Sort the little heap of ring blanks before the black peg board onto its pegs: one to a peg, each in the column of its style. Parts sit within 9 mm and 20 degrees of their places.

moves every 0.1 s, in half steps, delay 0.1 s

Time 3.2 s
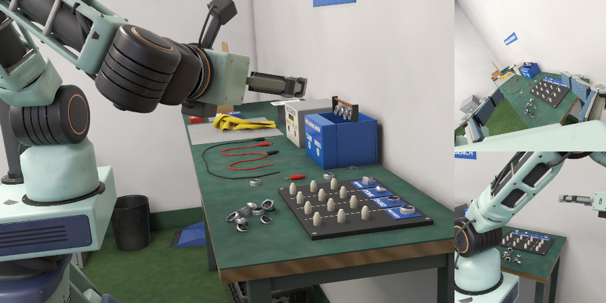C514 R508520442544516589587518454138e412467422

hold
B495500500
B482500500
B469500500
B463500500
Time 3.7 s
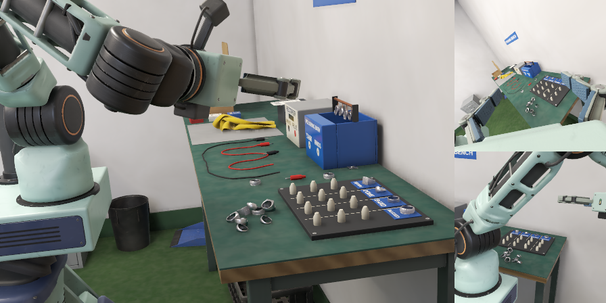C514 R501520441543516589587519454138e405467421

B469500500
B484500501
hold
hold
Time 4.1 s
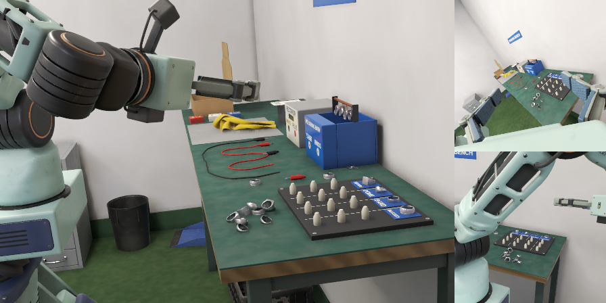C514 R492520440544516588587518454138e397467420

hold
hold
hold
R503510524497500501460
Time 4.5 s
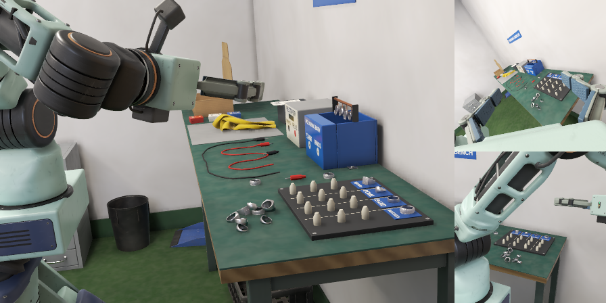C514 R493520440543516589587518454138e397467420

R503520549493500502460
R506528571488498504460
R507532580484498505460
R509536589482498504460e513464551
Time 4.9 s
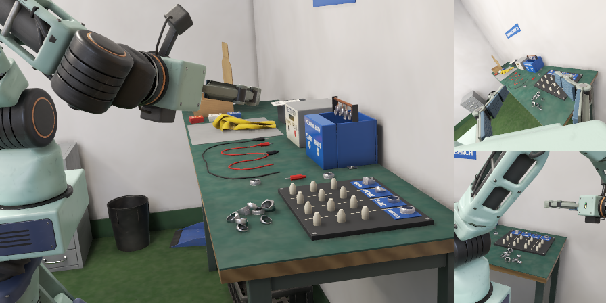C514 R494524452542523588587518454108e399463425

R507538593481498506460e514466553
R506538590480498508460e518464561
R508536591479496508466e522462568
R507536593477496507500e524464575
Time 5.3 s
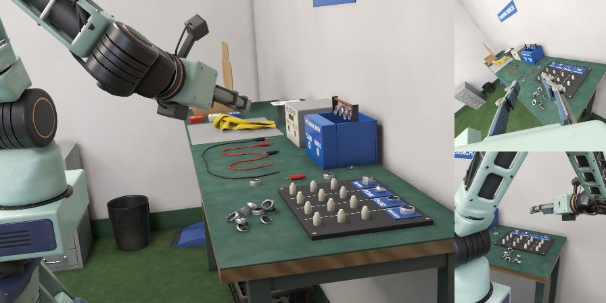C514 R496534475539539583587514453043e403453440

R507536593477498507500e522466579
R507536593477498507500
R508538591474498508500
R508538591474496508500
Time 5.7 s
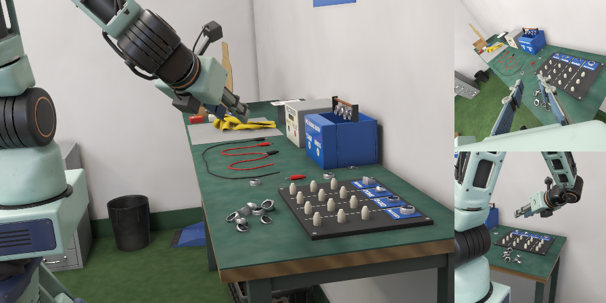C514 R498542495534556575587511452038e408446459

R509536594476496509500
R509536594477498507500
R508536591477498507500
R507534587477498507500
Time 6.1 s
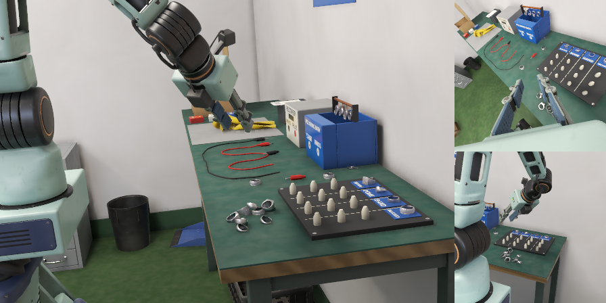C514 R499549513529569566588508453038e411444470

R511530575479498506500e528506480
R510528573482498504500e540510475
R509528568484498505500
R509528568484498505500
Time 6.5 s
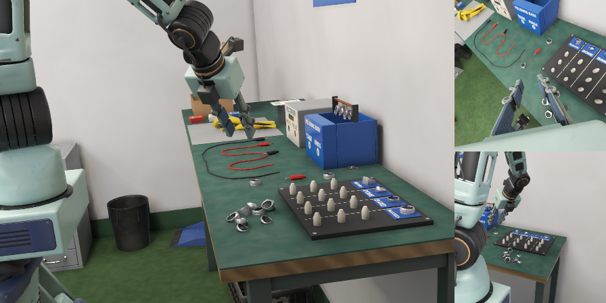C514 R501557531524581554588505453038e420446469

R507530568484498505500
R506532565486500504500
R507536563486500504500
R508546564484498505500
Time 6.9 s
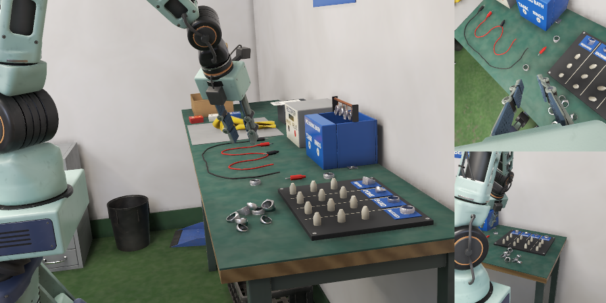C514 R502563544521586546589503454038e429448472

R510556566484498505500
R510562560484498503500
R511566550486498504500
R510562539489498503500
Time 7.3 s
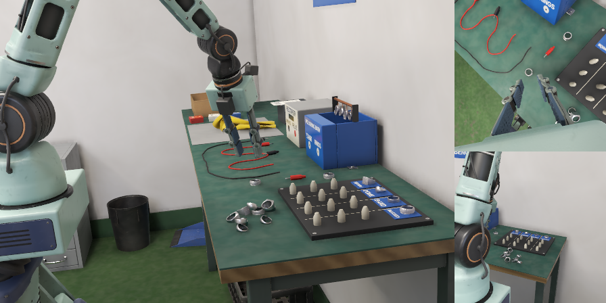C514 R505577558516593534589501455038e446455488

R508550526493500502500
R502528513496500501500
R499510504
hold
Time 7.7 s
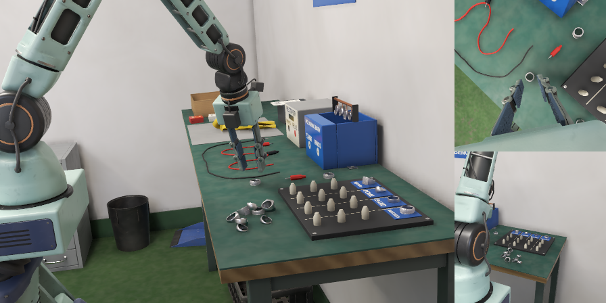C514 R506584562514594530590501456038e451459494

R500500500
hold
R502514507
R503534516503502499500
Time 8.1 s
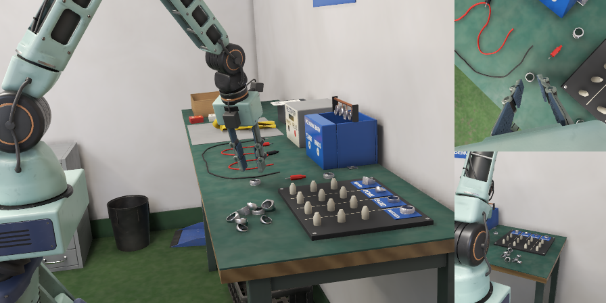C514 R506585562515594531590500456038e451459495

R505544516
R506540515
R505524510
R501512504
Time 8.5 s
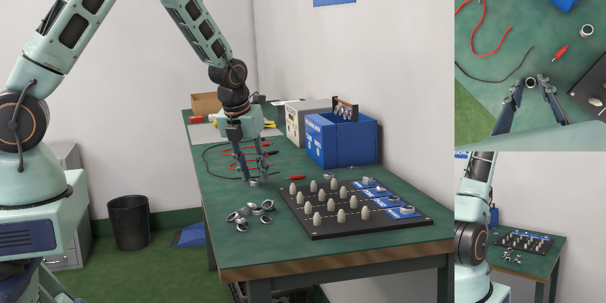C514 R507594565515594531589501455038e456464499

hold
hold
R500500500500500500477
hold
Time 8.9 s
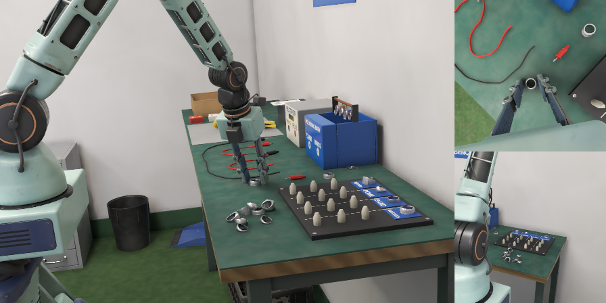C514 R507594566516594531589500455036e456464499

hold
hold
hold
hold
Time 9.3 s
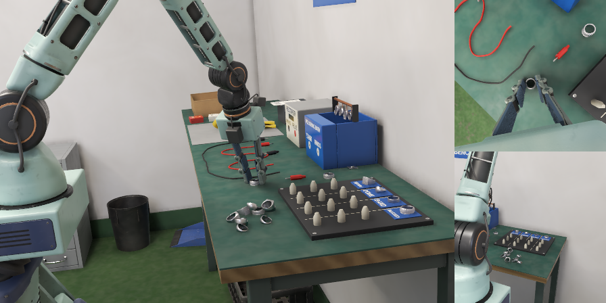C514 R507594566515594531589500455027e456464499

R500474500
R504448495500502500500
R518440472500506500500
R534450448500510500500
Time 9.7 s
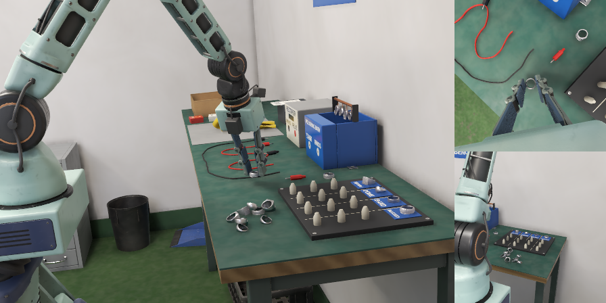C514 R508586565516594531589500454027e453461498

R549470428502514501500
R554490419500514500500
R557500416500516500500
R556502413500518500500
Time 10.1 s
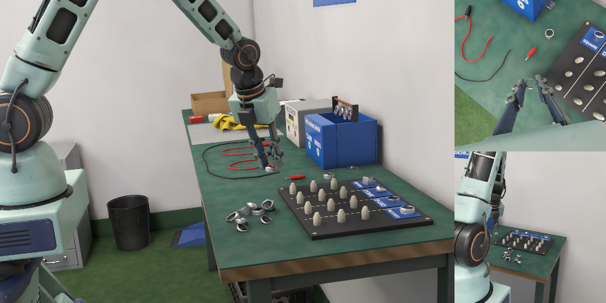C514 R520581546519594530583501444027e452459488

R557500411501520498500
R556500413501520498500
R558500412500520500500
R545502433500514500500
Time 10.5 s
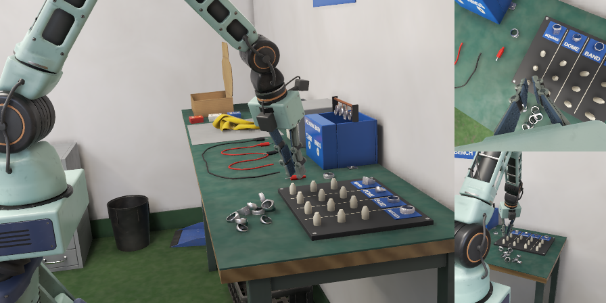C514 R533581527524593527574501432015e454460481

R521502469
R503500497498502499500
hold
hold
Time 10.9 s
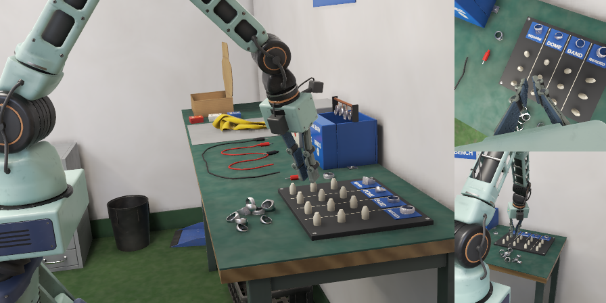C514 R535581523525593526571501430015e455461480

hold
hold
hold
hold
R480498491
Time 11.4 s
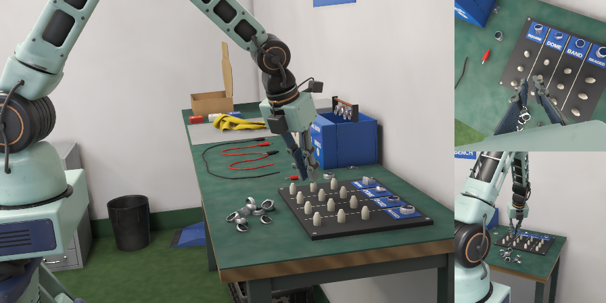C514 R535581523525593526571500430015e455460480

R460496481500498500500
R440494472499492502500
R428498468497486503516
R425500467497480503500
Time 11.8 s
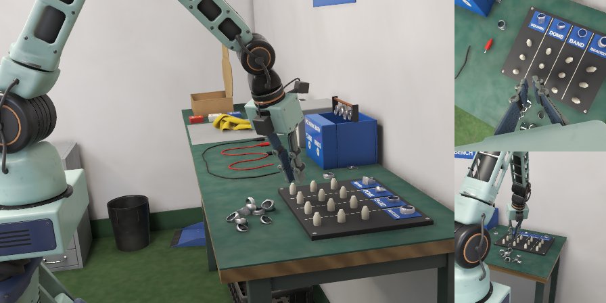C514 R526581519523594526574500433015e450457478

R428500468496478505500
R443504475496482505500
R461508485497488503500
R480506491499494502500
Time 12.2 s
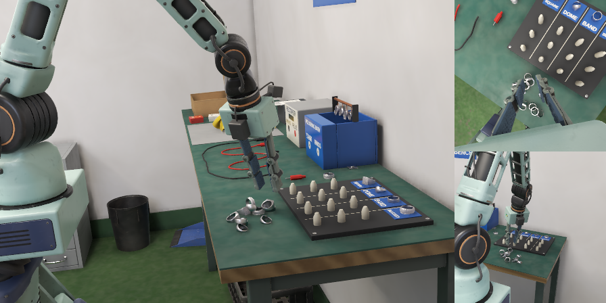C514 R512581513518595526582500443031e441453473

hold
R500500500
hold
R502504501
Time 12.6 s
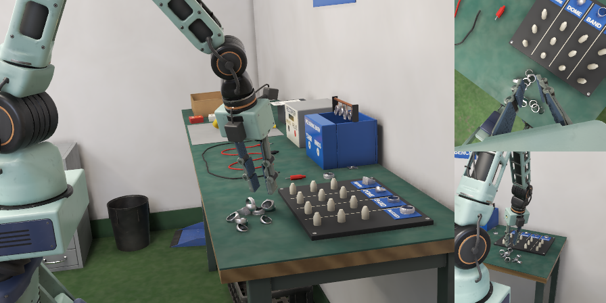C514 R510582512517595527583501445031e440452473

R505524504
R508542509499498502500
R509546511
R508536509498500499500e532518498
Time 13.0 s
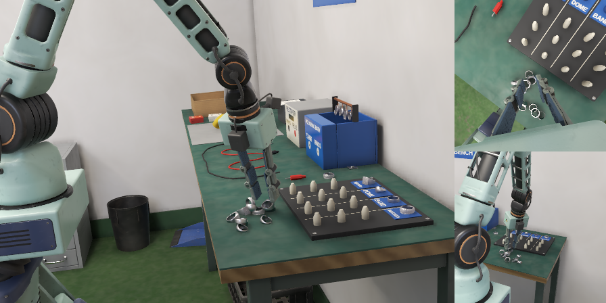C514 R511588513516595527584501445031e445455473

R503520505e516510497
Re504504499
R500502500
R500500500500500500484
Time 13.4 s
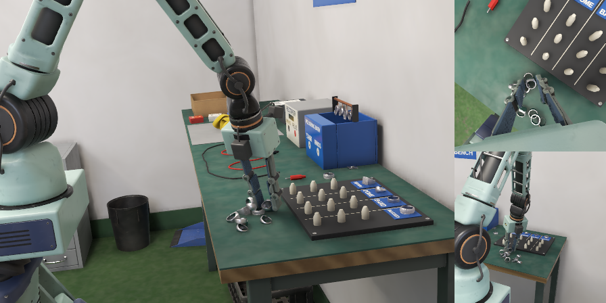C514 R512592514516595526584501445031e450458473

hold
hold
hold
hold
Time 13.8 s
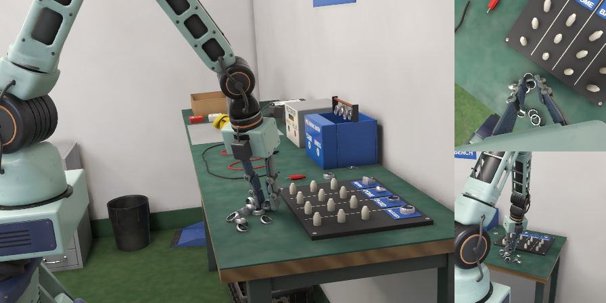C514 R512592514516595526584501445024e450458473

hold
R502476501
R507452504
R532450519501502498500
R562462535503504499500
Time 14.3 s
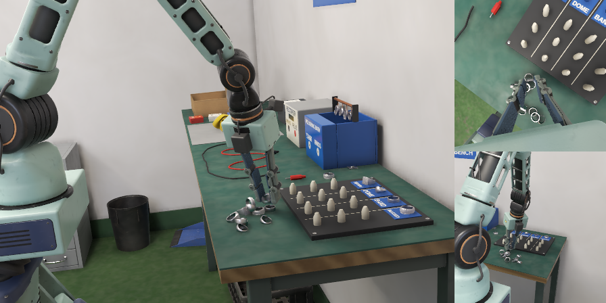C514 R513587514516595526584501445024e446455473

R580482545503506499500
R589494550503508497500
R588500552501508496500
R588500552501508496500
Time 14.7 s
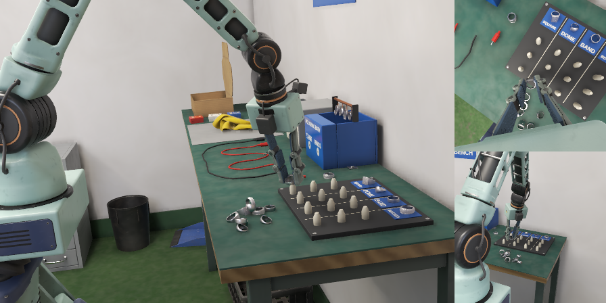C514 R529581524518595527581501442024e453459478

R587500550501508496500
R576504544503506497500e547542524
R560508536503504497500e539538517
R541512524e527528513
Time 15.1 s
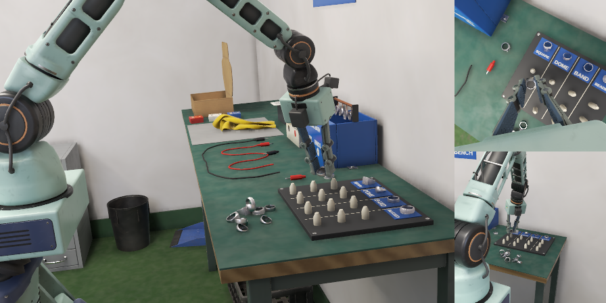C514 R548582535520594527578501437024e466471487

R522508511501502496500e513514506
hold
hold
hold
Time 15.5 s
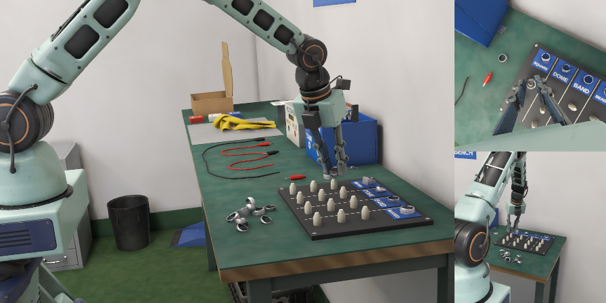C514 R552583538522594527577500437024e468472487

R497510501
R497520503
R497526503
R500524500
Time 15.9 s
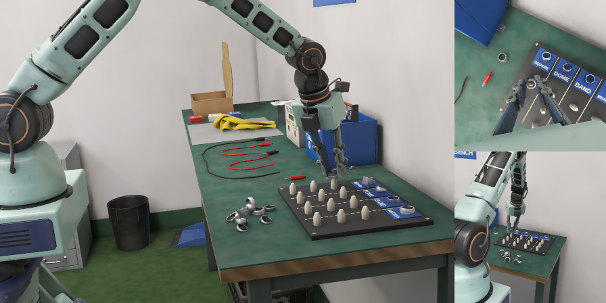C514 R552586538522594527577500437024e469474488

R500520500
R500518500
R500514500
R500506500500500500510
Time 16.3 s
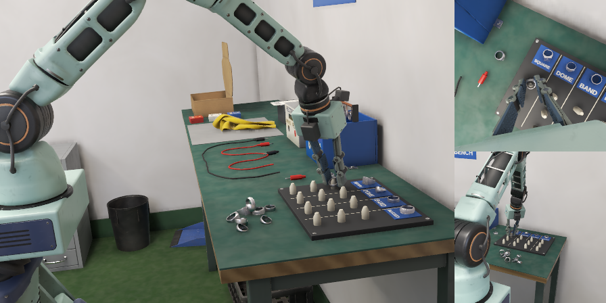C514 R552590538522594527577500437024e470475488

hold
hold
R500500500
hold
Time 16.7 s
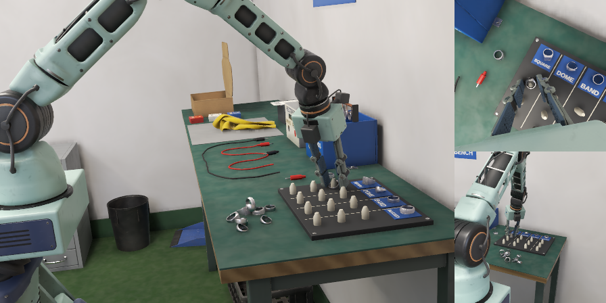C514 R552591538522594527577500437035e471476488

hold
R494478494
R484456486
R461446472499502502500
R440456464499504502500
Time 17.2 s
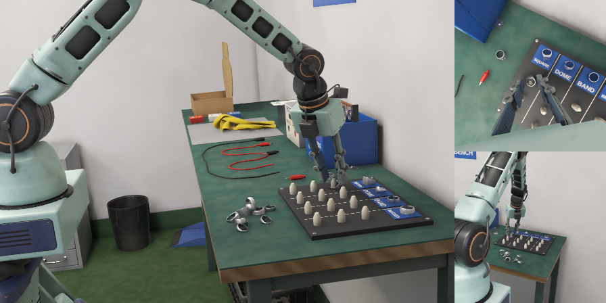C514 R549585536522594527577500436035e465469486

R423474458497508503500
R413492457497508503500
R409500457497508503500e441456481
R409500455498510506500
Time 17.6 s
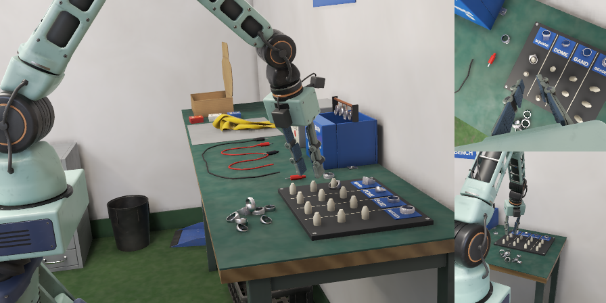C514 R532580527523594525574500432035e451458482

R407500455498510506500
R409500457498508506500
R414500461496508505500
R421500464497506503500
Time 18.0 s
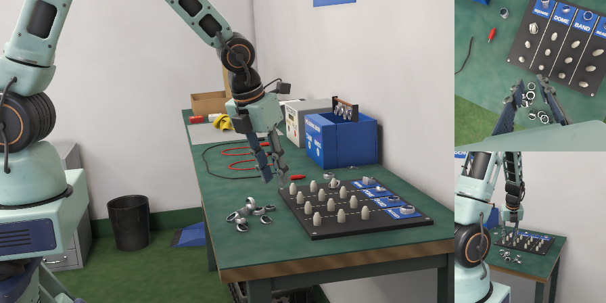C514 R515580518522595522569501428035e441452480

R438504471499504504500
R456508479
R478506489499502502500
hold
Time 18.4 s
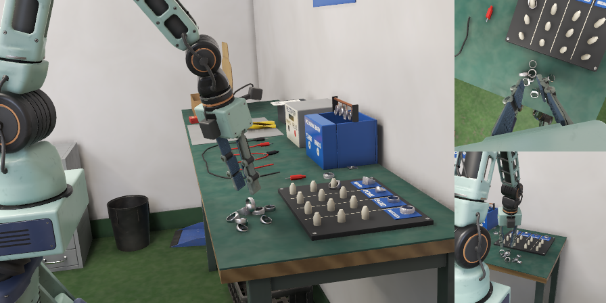C514 R500581511521596520566501425035e430448479

hold
hold
R504524501499494502500
R507546504497492501500
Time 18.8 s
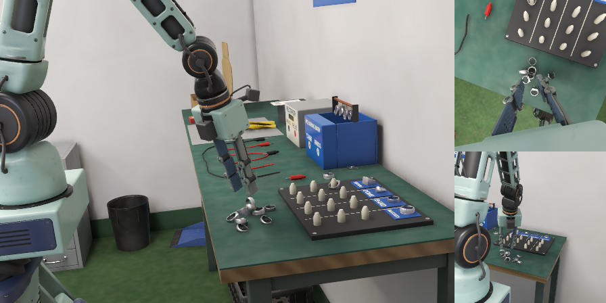C514 R500581511521596520566501425035e430448480

R511550506498494499500
R508536507
R503520503
R502508501
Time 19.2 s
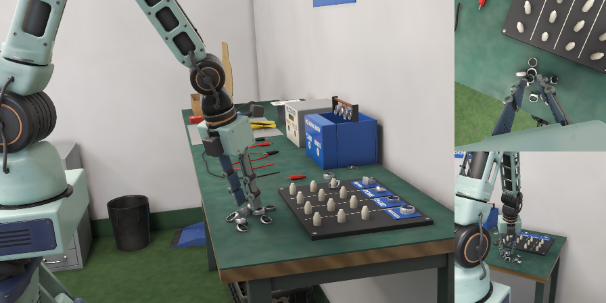C514 R502591513520596520569501428035e441452480

hold
hold
R500500500500500500481
hold
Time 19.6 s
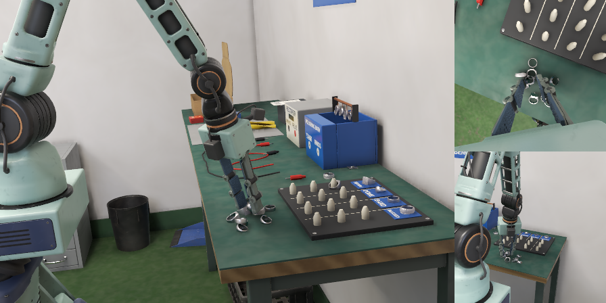C514 R502591512520596520569500428035e441452480

hold
hold
hold
hold
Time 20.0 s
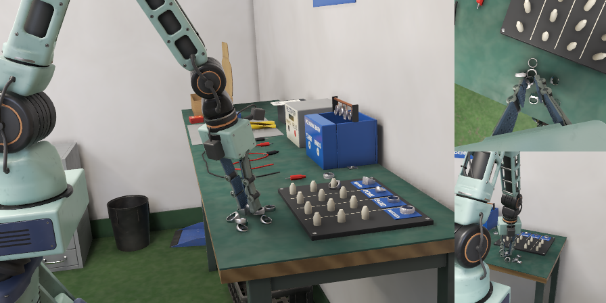C514 R502591513520596520569500428023e441452480

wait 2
R500478500
R506456500
R530450504501502498500
R558460509503502497500e502502494
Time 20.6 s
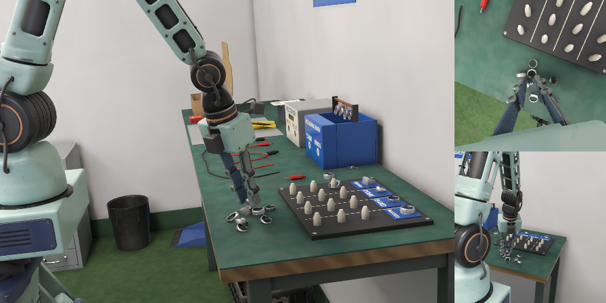C514 R502587513520596520569500428023e437450480

R580478512503502497500e532514494
R589494512502504494500e549524497
R594500516503504492500e552526500
R592500514505504491500
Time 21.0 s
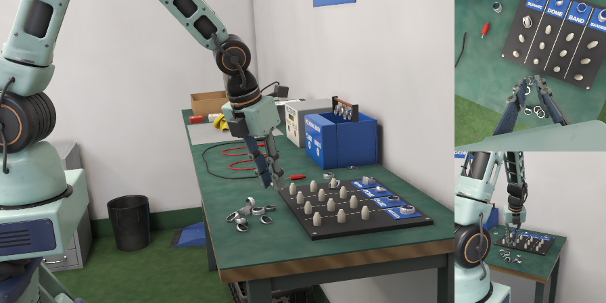C514 R518581515523595521568500426023e443453479

R592500514505504491500
R592502514503504491500
R586502514503504491500
R578504513503504492500
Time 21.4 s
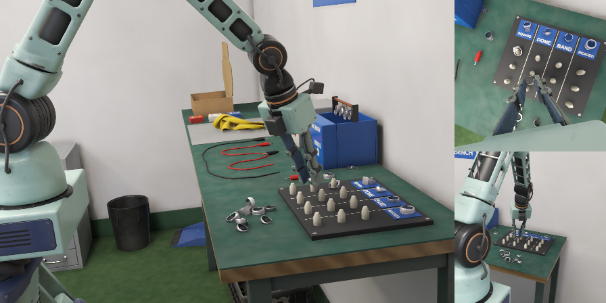C514 R541582518529593523565498424023e457462481

R558508509502502494500
R540512507501502496500
R520508502
hold
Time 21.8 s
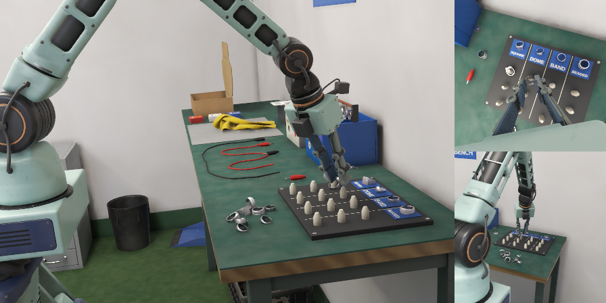C514 R551583520532592524564497423023e462466482

R500500500501500498500
hold
hold
R498516499
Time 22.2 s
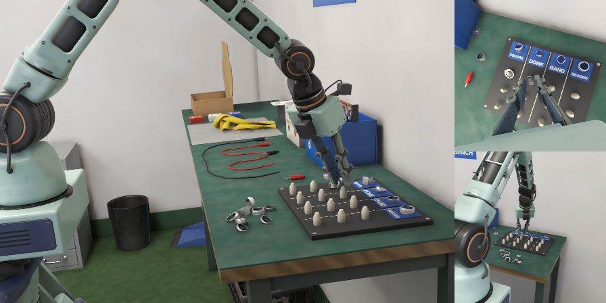C514 R552583520533591524564497423023e462467482

R497530501
R499536502
R500530500
R500520500
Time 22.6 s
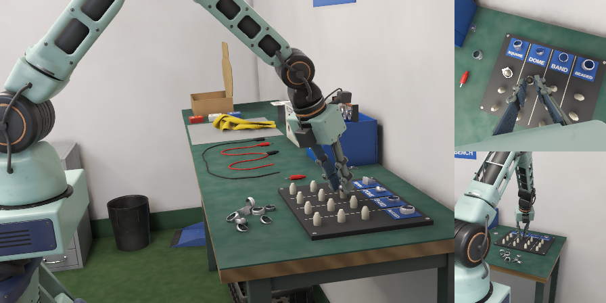C514 R552588520533591524564497423023e465469482

R500508500500500500511
hold
hold
hold
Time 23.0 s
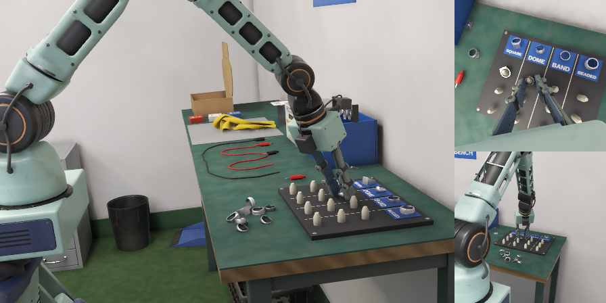C514 R552591520533591524564497423032e466470482

R499502502
hold
hold
hold
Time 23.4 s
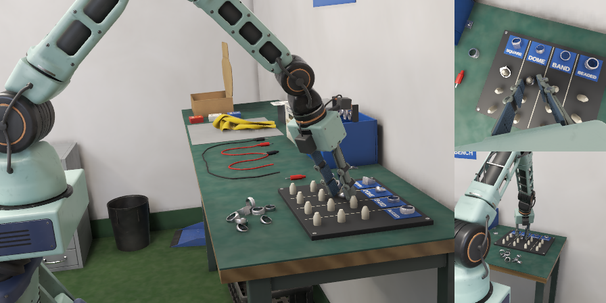C514 R552591520533591524564497423034e466470483

hold
hold
hold
hold
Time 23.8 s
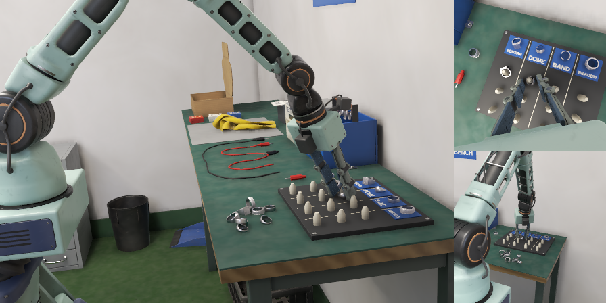C514 R552591520533591524564497423034e466470482

hold
hold
R493482496
R480462489
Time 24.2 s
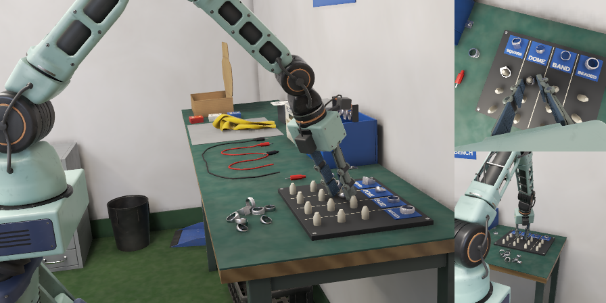C514 R551590520533591524564497423035e465469482

R461450485499502502500
R439458486499504504500e446456491
R423476491498506506500
R411490494497506508500
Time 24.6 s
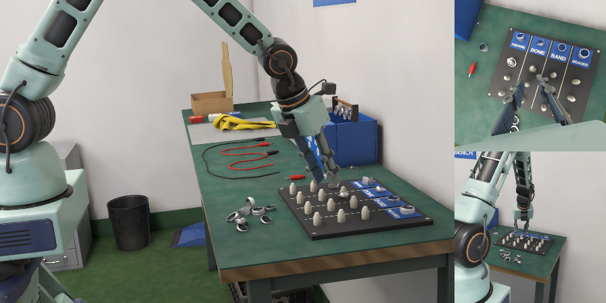C514 R539581517532592522562498421035e454460481

R407498495497508508500
R409500495499508508500
R411502496499508510500
R423504496497506508500
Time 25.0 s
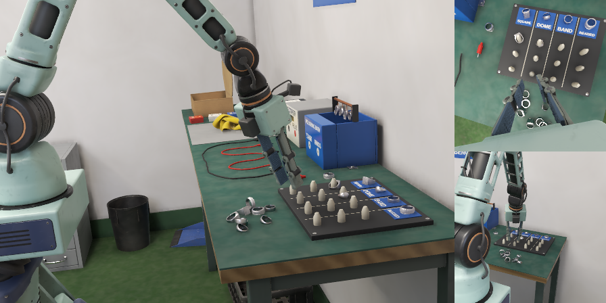C514 R519581516528594520557500418035e441453483

R443512500498504506500
R466518501
R487514502
R496506501499500502500
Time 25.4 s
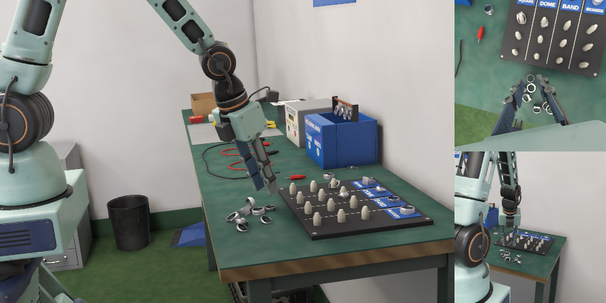C514 R511584516526595518555501417035e438451484

hold
hold
R507522504
R512544508
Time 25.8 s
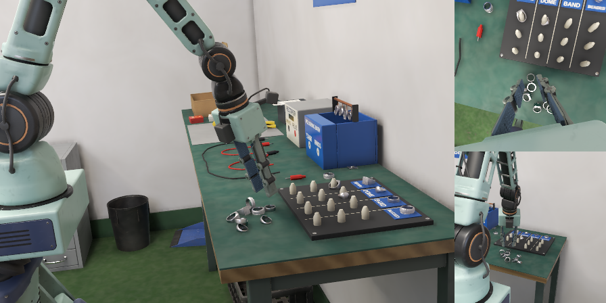C514 R511586516526595518555501417035e440452485

R514548509
R509536505500502500500
R505520504e516510516
R504508501e504504512
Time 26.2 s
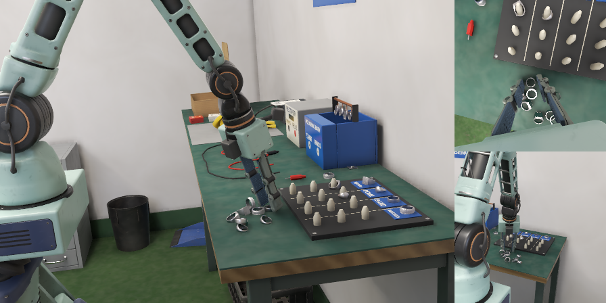C514 R513594518526595518554501416035e447456487

Re500500506
R500502500
hold
R500502500500498500481
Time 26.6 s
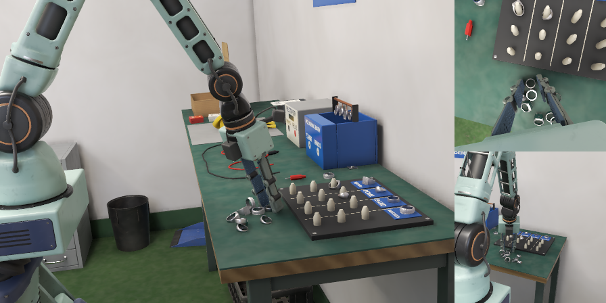C514 R514594518526595518554501416035e447456488

hold
hold
hold
R499500502
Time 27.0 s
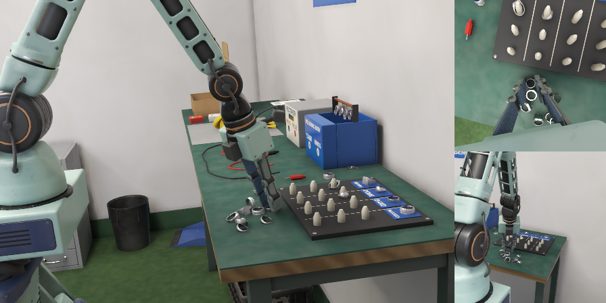C514 R514594518526595518555501417024e447456488

hold
hold
hold
R500476500
R505450497
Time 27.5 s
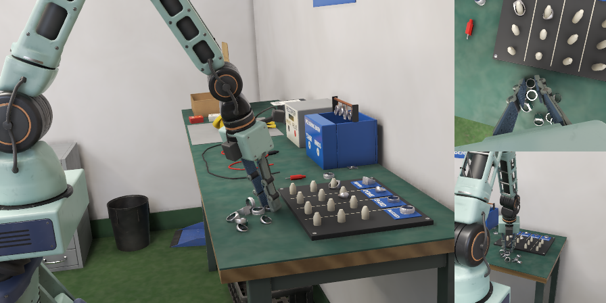C514 R513594518526595518555501417024e446455488

R528440490
R554450484501500498500
R580470476503500497500
R594490472
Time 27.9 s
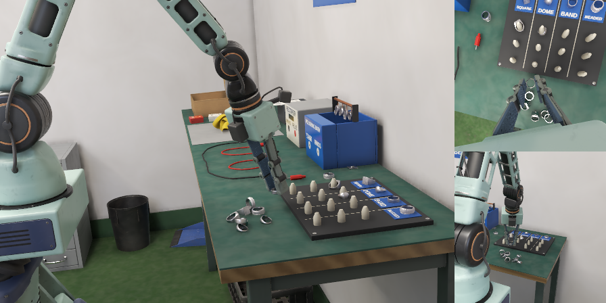C514 R522582516527595518555501417024e444454486

R598502471503500497500
R596502471502500494500
R592500471502500494500e552536477
R587502474502500494500
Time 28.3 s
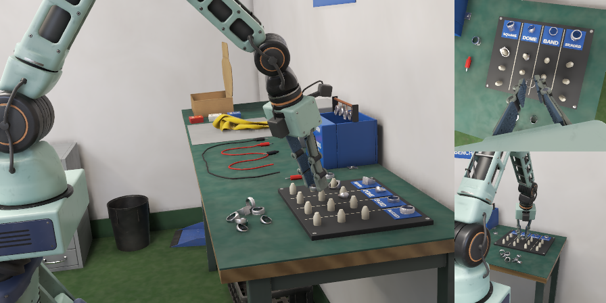C514 R542582509528594520556501417024e457462482

R568510480
R546512488
R523508495
R507502498501500498500
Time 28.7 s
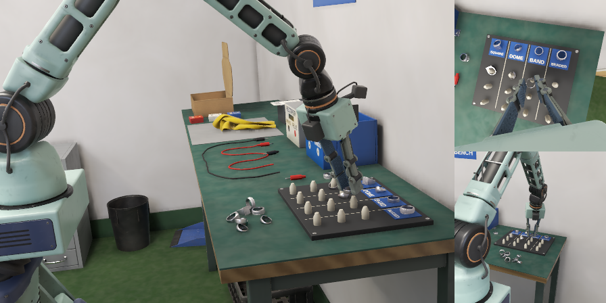C514 R555583505530593521556501417024e464468480

hold
hold
R499516502
R499530502
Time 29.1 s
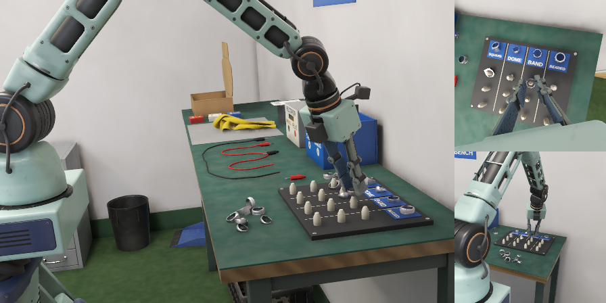C514 R556584505530593521556501417024e464468480

R499536502
R500530500
R500520500
R500508500500500500510
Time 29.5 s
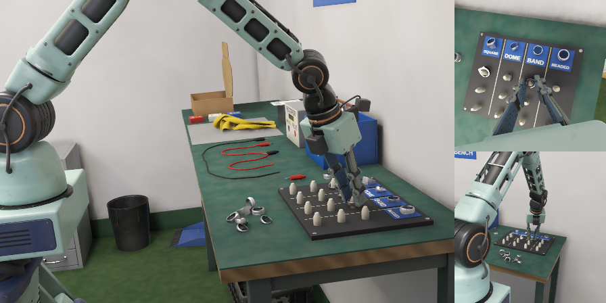C514 R556591506530593521556501417024e467471480

hold
hold
hold
hold
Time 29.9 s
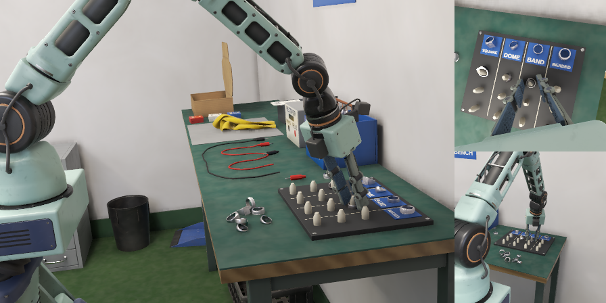C514 R556591506530593521556501417034e467471480

hold
R493480496
R482458492500502500500
R461448496500512500500
R442458504499524502505
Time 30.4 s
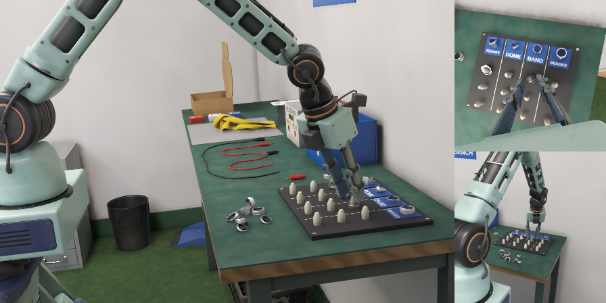C514 R551584504531593520552501415034e461465481

R433476512499532504500
R434492514499534504500
R440500516499536504500e452474556
R444500515499536504500e453480565
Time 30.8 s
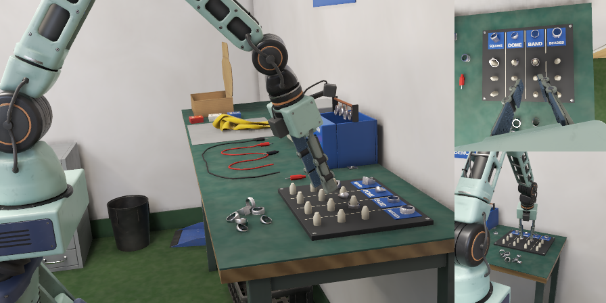C514 R539581507533593513533502406039e451458487

R444500515499534504500e453486567
R447500514499532504500e453492573
R451500513499532504500e452500583
R455502515499530504500e451508591
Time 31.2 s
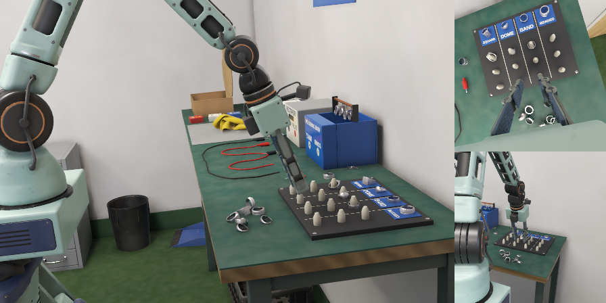C514 R525581510533594503504502400039e438455506

R456502513499528504500e447516596
R452500512499528502500e440526606
R449498515497530501500e430542616
R442500517497532503500e418566633
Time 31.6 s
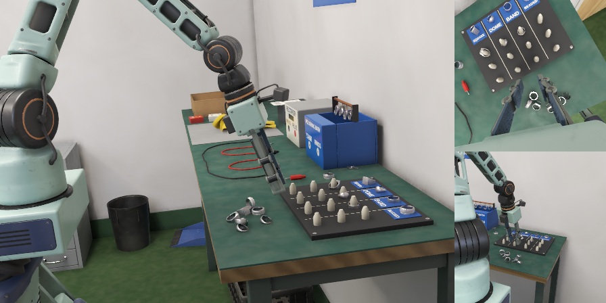C514 R515581513531595496482502402039e425460528

R442502517497532503500e413596642
R455510515499526502500e431602620
R471516511500518500500e457590585
R487514502e481552544
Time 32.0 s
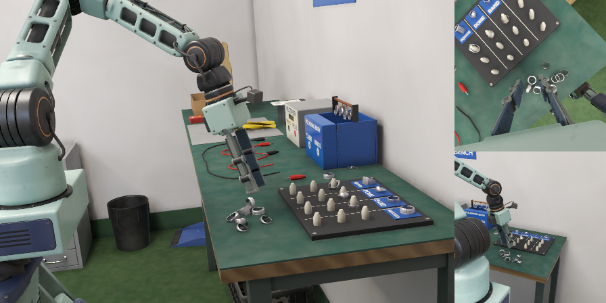C514 R505583516529595490464501407039e411479552

hold
hold
hold
R504520499499508502500e507548530
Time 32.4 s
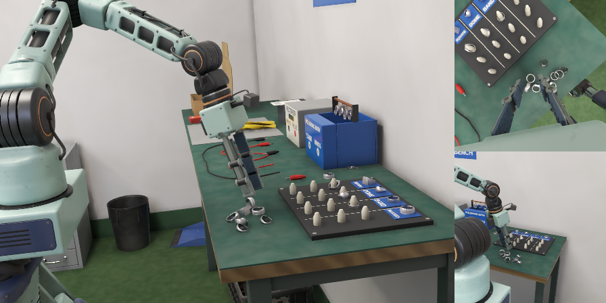C514 R504584516528595490463501407039e410482554

R509538499499516502500e510612564
R513544498500514500500e513628563
R512538496500508500500e517580533
R508530494500502500500e516532509
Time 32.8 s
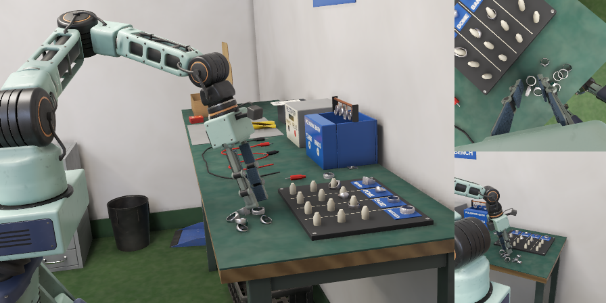C514 R507592516526596487454500411039e413503565

hold
R501504498
hold
hold
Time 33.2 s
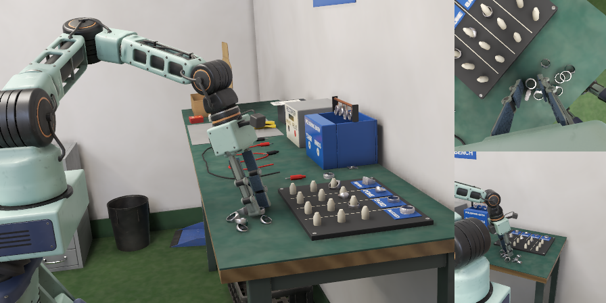C514 R507594515527596487455500411039e414504565

R500500500500500500490
R500500500500500500490
R500500500500500500479
hold
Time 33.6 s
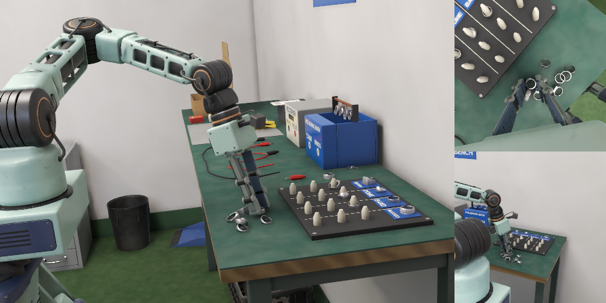C514 R507594515527596487455500411027e414504565

hold
hold
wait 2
R500474500
R505448497500498500500
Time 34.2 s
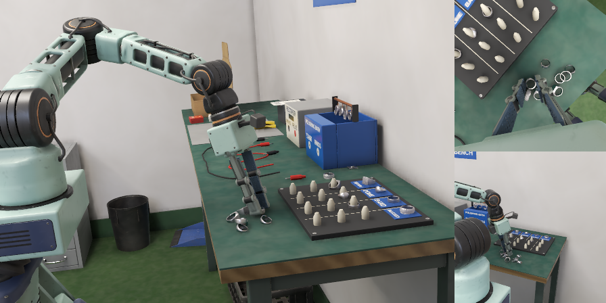C514 R507594515526596487455500411027e414503565

R525442487500492500500
R553452473499486497500e548476482
R578470461499480497500e577484477
R588490457499478497500e592488469
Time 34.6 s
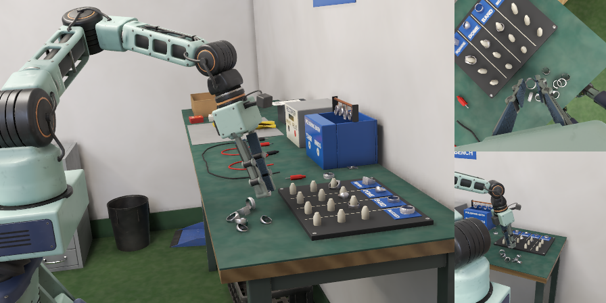C514 R515582511528595488462500408027e423497561

R595500455499476496500e597490460
R595500453500474494500e592492457
R593500453500474494500e589498453
R593500455499476496500e586502450
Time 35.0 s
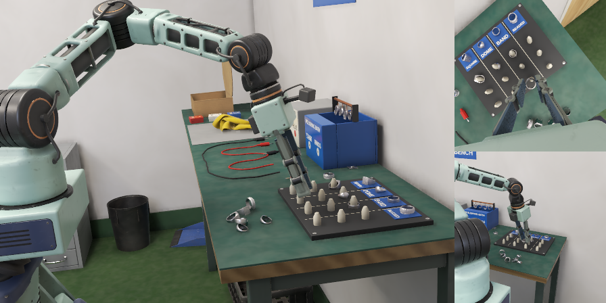C514 R533582503531595493477500403027e439496554

R590500458499478496500e580508448
R582502462499480496500e569512451
R565508469499486496500
R542514480501492496500
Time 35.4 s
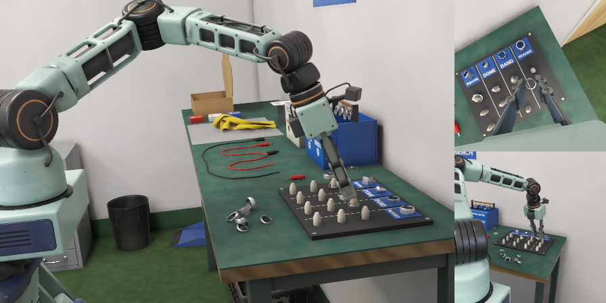C514 R552582493534594498494500400027e457498543

R522510490
hold
hold
hold
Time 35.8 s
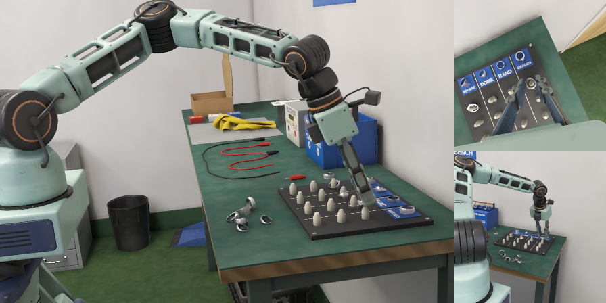C514 R558584490535593499497501400027e462499539

R500514500
R500530500
R500536500
R500532500
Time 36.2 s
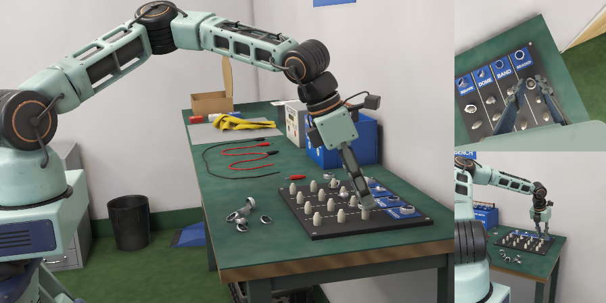C514 R558588490535594499497501400027e463501539

R500518500
R500508500500500500511
Re500510506
hold
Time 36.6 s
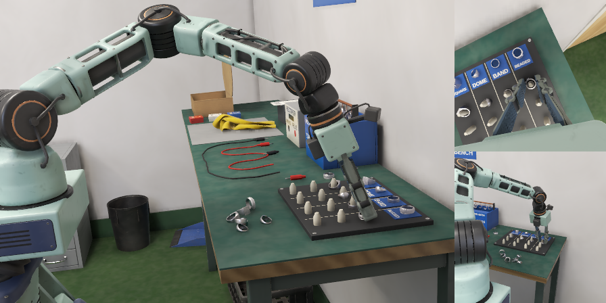C514 R558591490536593499497501400028e463502539

R499500502
hold
hold
R491478501
R478454503499498502500
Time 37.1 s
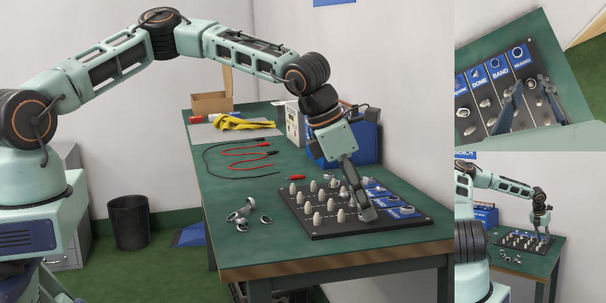C514 R558591490535594499497501400038e463502540

R456448517497490509500
R441460531494484519500
R438476541492480525500
R439490543491476527500e477498520
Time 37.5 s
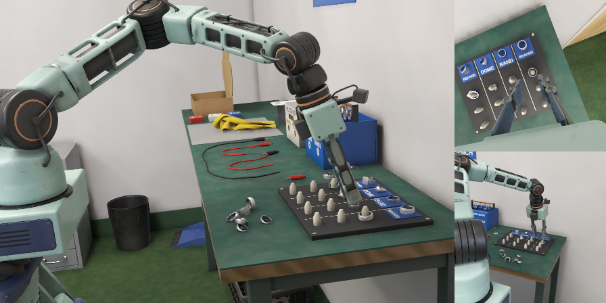C514 R550582494529596499503498400038e457496542

R442500542491476527500e481506519
R444502541491476528500e485506514
R447500539491476528500e490506511
R449500540493476527500e489508513
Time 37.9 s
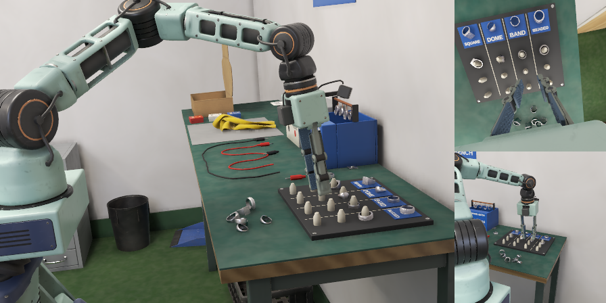C514 R537581503511599496522494403038e452496546

R448502538493476527500e490508511
R448502538491478528500
R446502541491478528500
R444502543493478527500
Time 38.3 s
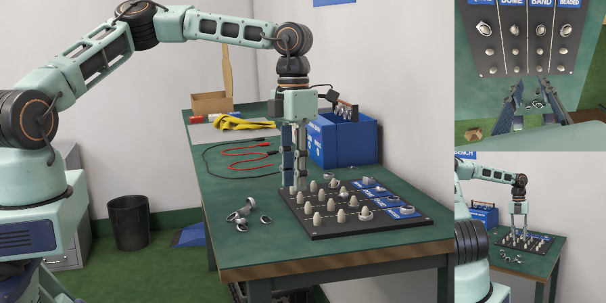C514 R524581513490599489542494409038e449498549

R439502543494478525500
R439502545494478525500
R448506538494482519500
R463510524496490513500
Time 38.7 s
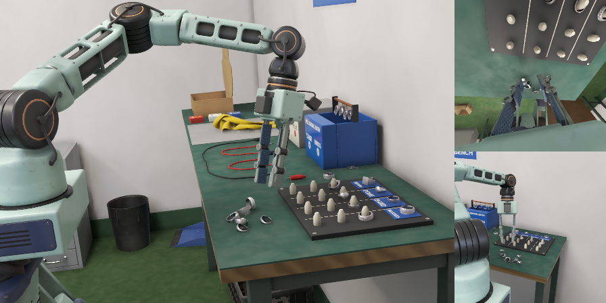C514 R511581522474595480557499418038e443499553

R479508512
hold
hold
hold
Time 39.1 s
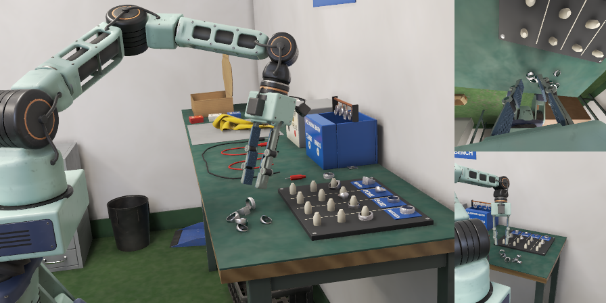C514 R507583524471593478560500420038e442500554

R492520493502500501500e498510506
R483542488e494516511
R483546488502500501500e497516509
R488534492
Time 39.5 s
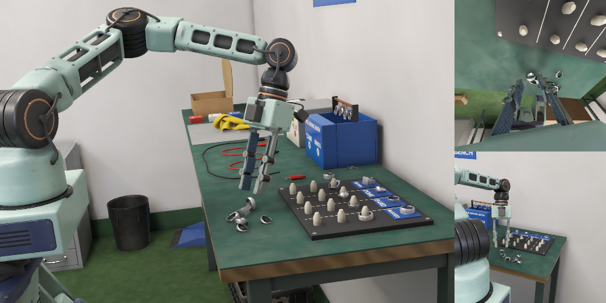C514 R505588523471593479560501420038e442503556

R493520496
R496508499
hold
hold
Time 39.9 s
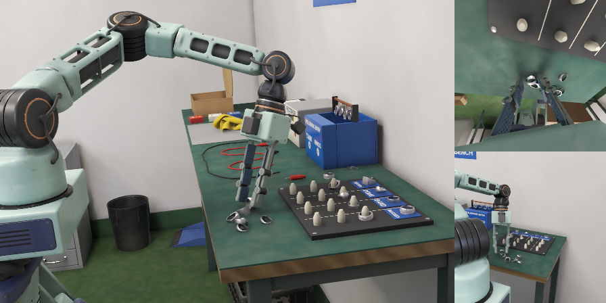C514 R503592522471593480560501420038e442503556

R502500501500500500477
hold
hold
hold
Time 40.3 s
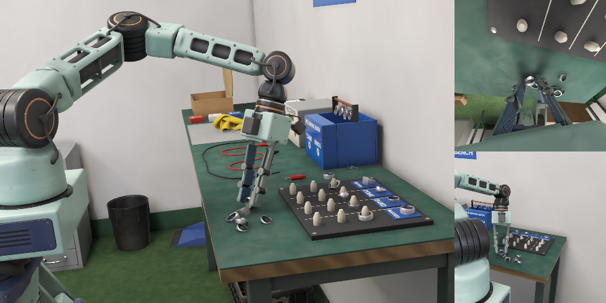C514 R504592522471593480560501420027e442503556

hold
hold
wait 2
R500474500501500498500
R503448497504500495500
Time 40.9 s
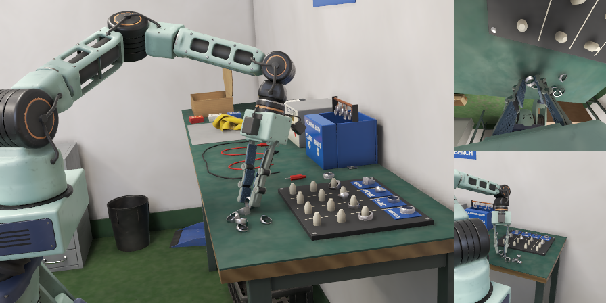C514 R504592522471593480560501420027e442503556

R516442482509502486500
R532456468516504476500
R542476463520504471500
R542490461519504468500e496462480
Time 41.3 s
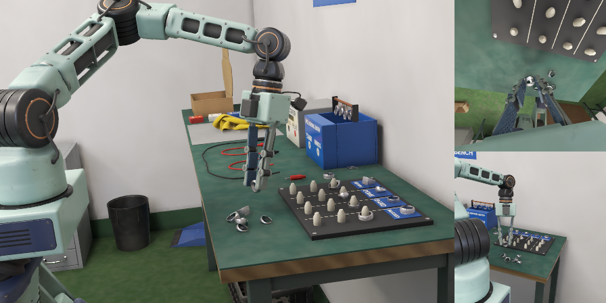C514 R510581516486599491558501418027e439491551

R542498463519504468500e498468480
R539500464519504468500e500466475
R538500462519504468500e504462470
R538500466521504469500e507462466
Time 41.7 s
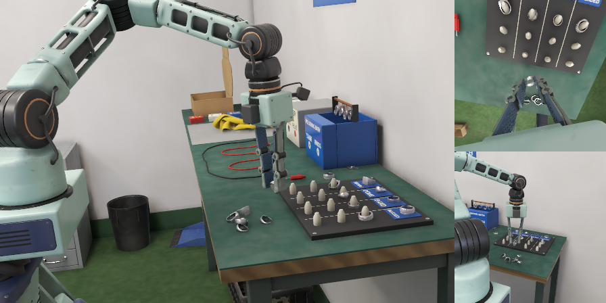C514 R517581509506600504556500417027e439486548

R537500470521504469500e513464462
R536502468521504469500e516464459
R537502466519504468500e521468454
R537502466519506468500e528476454
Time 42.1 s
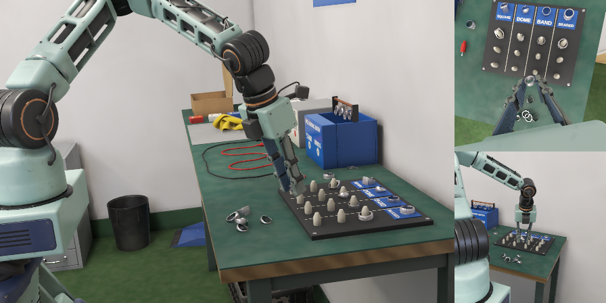C514 R525581502529594519553500415027e442478539

R538502466521506469500e538486454
R541502465521504469500e547498454
R547504461521504469500e557512454
R547504461519504468500e563524455
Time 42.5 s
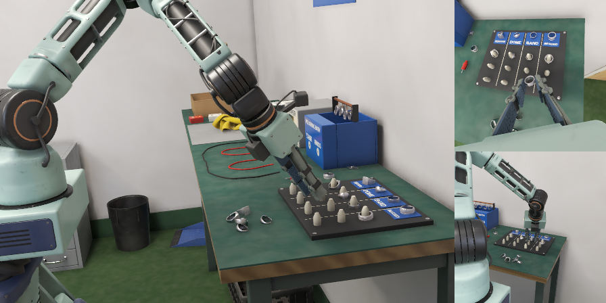C514 R536582493553578532549502413027e454476526

R541510465515504473500e561530463
R535514471513502481500e552532471
R520510485
R506502496501500496500
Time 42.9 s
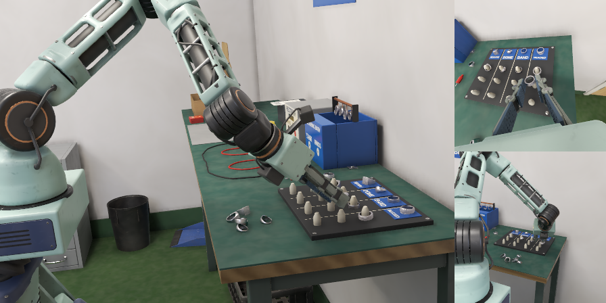C514 R543584487564567538549503413027e464482520

hold
hold
R500512500
R501522498
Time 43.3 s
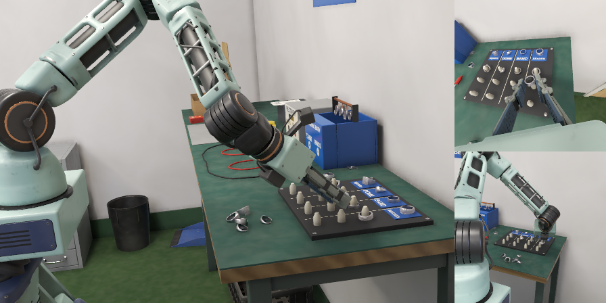C514 R543584487565566537548502412027e464481520

R503526499
R501524498
R498524499
R499520502
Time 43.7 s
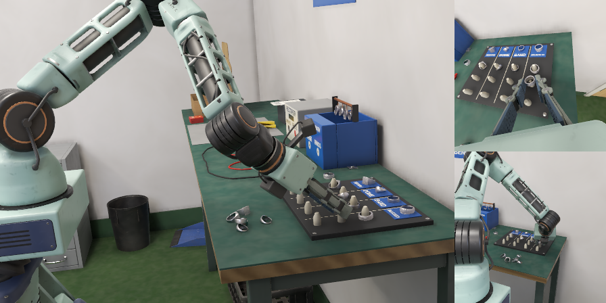C514 R543590487565566538548502412027e468486520

R500514500
R500506500500500500511
hold
R500500500
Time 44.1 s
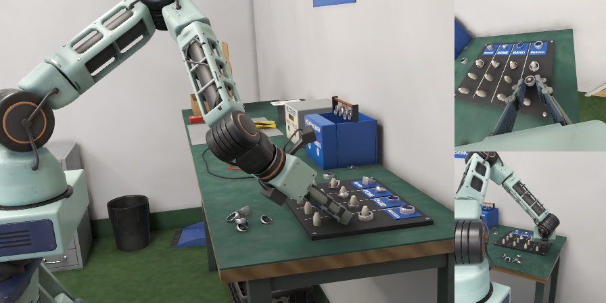C514 R543592487565566538548502412032e469487520

hold
hold
hold
R482482490e492488499
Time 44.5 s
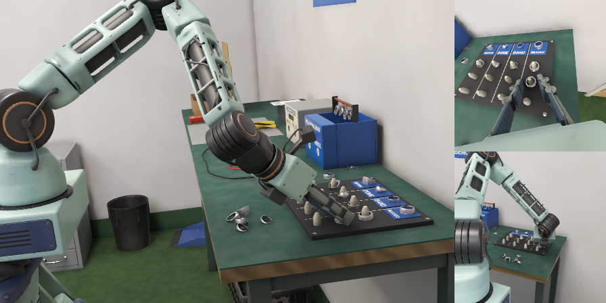C514 R543592487565566538548502412038e469487520

R467464485499500502500e479470499
R467456512499498504500e460458512
R477464551496494507500e442456529
R496478583492492510500e435466544
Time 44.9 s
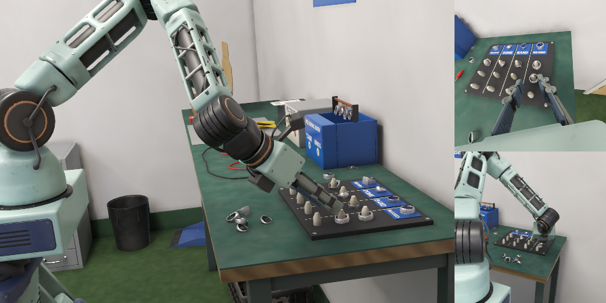C514 R537584490562569538550502413038e460479522

R512490599489490513500e442482548
R522496606489488513500e449492546
R521498608489488513500e457498543
R520498606489490513500e464504539
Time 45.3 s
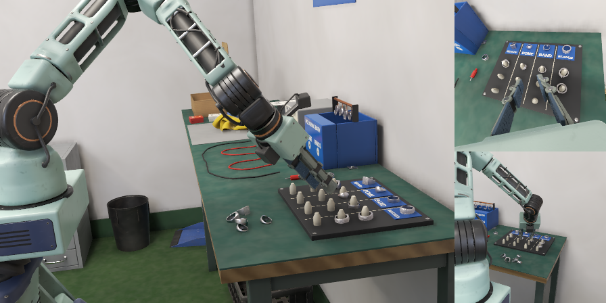C514 R540582509553576537556501417038e451477530

R522498606487488515500e471510537
R521498604487488515500e480520535
R522498606489490513500e486528535
R521498608490490511500e493536535
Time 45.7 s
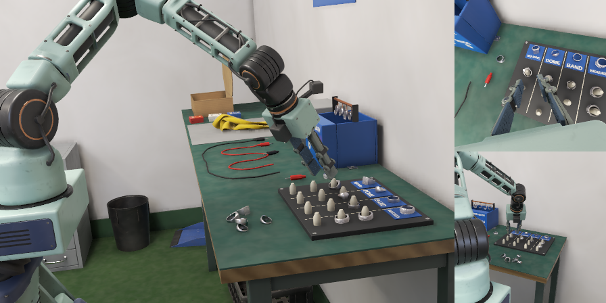C514 R545582536540586533563500423038e444481540

R520500606492490512500e499540534
R519500601492492510500e505542529
R519502590493492508500e511542523
R515512570496494507500e516540516
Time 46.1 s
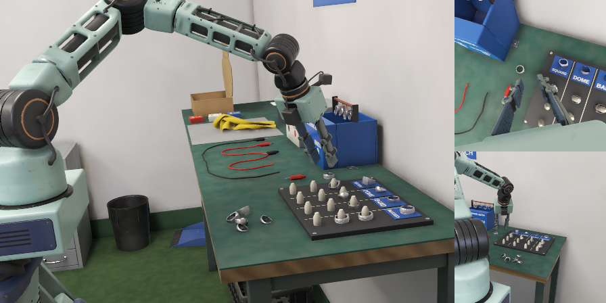C514 R549582558530591529569500427038e445490547

R515518545499498504500
R510514522
hold
hold
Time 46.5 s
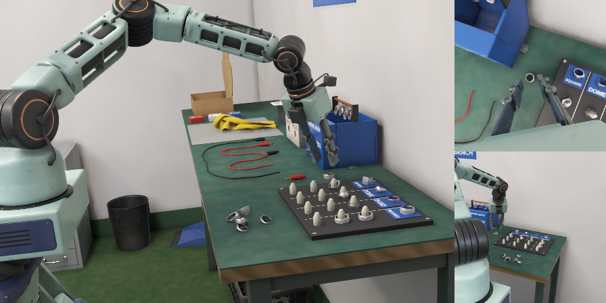C514 R551585564528592528569501428038e447495548

R500500500500498500500
hold
R501500498500500500500
hold
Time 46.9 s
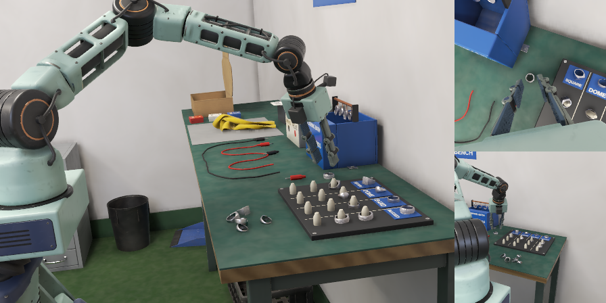C514 R551585564528592528570501428038e447494548

hold
R506522508
R510542516
R514548515
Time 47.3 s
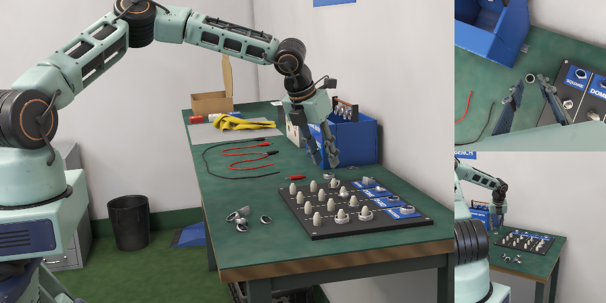C514 R552589565528592528570501428038e449497549

R511534510
R506518506
R501506503
R500502500
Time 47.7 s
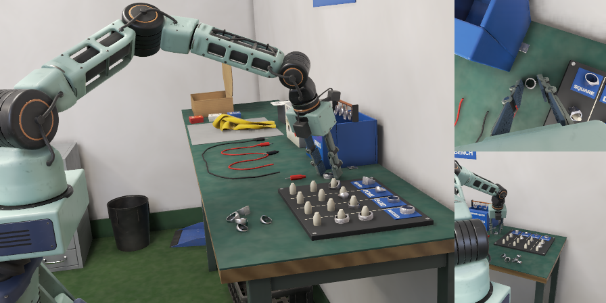C514 R554594567528592528570501428038e451500549

hold
R500502500500500500477
hold
hold
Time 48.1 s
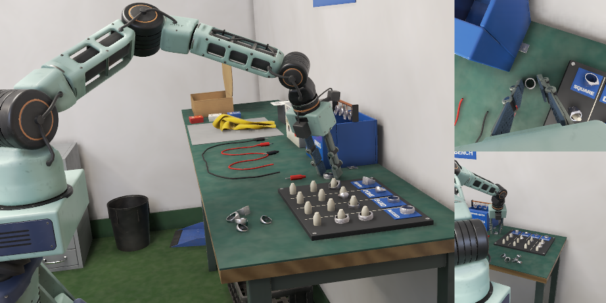C514 R554594567528592528570500428034e451500549

hold
hold
hold
R500474500e493494502
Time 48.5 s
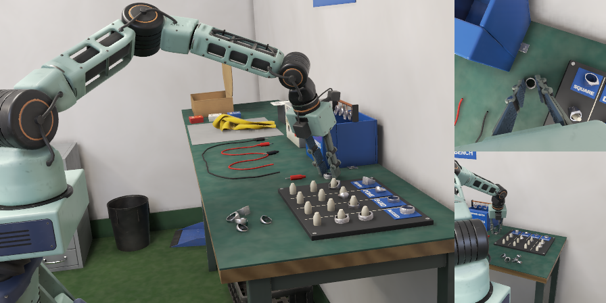C514 R554594567528592528570501428027e451500549

R497448495
R492438468500504500500
R485448436499506502500
R479470411499506502500
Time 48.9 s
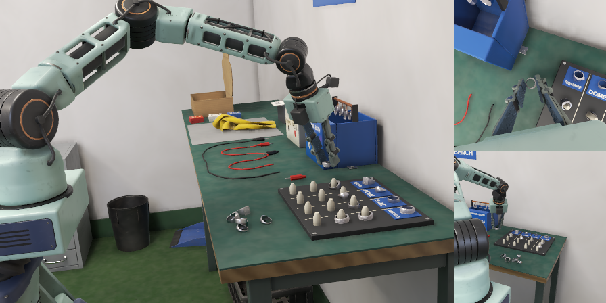C514 R552583560529592527568501427027e448493547

R476490400499506504500e496466482
R473500396499508504500e499474483
R474502394497508503500e502474480
R474500394497508503500e506476477
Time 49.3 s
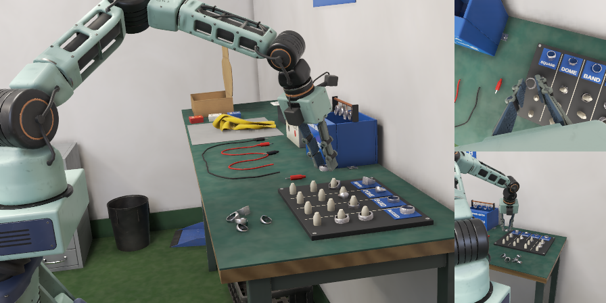C514 R547582541529592526565501424027e447487544

R476500395497508503500e508478475
R473502396497510503500e511480474
R474500399497508503500e513482473
R474500394497508503500e518486470
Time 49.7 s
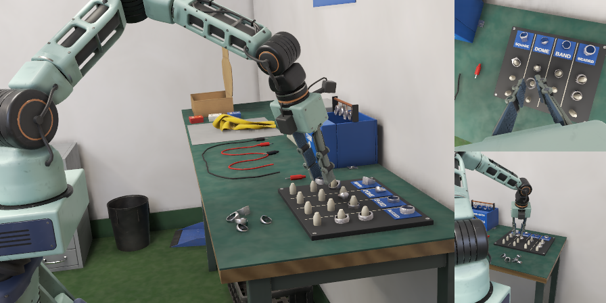C514 R541582515529593522559501419027e449481537

R475500397499508504500e521488469
R474502401499508504500e523490468
R477504410497506503500e523492470
R483508429497504501500e521498475
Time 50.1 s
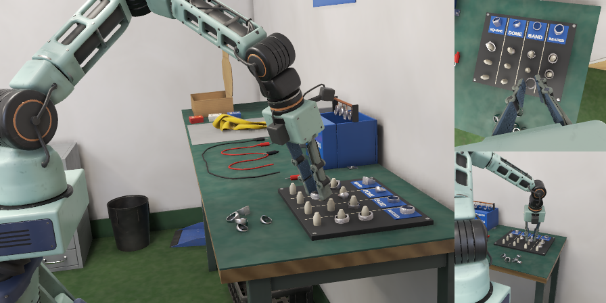C514 R535582494528594520555501416027e454478529

R488512452
R493510477
hold
hold
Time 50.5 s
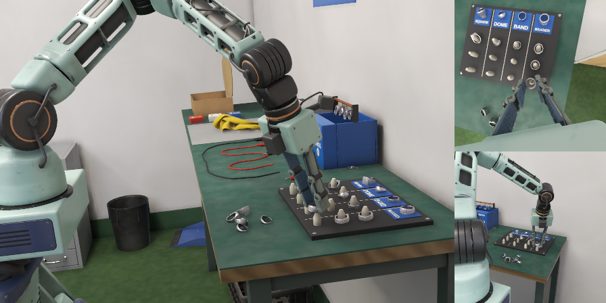C514 R534584487528594519554501416027e456478527

hold
R503514499
R505530497
R504536499
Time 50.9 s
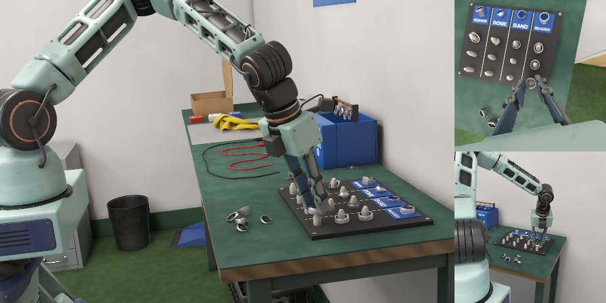C514 R534587487528594519554501416027e458480527

R500530500
R498518499
R500508500500500500511
hold
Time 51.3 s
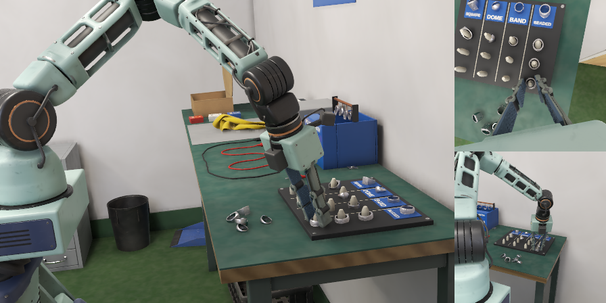C514 R534591487528594519554501416027e460482526

hold
hold
hold
hold
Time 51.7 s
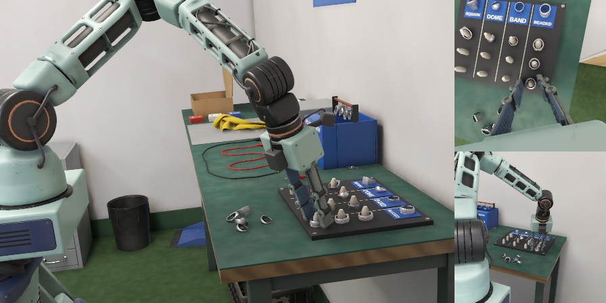C514 R534592487528594519554501416038e460482527

R493480496
R485460493e479478501
R468450496500490500500e468468500
R451456503497478501495
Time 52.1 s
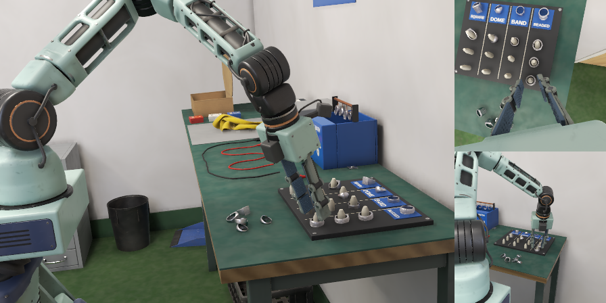C514 R531585486527594520556501417038e456477526

R441472508497472501500
R439490514499470504500
R442500517499468504500
R444500517497466503500e475480498
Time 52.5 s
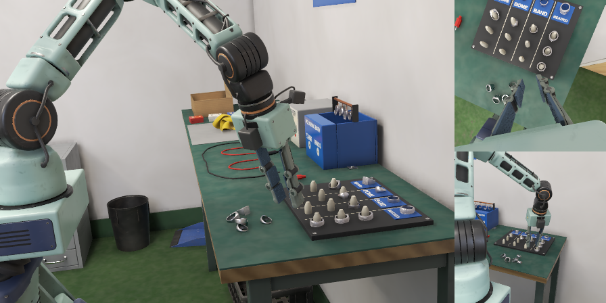C514 R518581488522595523573500432033e448470525

R444500515497466503500e477484501
R444500515497466503500e473482498
R442500517497468501500e470478494
R439502518497470501500e468478496
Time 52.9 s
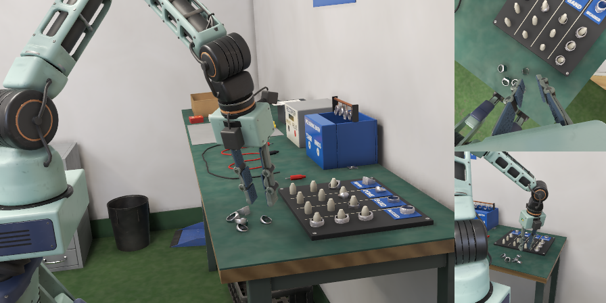C514 R505581492515596526588499452033e442465524

R448504517499476502500e473484498
R462506513499484502500e482492498
R481504506499492502500e492496499
R493502502
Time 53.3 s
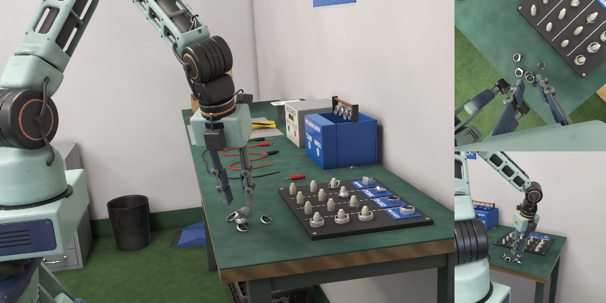C514 R497582495511596526593499464033e437462524

hold
hold
R504524506499490502500
R508546509499482502500
R508548509499486502500
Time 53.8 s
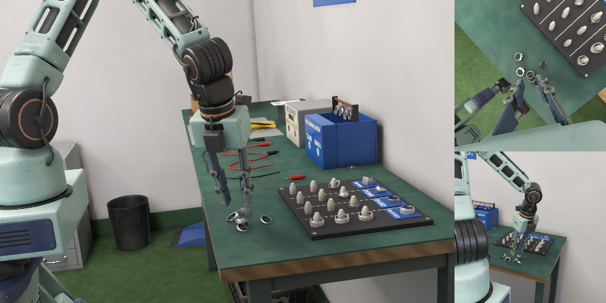C514 R497585496508596527595500469033e442465524

R504534508
R500520506
hold
hold
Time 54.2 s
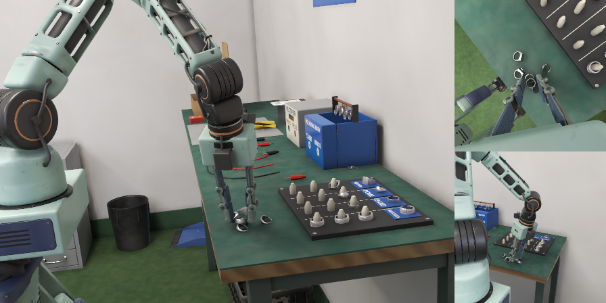C514 R498592497506596527596501473033e445468525

hold
R502500501500500500482
hold
hold
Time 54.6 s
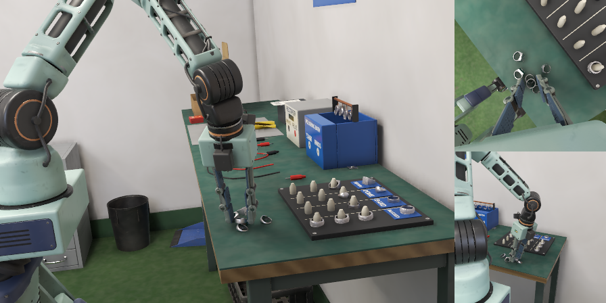C514 R498592497507596527596501473026e445468525

hold
hold
hold
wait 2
R500478500
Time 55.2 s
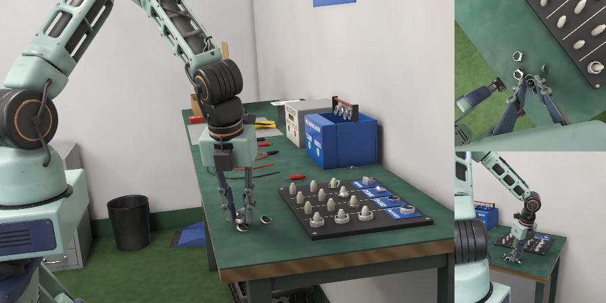C514 R498592497507596527596501473023e445468525

R506456500500502500500e473482498
R530452504503512499500e483490501
R558462509505522497500e503504503
R576480512507528498500
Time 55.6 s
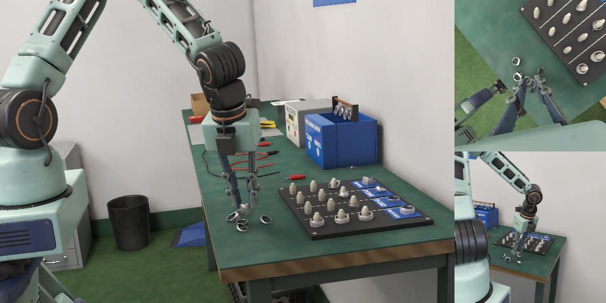C514 R504583498510596528594501465023e442466525

R583492510508532496500
R581500510508532494500
R579500509506534494500e527526509
R577500510506534494500e523528512
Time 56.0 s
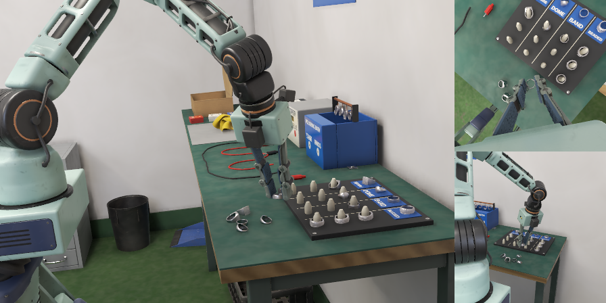C514 R522582500519594529583501444023e449471526

R578500513506532494500e524526510
R578502511506530494500e527528507
R577504510506528496500
R558508509505522497500
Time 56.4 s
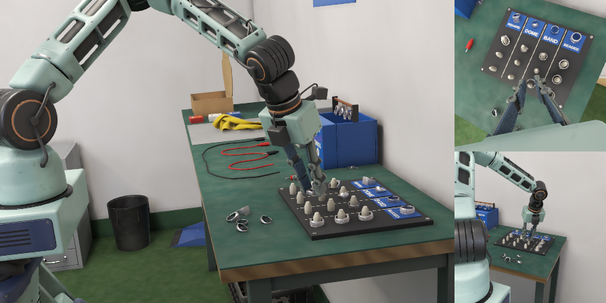C514 R539582503528592528568502427023e455478528

R540510505503514497500
R520508502
hold
R500500500
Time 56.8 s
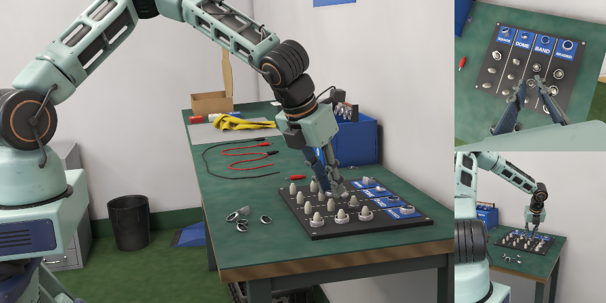C514 R544584504531591528563502423023e457480528

hold
R500504500
R499516502
R499528502
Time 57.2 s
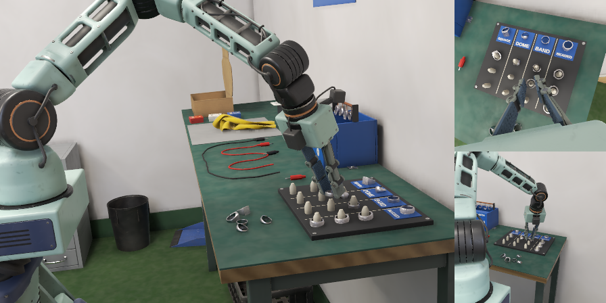C514 R544585504531591528563502423023e458481528

R499534502
R500530500e510518508
R498518499
R497508501500500500510
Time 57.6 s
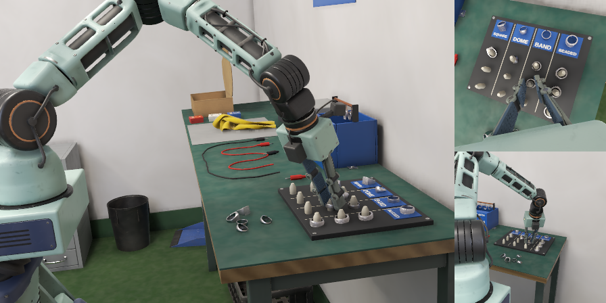C514 R544591504531591528564502423023e460484529

hold
hold
hold
hold
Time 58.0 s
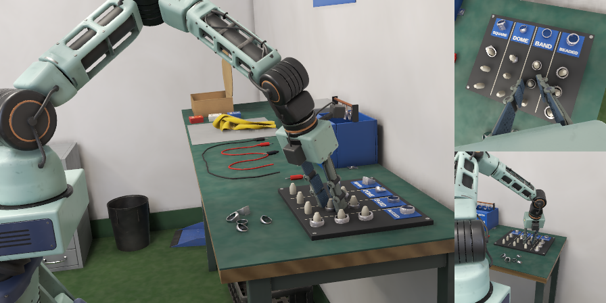C514 R544591504531591528563502423034e460484529

hold
R494480494
R483460488500502500500
R465454486499514502500
R453462489499526504500
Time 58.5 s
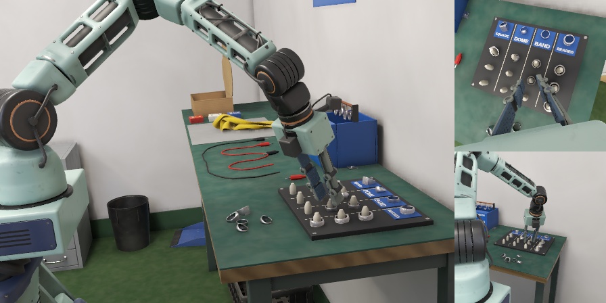C514 R541586502532591527562502421034e458481528

R447476493498532506500e443474527
R449490496496534505500
R451500501496534505500
R453500501498536506500
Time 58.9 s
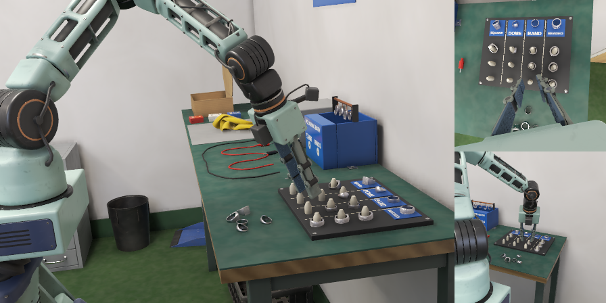C514 R529581501534592517538502408034e443474535

R458500501498536506500
R458500501498534506500
R456500500498534506500e455510536
R456500500498534506500
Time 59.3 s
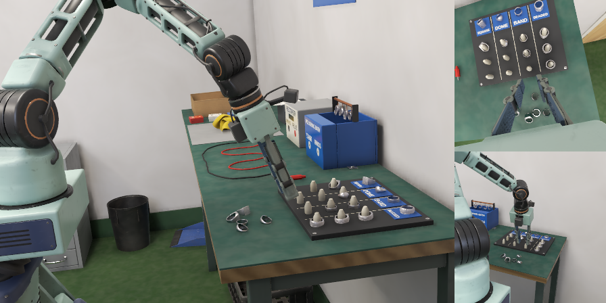C514 R519581501534594507512503401034e432474541

R452500499498534506500
R452504499498534506500
R458512499498530506500
R471520499497522503500
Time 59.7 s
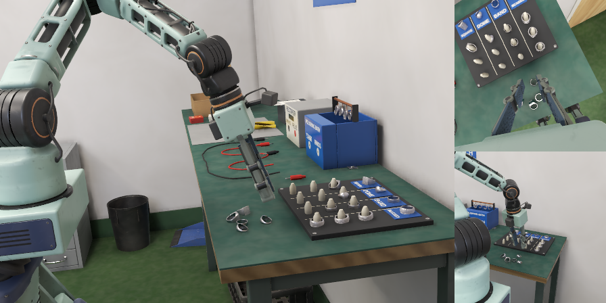C514 R509582501531595498488502401034e423477548

R486516498497512503500
R496506501499504502500
hold
hold
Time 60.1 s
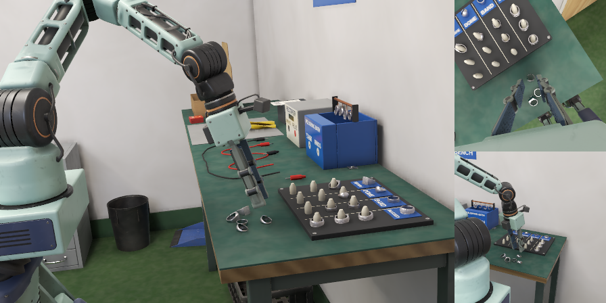C514 R507584501530595495482500402034e422479550

R506522500
R513544498502498501500
R515548499e537522504
R511536499
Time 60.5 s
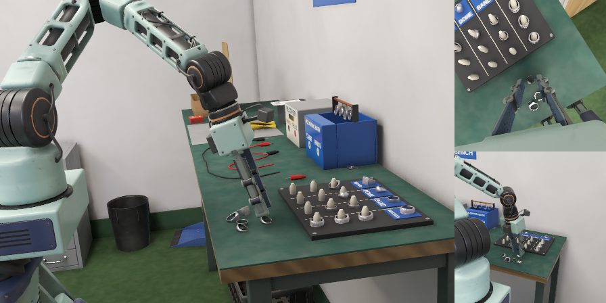C514 R510592501529596496483501402034e428482550

R506520500
hold
hold
R500500500500500500482
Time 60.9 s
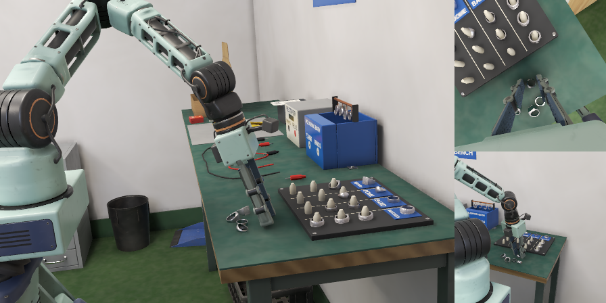C514 R510594501529595496483501401034e430483550

R500502500
hold
hold
hold
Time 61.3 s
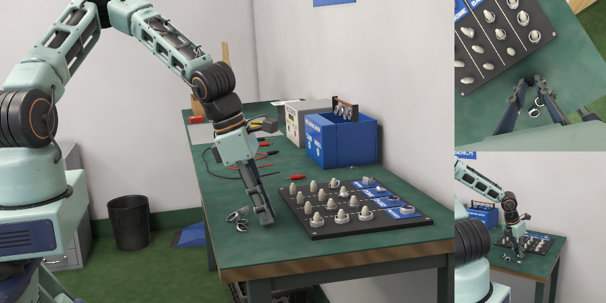C514 R510594501529595496483501401023e430483550

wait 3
R498478499
R501456503
R515442511501494498500
R535446522499486497500
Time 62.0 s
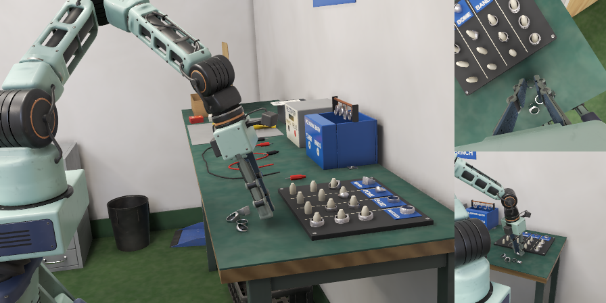C514 R511588501530595496484501401023e426480549

R556466533499478497500
R572488543499474496500e532512498
R579498547500474494500
R579500549500474494500
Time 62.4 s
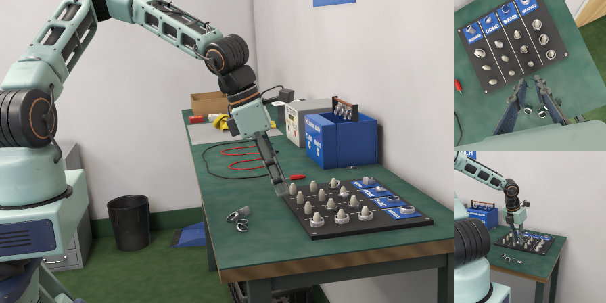C514 R521582508532595500497501400023e429480548

R574500545502478494500
R565504540502480494500
R549508531501486496500
R533512521501492498500e522520503
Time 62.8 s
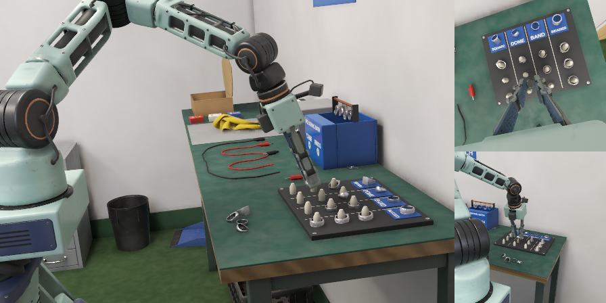C514 R539582518534594506516500401023e440485546

R517508512501496498500
hold
R500500500
hold
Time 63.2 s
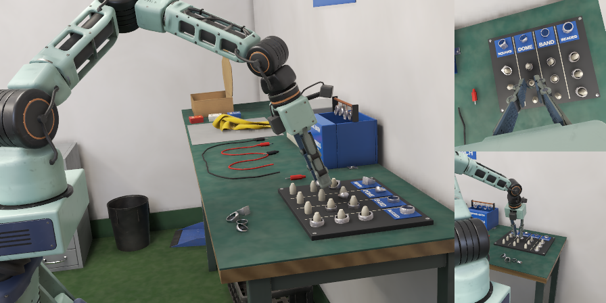C514 R542584520535593507519501402023e442487547

R500502500
R500514500
R500528500
R500534500
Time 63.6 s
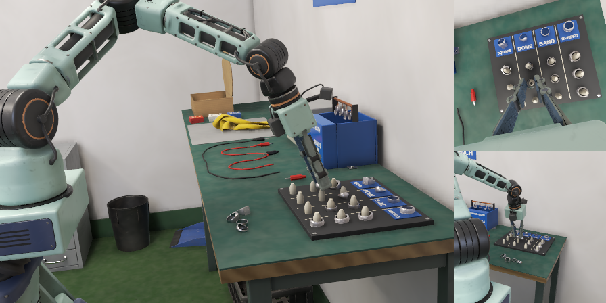C514 R542587521535593507518500402023e443488547

R500530500
R501520498
R500510500500500500511
R500502500
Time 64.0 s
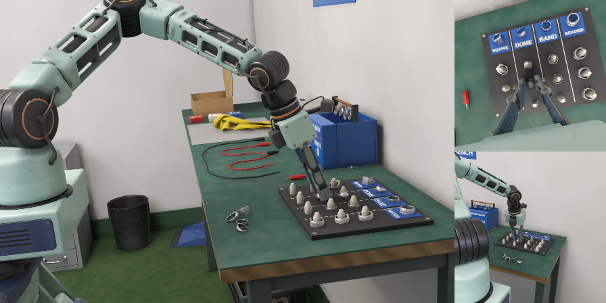C514 R542591521535593507518501402023e444489547

hold
hold
hold
hold
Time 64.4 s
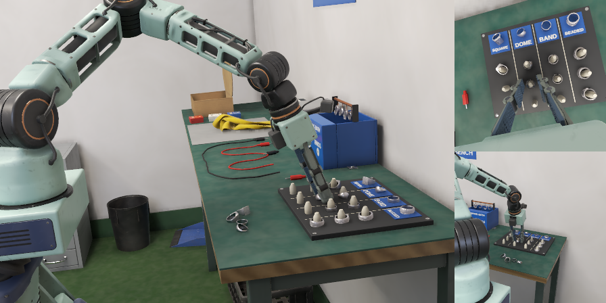C514 R542591521535593507518500402034e444489547

hold
R490478499
R476456496e471474499
R452450493e454462500
R429462491499500502506e441458500
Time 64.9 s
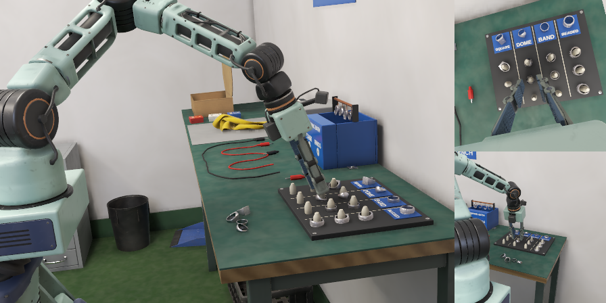C514 R536584520535593507519500402034e438484547

R413478490501500504500e433458499
R403492489500500506500
R401500488498500506500
R401502488498500506500
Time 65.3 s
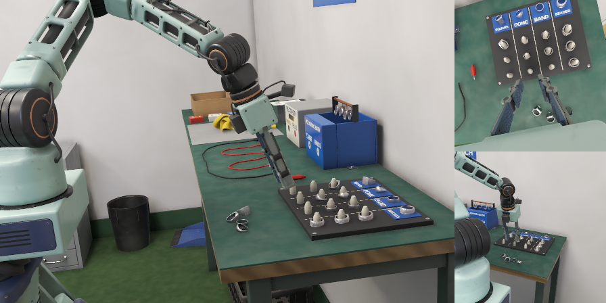C514 R516581517533594507519501402040e423475546

R404502490498500506500e432476495
R415504491498500506500e438484496
R437514494
R463520496499500504500
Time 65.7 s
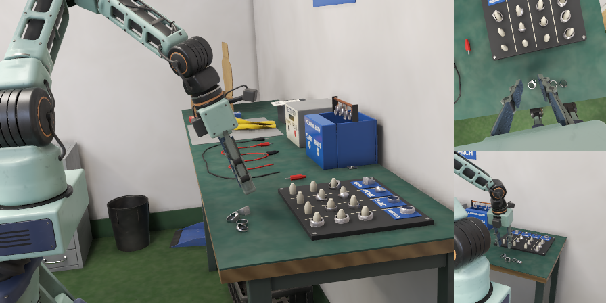C514 R498582515530595506519501402040e410470544

R484516499
hold
hold
hold
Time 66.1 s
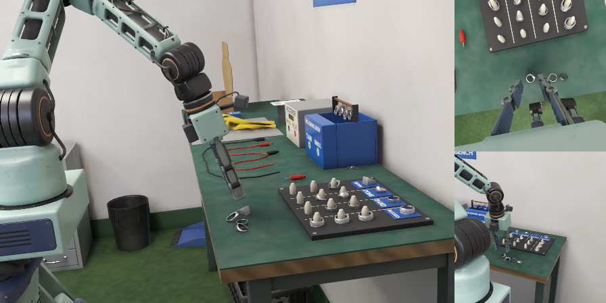C514 R496584515529595506519500402040e409470545

R508522501501502503500
R515544501
R516546501
R510534501
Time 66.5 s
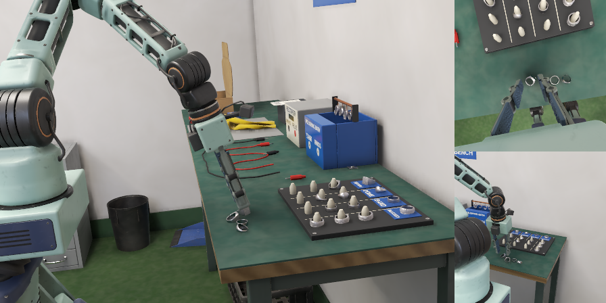C514 R498592515528596506518501402040e417473546

R504518499
R502508501
hold
hold
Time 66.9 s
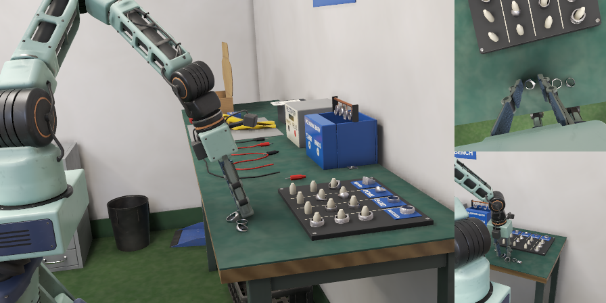C514 R499594515528596506518501402040e419474547

R499502502500500500475
hold
hold
hold
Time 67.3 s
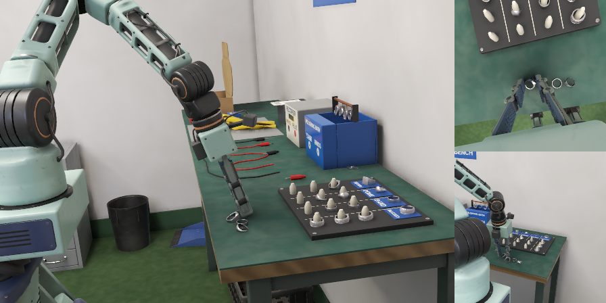C514 R499594515528596506518501402030e418475547

R500500500
hold
hold
R500474500e484494499
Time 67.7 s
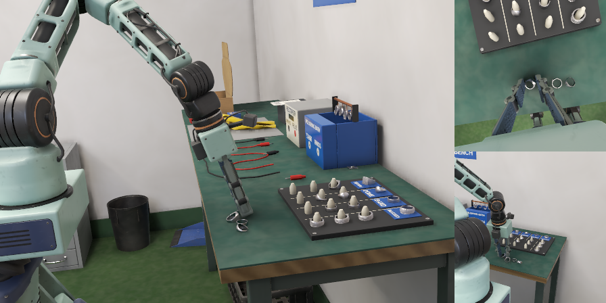C514 R499594516528596506518501402029e418474547

R506450502
R527440513500498500500
R556450527502496501500
R580470537503494499500
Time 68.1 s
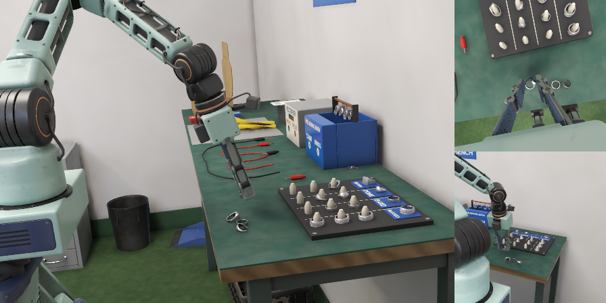C514 R505583519528596507519502402029e416473546

R592490541503492497500e560528509
R595500544505492497500e566534509
R595500544505492497500e566536505
R591500543505492497500
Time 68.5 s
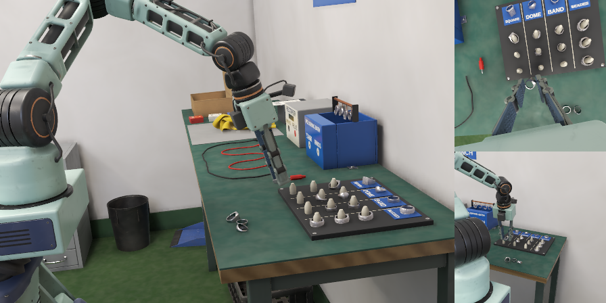C514 R525582528528595511525504403029e430480548

R586502541505494497500
R567508533503496497500
R547514524
R522510511503498499500
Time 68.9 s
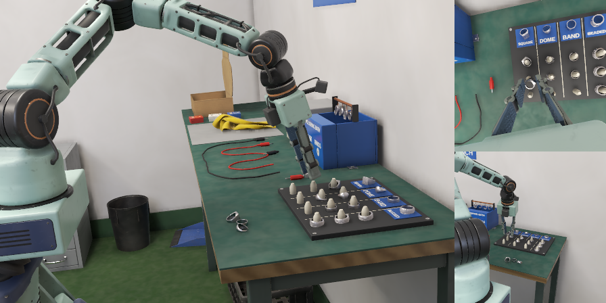C514 R540583535528595513528505404029e440486547

R508502503
hold
hold
R499516502
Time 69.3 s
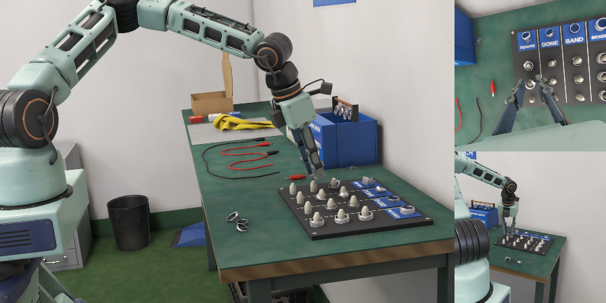C514 R541584535528595514529506404029e441487547

R499530504
R499534502e505520510
R500530500
R500520500
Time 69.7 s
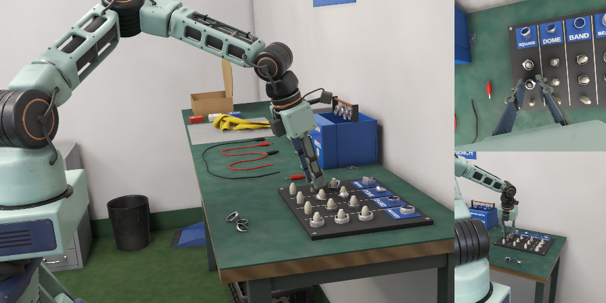C514 R540590536528595514529506404029e443490548

R500508500500500500511
hold
hold
hold
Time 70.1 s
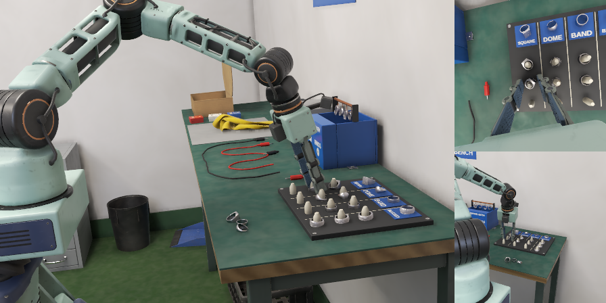C514 R540591536528595514529506404041e443490548

hold
hold
R493478496
R483456488500502500500
R463452473498512499500
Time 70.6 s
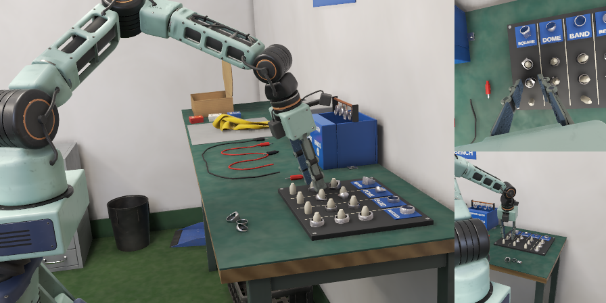C514 R539586534528595514528506404041e441487548

R446462459498524499494
R440478451499532502500e446478510
R442492447499534502500e455492515
R445502448497536503500e459498516
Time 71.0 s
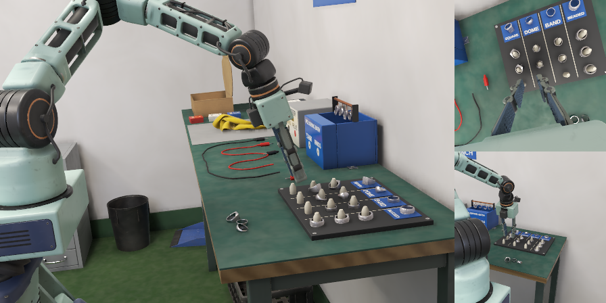C514 R527581524530595507507506400035e430482549

R449502451497536503500e461500515
R450500452497536503500e465506516
R450500454497536503500
R451500457497536501500
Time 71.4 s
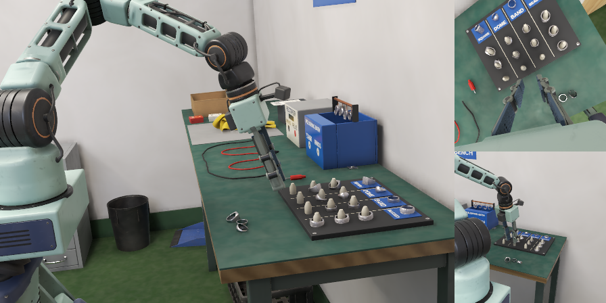C514 R517581515530595499484504401035e424481551

R452500455497536501500
R449502451497536503500
R447502451497536503500
R445502448497534501500
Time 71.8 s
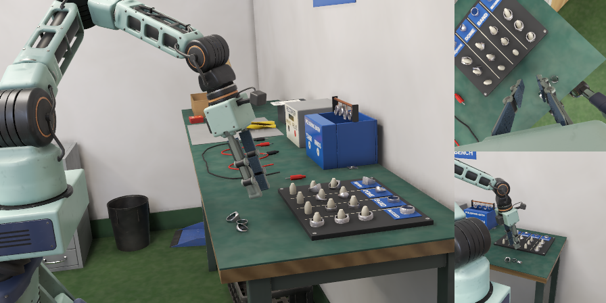C514 R506581505527596490457503410035e417483554

R447504449497530501500e484522518
R461512458499524502500e498532520
R478520472499516502500e509532518
R490514484497508501500e508520509
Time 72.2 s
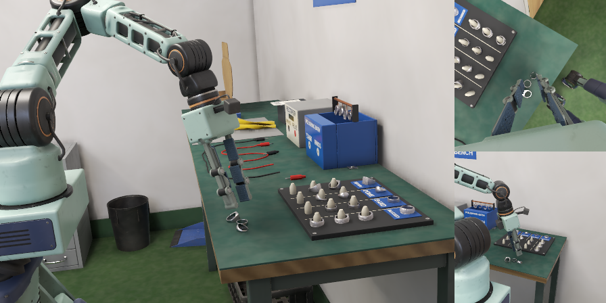C514 R496584495524596484439502421035e414489558

Re503506503
R500500500
hold
R501502498500502500500
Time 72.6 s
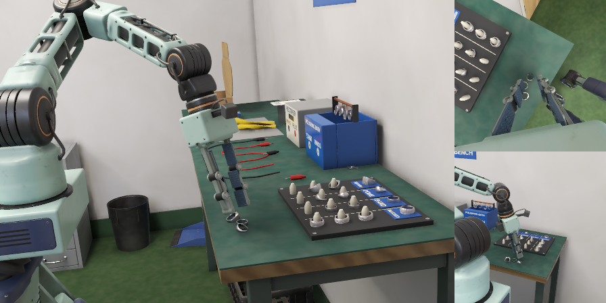C514 R495584494523596483438501421035e414490559

R503510497502504501500e510528514
R505520497501508503500e520566528
R508524496499510502500e521596539
R508522496500510500500e524634542
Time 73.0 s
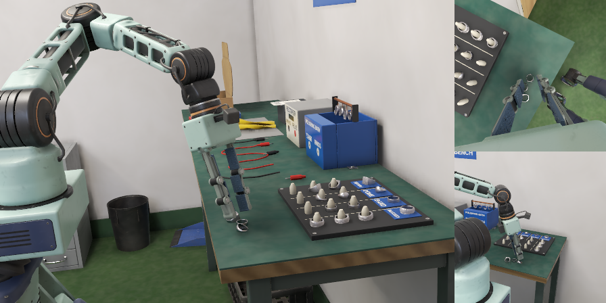C514 R496588493521596482434500425035e418502564

R509524497500508500500e524650535
R509530497e523600514
R506530494e513540504
R504518495e511508497
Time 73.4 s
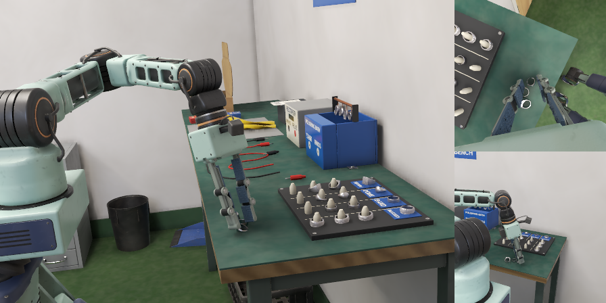C514 R498594492521596481432500427035e422523568

hold
hold
hold
R500500500500500500481
hold
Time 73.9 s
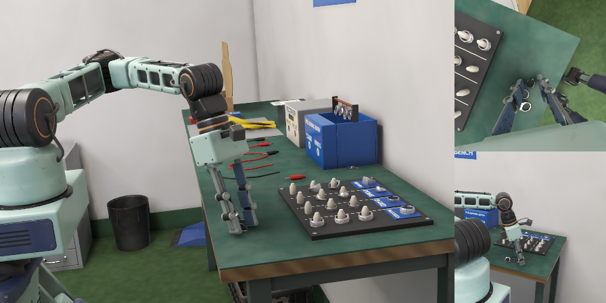C514 R498594492521596481432500427035e422523568

hold
hold
hold
hold
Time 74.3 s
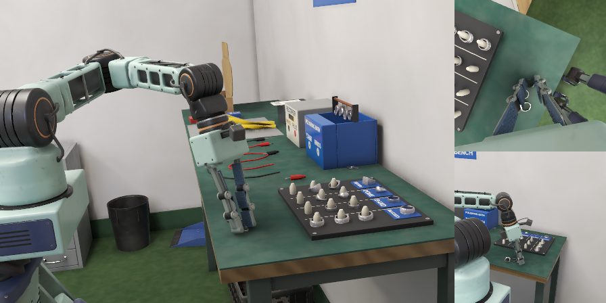C514 R498594492521596481432500427023e422523568

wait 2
R500474500
R501450503501494498500
R515442513501482498500
R530452525498470499500e499474496
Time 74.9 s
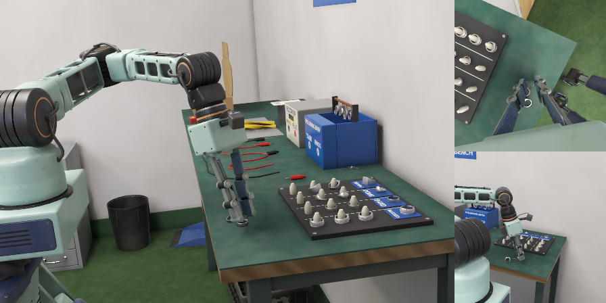C514 R500586493523596483436501423023e421518568

R541470535498462499500e503484497
R544488538499462497500
R544498538499462496500
R543500535499462496500
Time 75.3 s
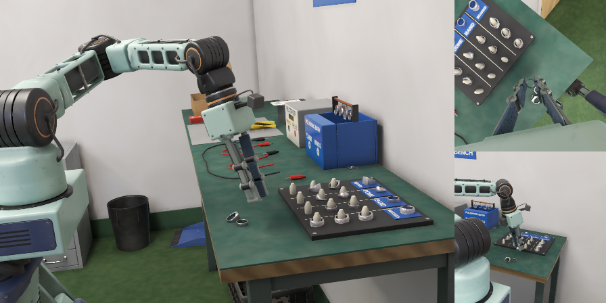C514 R509582501528595488460500408023e422515567

R542500533499462497500e515490494
R541500535501462498500e519492494
R543500537501462496500e520490492
R543500537501462496500e520490492
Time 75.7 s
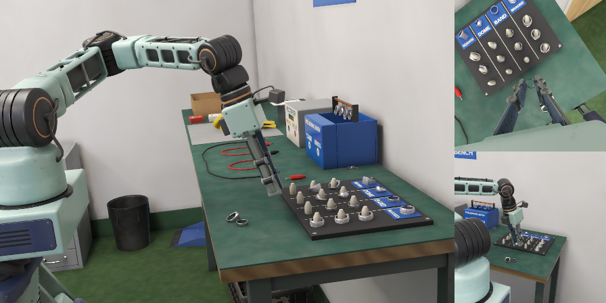C514 R517582508531595495484500401023e425513566

R546500538499462497500e524492491
R548502539499464497500e526498492
R543508535501470498500
R535514528501478496500
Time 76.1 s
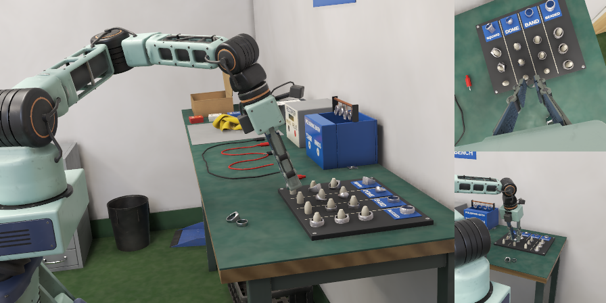C514 R528583517533594505514500401023e432512563

R520508517501488496500
hold
R500500500500498500500
hold
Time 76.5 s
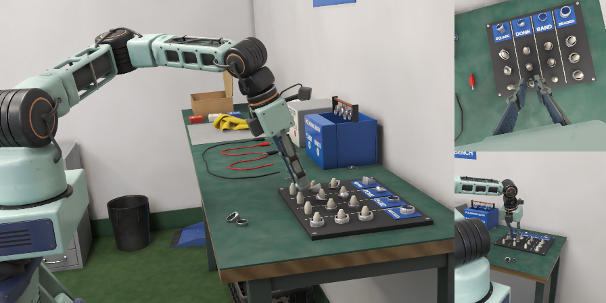C514 R530584519534594507520500402023e433512563

hold
R496508499
R494518498
R498524499
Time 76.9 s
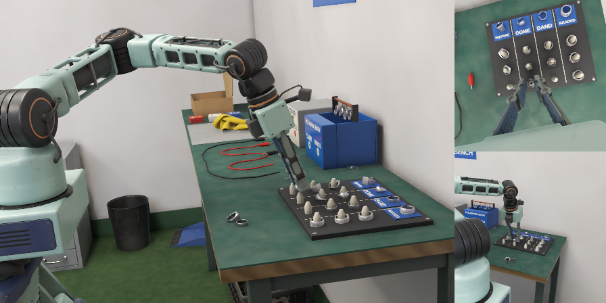C514 R530586519534594507520500402023e433512563

R500526500
R501524498e503518503
R500520500
R500512500
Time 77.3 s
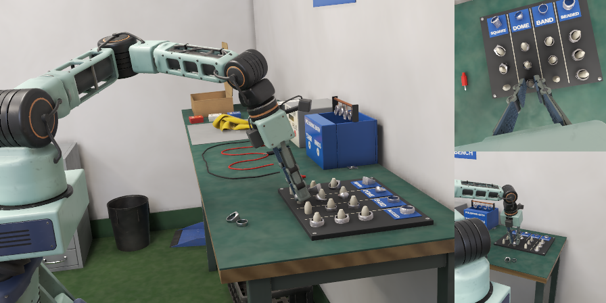C514 R530591519534594507520500402023e434515563

R500506500500500500510
hold
hold
hold
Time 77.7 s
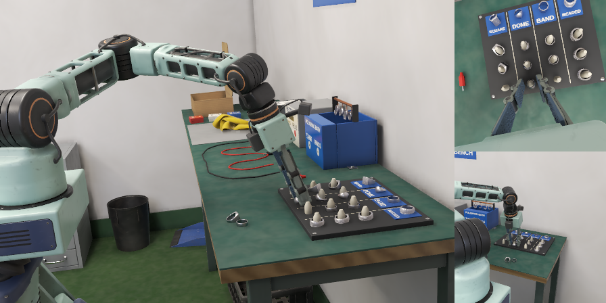C514 R530592519534594507520500402033e434516563

hold
hold
hold
R491478497
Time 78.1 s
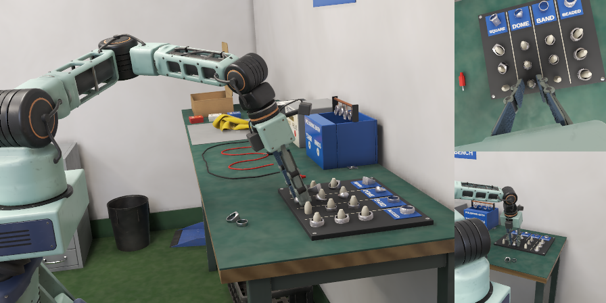C514 R530592519534594507520500402033e434516563

R478456495500502500500
R457450484499512502500e464476507
R439458474499522502500e455486510
R431476467501530504500e451492513
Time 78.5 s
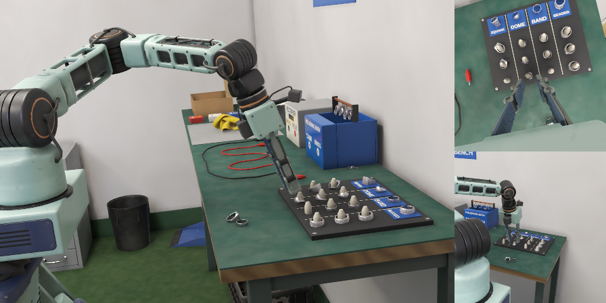C514 R523583516534594505515500401033e430511564

R430492464501534504500e456500511
R434502464501536504500e461506510
R432502465501536504500e461506508
R432500465500534506500e463508509
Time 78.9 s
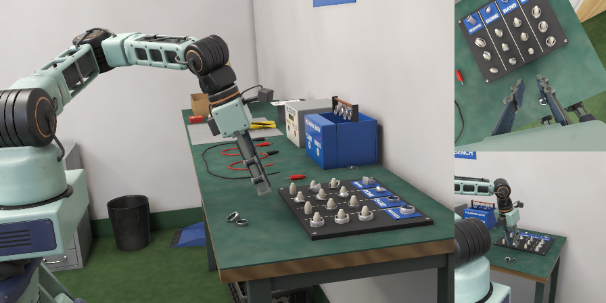C514 R506581508531595497486501401033e417511567

R434504464500530506500e470508507
R451512469499524504500
R470520477499516502500
R487516489499508502500
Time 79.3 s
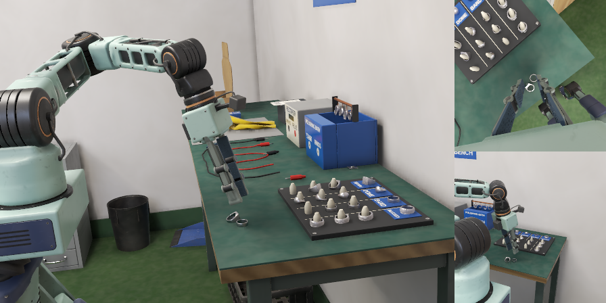C514 R495584501528596491468501405033e412513568

hold
hold
hold
R509524499
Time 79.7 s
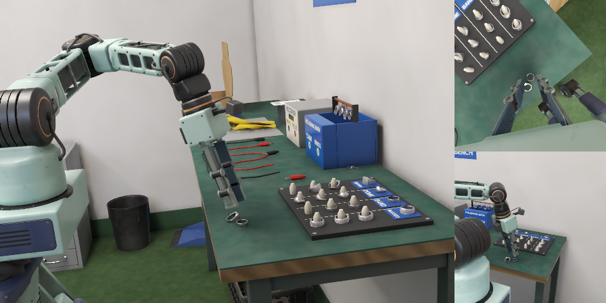C514 R495584501527596491467501406033e412513568

R516544497500498500500
R516548497e525524500
R509536497e516522501
R505520497e511512499
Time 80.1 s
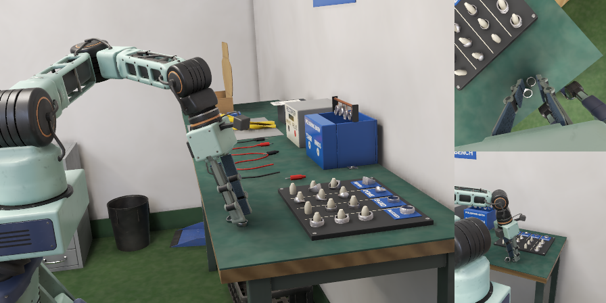C514 R498593500527596491468500405033e416516568

R501508498500500500500e507506498
R500502500
hold
hold
R500500500500500500490
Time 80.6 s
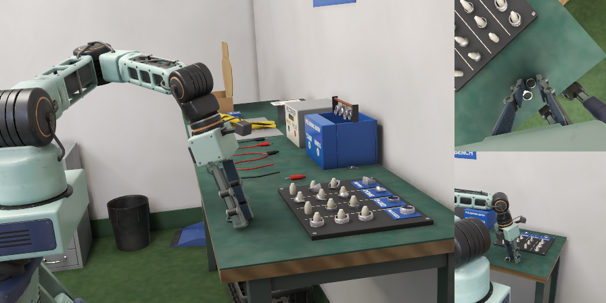C514 R498594500527596491468500405033e417518568

R500500500500500500490
R500500500500500500484
hold
hold
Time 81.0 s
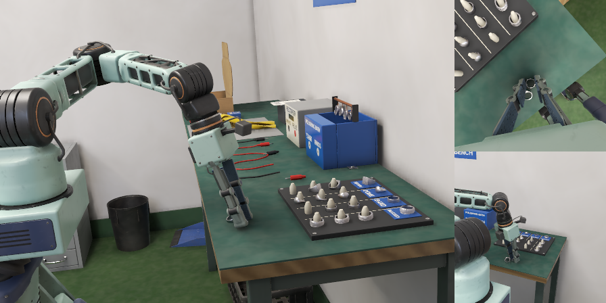C514 R498594500527596491468500405024e417518568

hold
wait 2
R500474500
R504450499500496500500
R528442503500486500500e521466488
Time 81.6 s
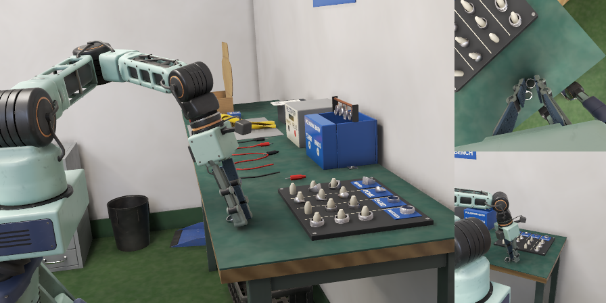C514 R498590500527596491468500405023e417515568

R561450505501478498500e542474487
R586470507499470496500e564480479
R597490507500464494500e573486476
R599500507500466494500e575492472
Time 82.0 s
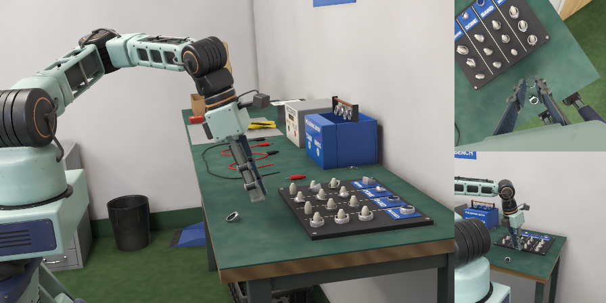C514 R512582501530595496487500401023e430510563

R592504507500470494500e568498472
R573510507499478496500e554504478
R551514506501486496500e537506485
R526510504501492496500
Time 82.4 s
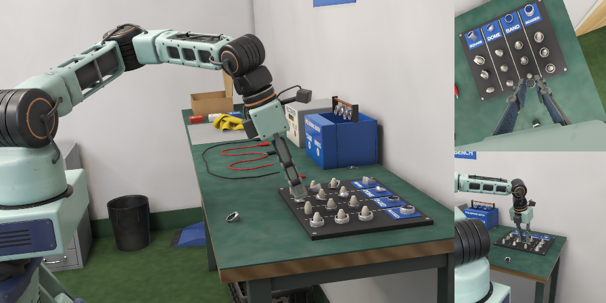C514 R530583503532595502506500400023e442511558

hold
hold
hold
R501514498
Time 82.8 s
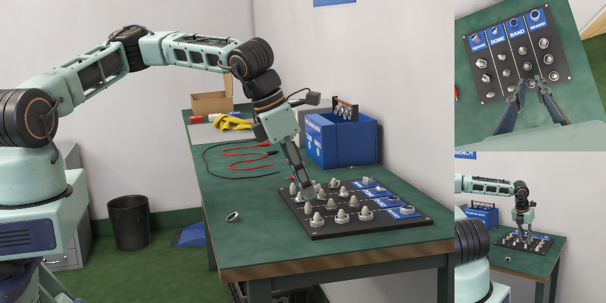C514 R532584503533594504509501400023e442511558

R501530498
R500536500
R498532499
R498518499
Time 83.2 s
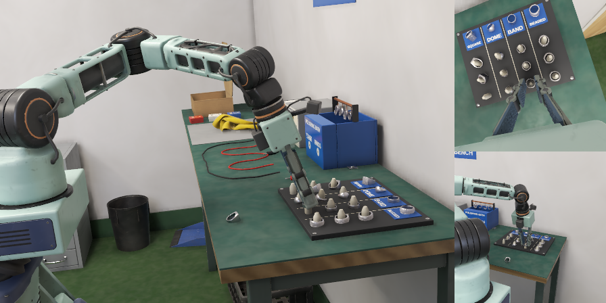C514 R532589503533594504508501400023e443513558

R500508500500500500511e501514503
Re499512504
hold
hold
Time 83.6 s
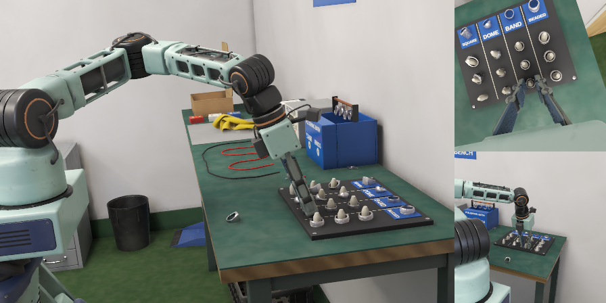C514 R532592503533594503508501400034e443515559

hold
hold
R492480499
R481458500
R458450501500498500500
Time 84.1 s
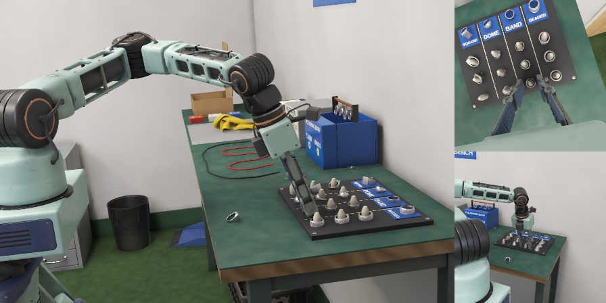C514 R531589503533594503508501400034e442512559

R436458502499494502500e454472512
R421476503499490504500e449480515
R411492507499488504500e442484517
R407500507498486506500e440486516
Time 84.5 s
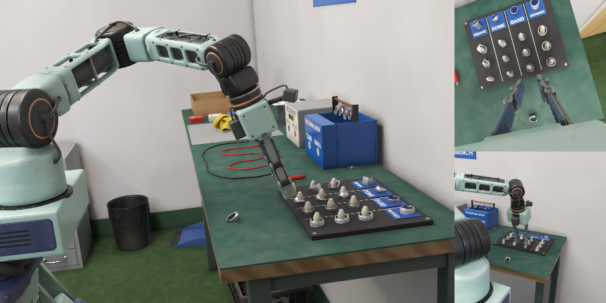C514 R519581503533594504513500401035e433507561

R405500507498486506500e437486513
R411502507501488504500e442488508
R422506506501490504500e447492508
R444514505499492504500e462500506
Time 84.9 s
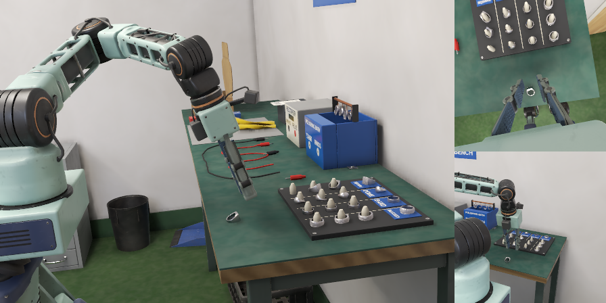C514 R497581505530595507523501403035e417504565

R465520503499494504500e481508506
R487514502e495504503
hold
R500500500
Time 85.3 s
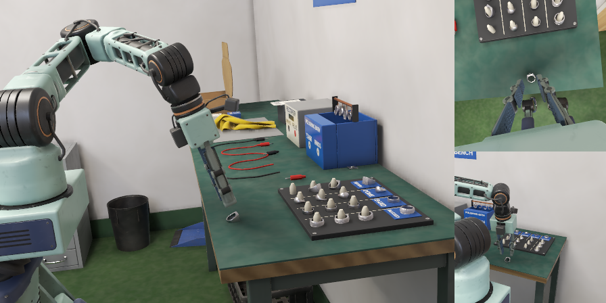C514 R491584505528596508526500404035e414505565

hold
R500504500
R506522500
R512542502
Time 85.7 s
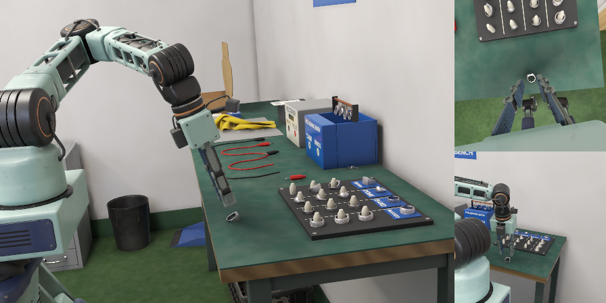C514 R491585505528596508526500404035e414505565

R516546503
R512534502e521520501
R506520500e512516502
Re504508501
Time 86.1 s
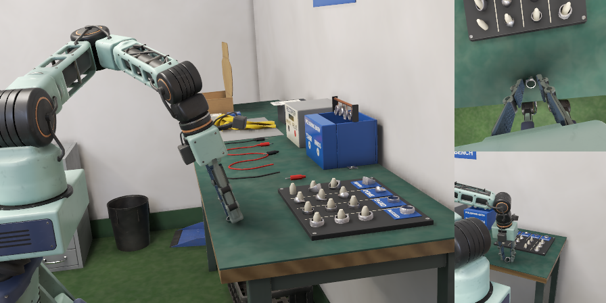C514 R493594506527596508526500403035e418509566

hold
hold
R499500502500500500481
hold
R500500500
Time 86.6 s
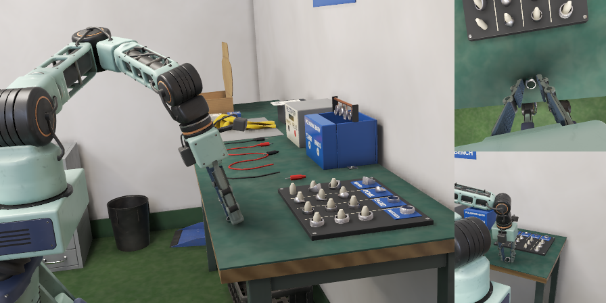C514 R493594506528596508526500404034e419510566

hold
hold
hold
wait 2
R500474500
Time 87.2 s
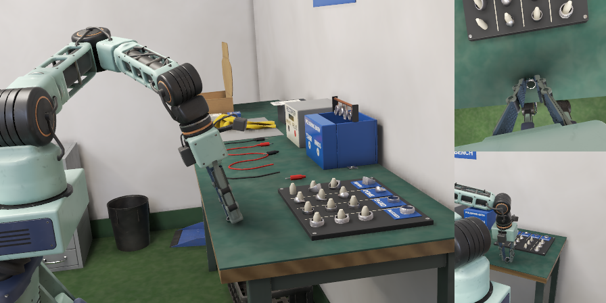C514 R493594506528596508526500404024e419510566

R505450504
R523442518501498503500e496478494
R547450537
R567470552499498502500
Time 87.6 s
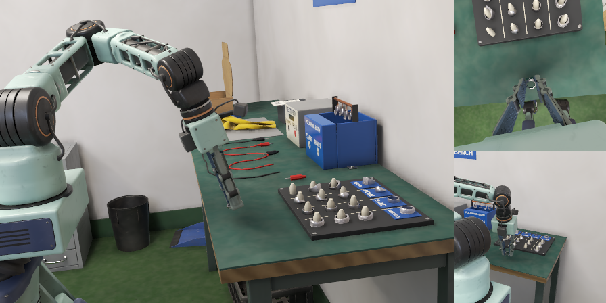C514 R497584509527596508527501404024e418505565

R578488564499496502500e523510499
R581500567e532518498
R581502567500496500500e535516497
R577502561e538514494
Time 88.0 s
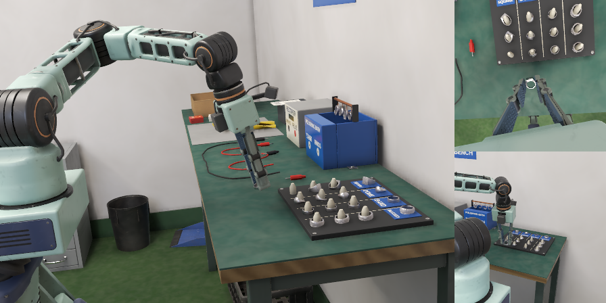C514 R511582521524597508529501404024e422507565

R572504557502498501500e538516494
R556508546503498499500e532514494
R536514531e522516497
R518510516e508512501
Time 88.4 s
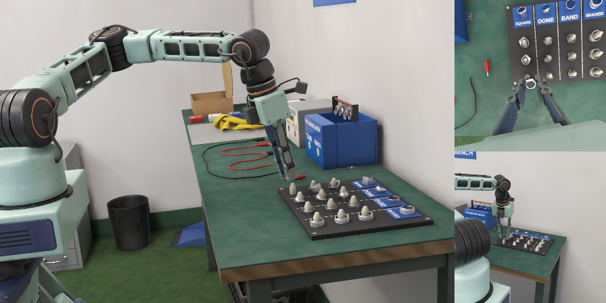C514 R526583533523597508531501405024e430510563

Re503500499
hold
hold
R499510502
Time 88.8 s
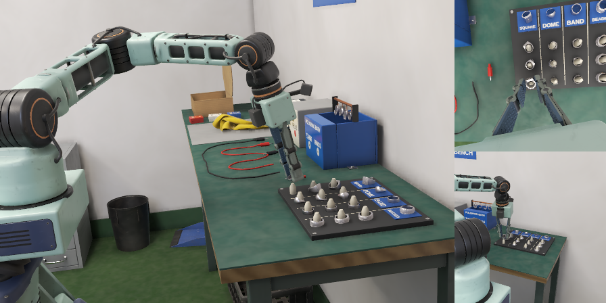C514 R528584535524597509531501405024e431511563

R499520502
R500526500
R500524500
R500522500
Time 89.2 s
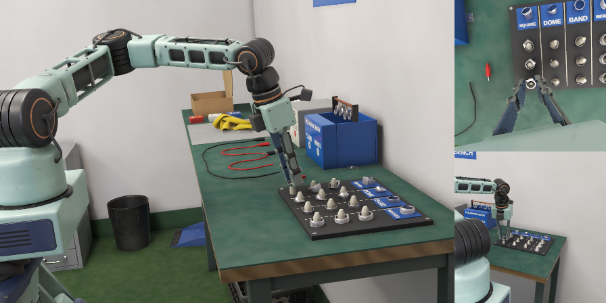C514 R528588535524597509531501405024e431513564

R498520499e503518503
R500514500e501512503
R500506500500500500510e502504501
hold
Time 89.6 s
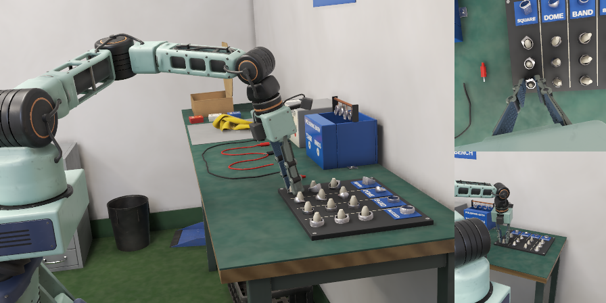C514 R528592535524597509531501405024e432515564

hold
hold
hold
hold
R494478498
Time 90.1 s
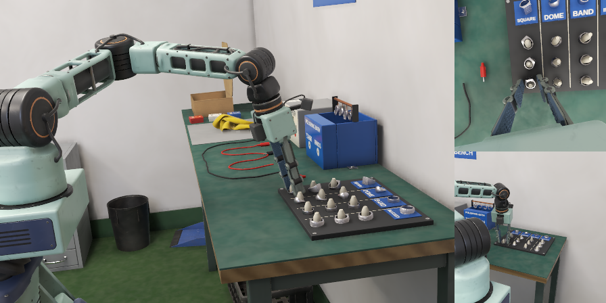C514 R528592535524597509531501405035e432515564

R489456496
R481434494e480466498
R472426489e476462496
R457424484e467460498
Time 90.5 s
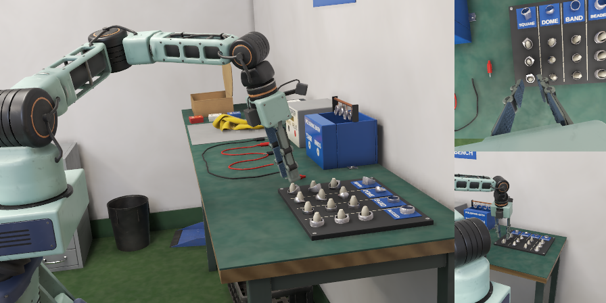C514 R524579533524597509531501405035e427508564

R448432479e458462499
R446442478e461468498
R450452479
R463464484
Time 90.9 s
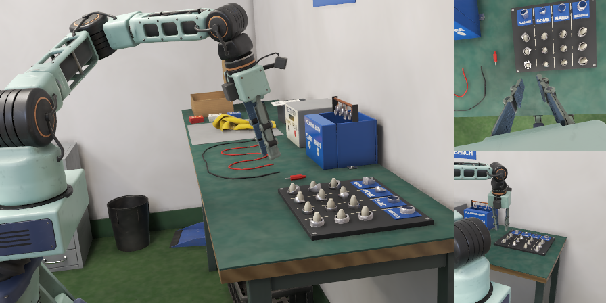C514 R513566529524597509531501405035e418501563

R474476489
R487488494
R496496499
hold
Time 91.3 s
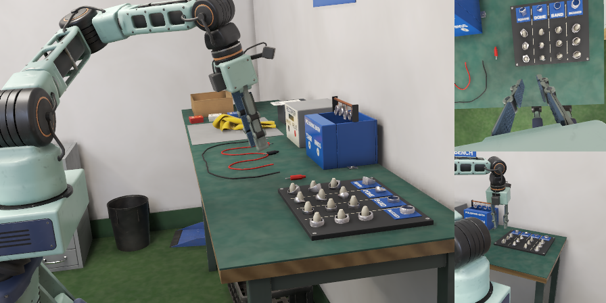C514 R509562527524597509531501405035e416499563

hold
hold
hold
hold
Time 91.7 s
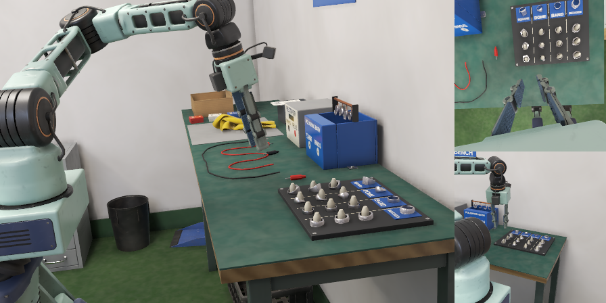C514 R510562527524597509531501405035e416499563

hold
hold
hold
hold
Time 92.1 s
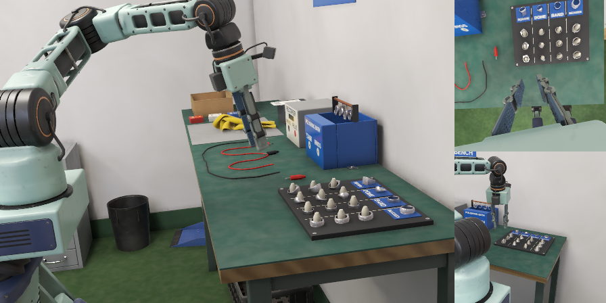C514 R510562527524597509531501405035e416499563

done
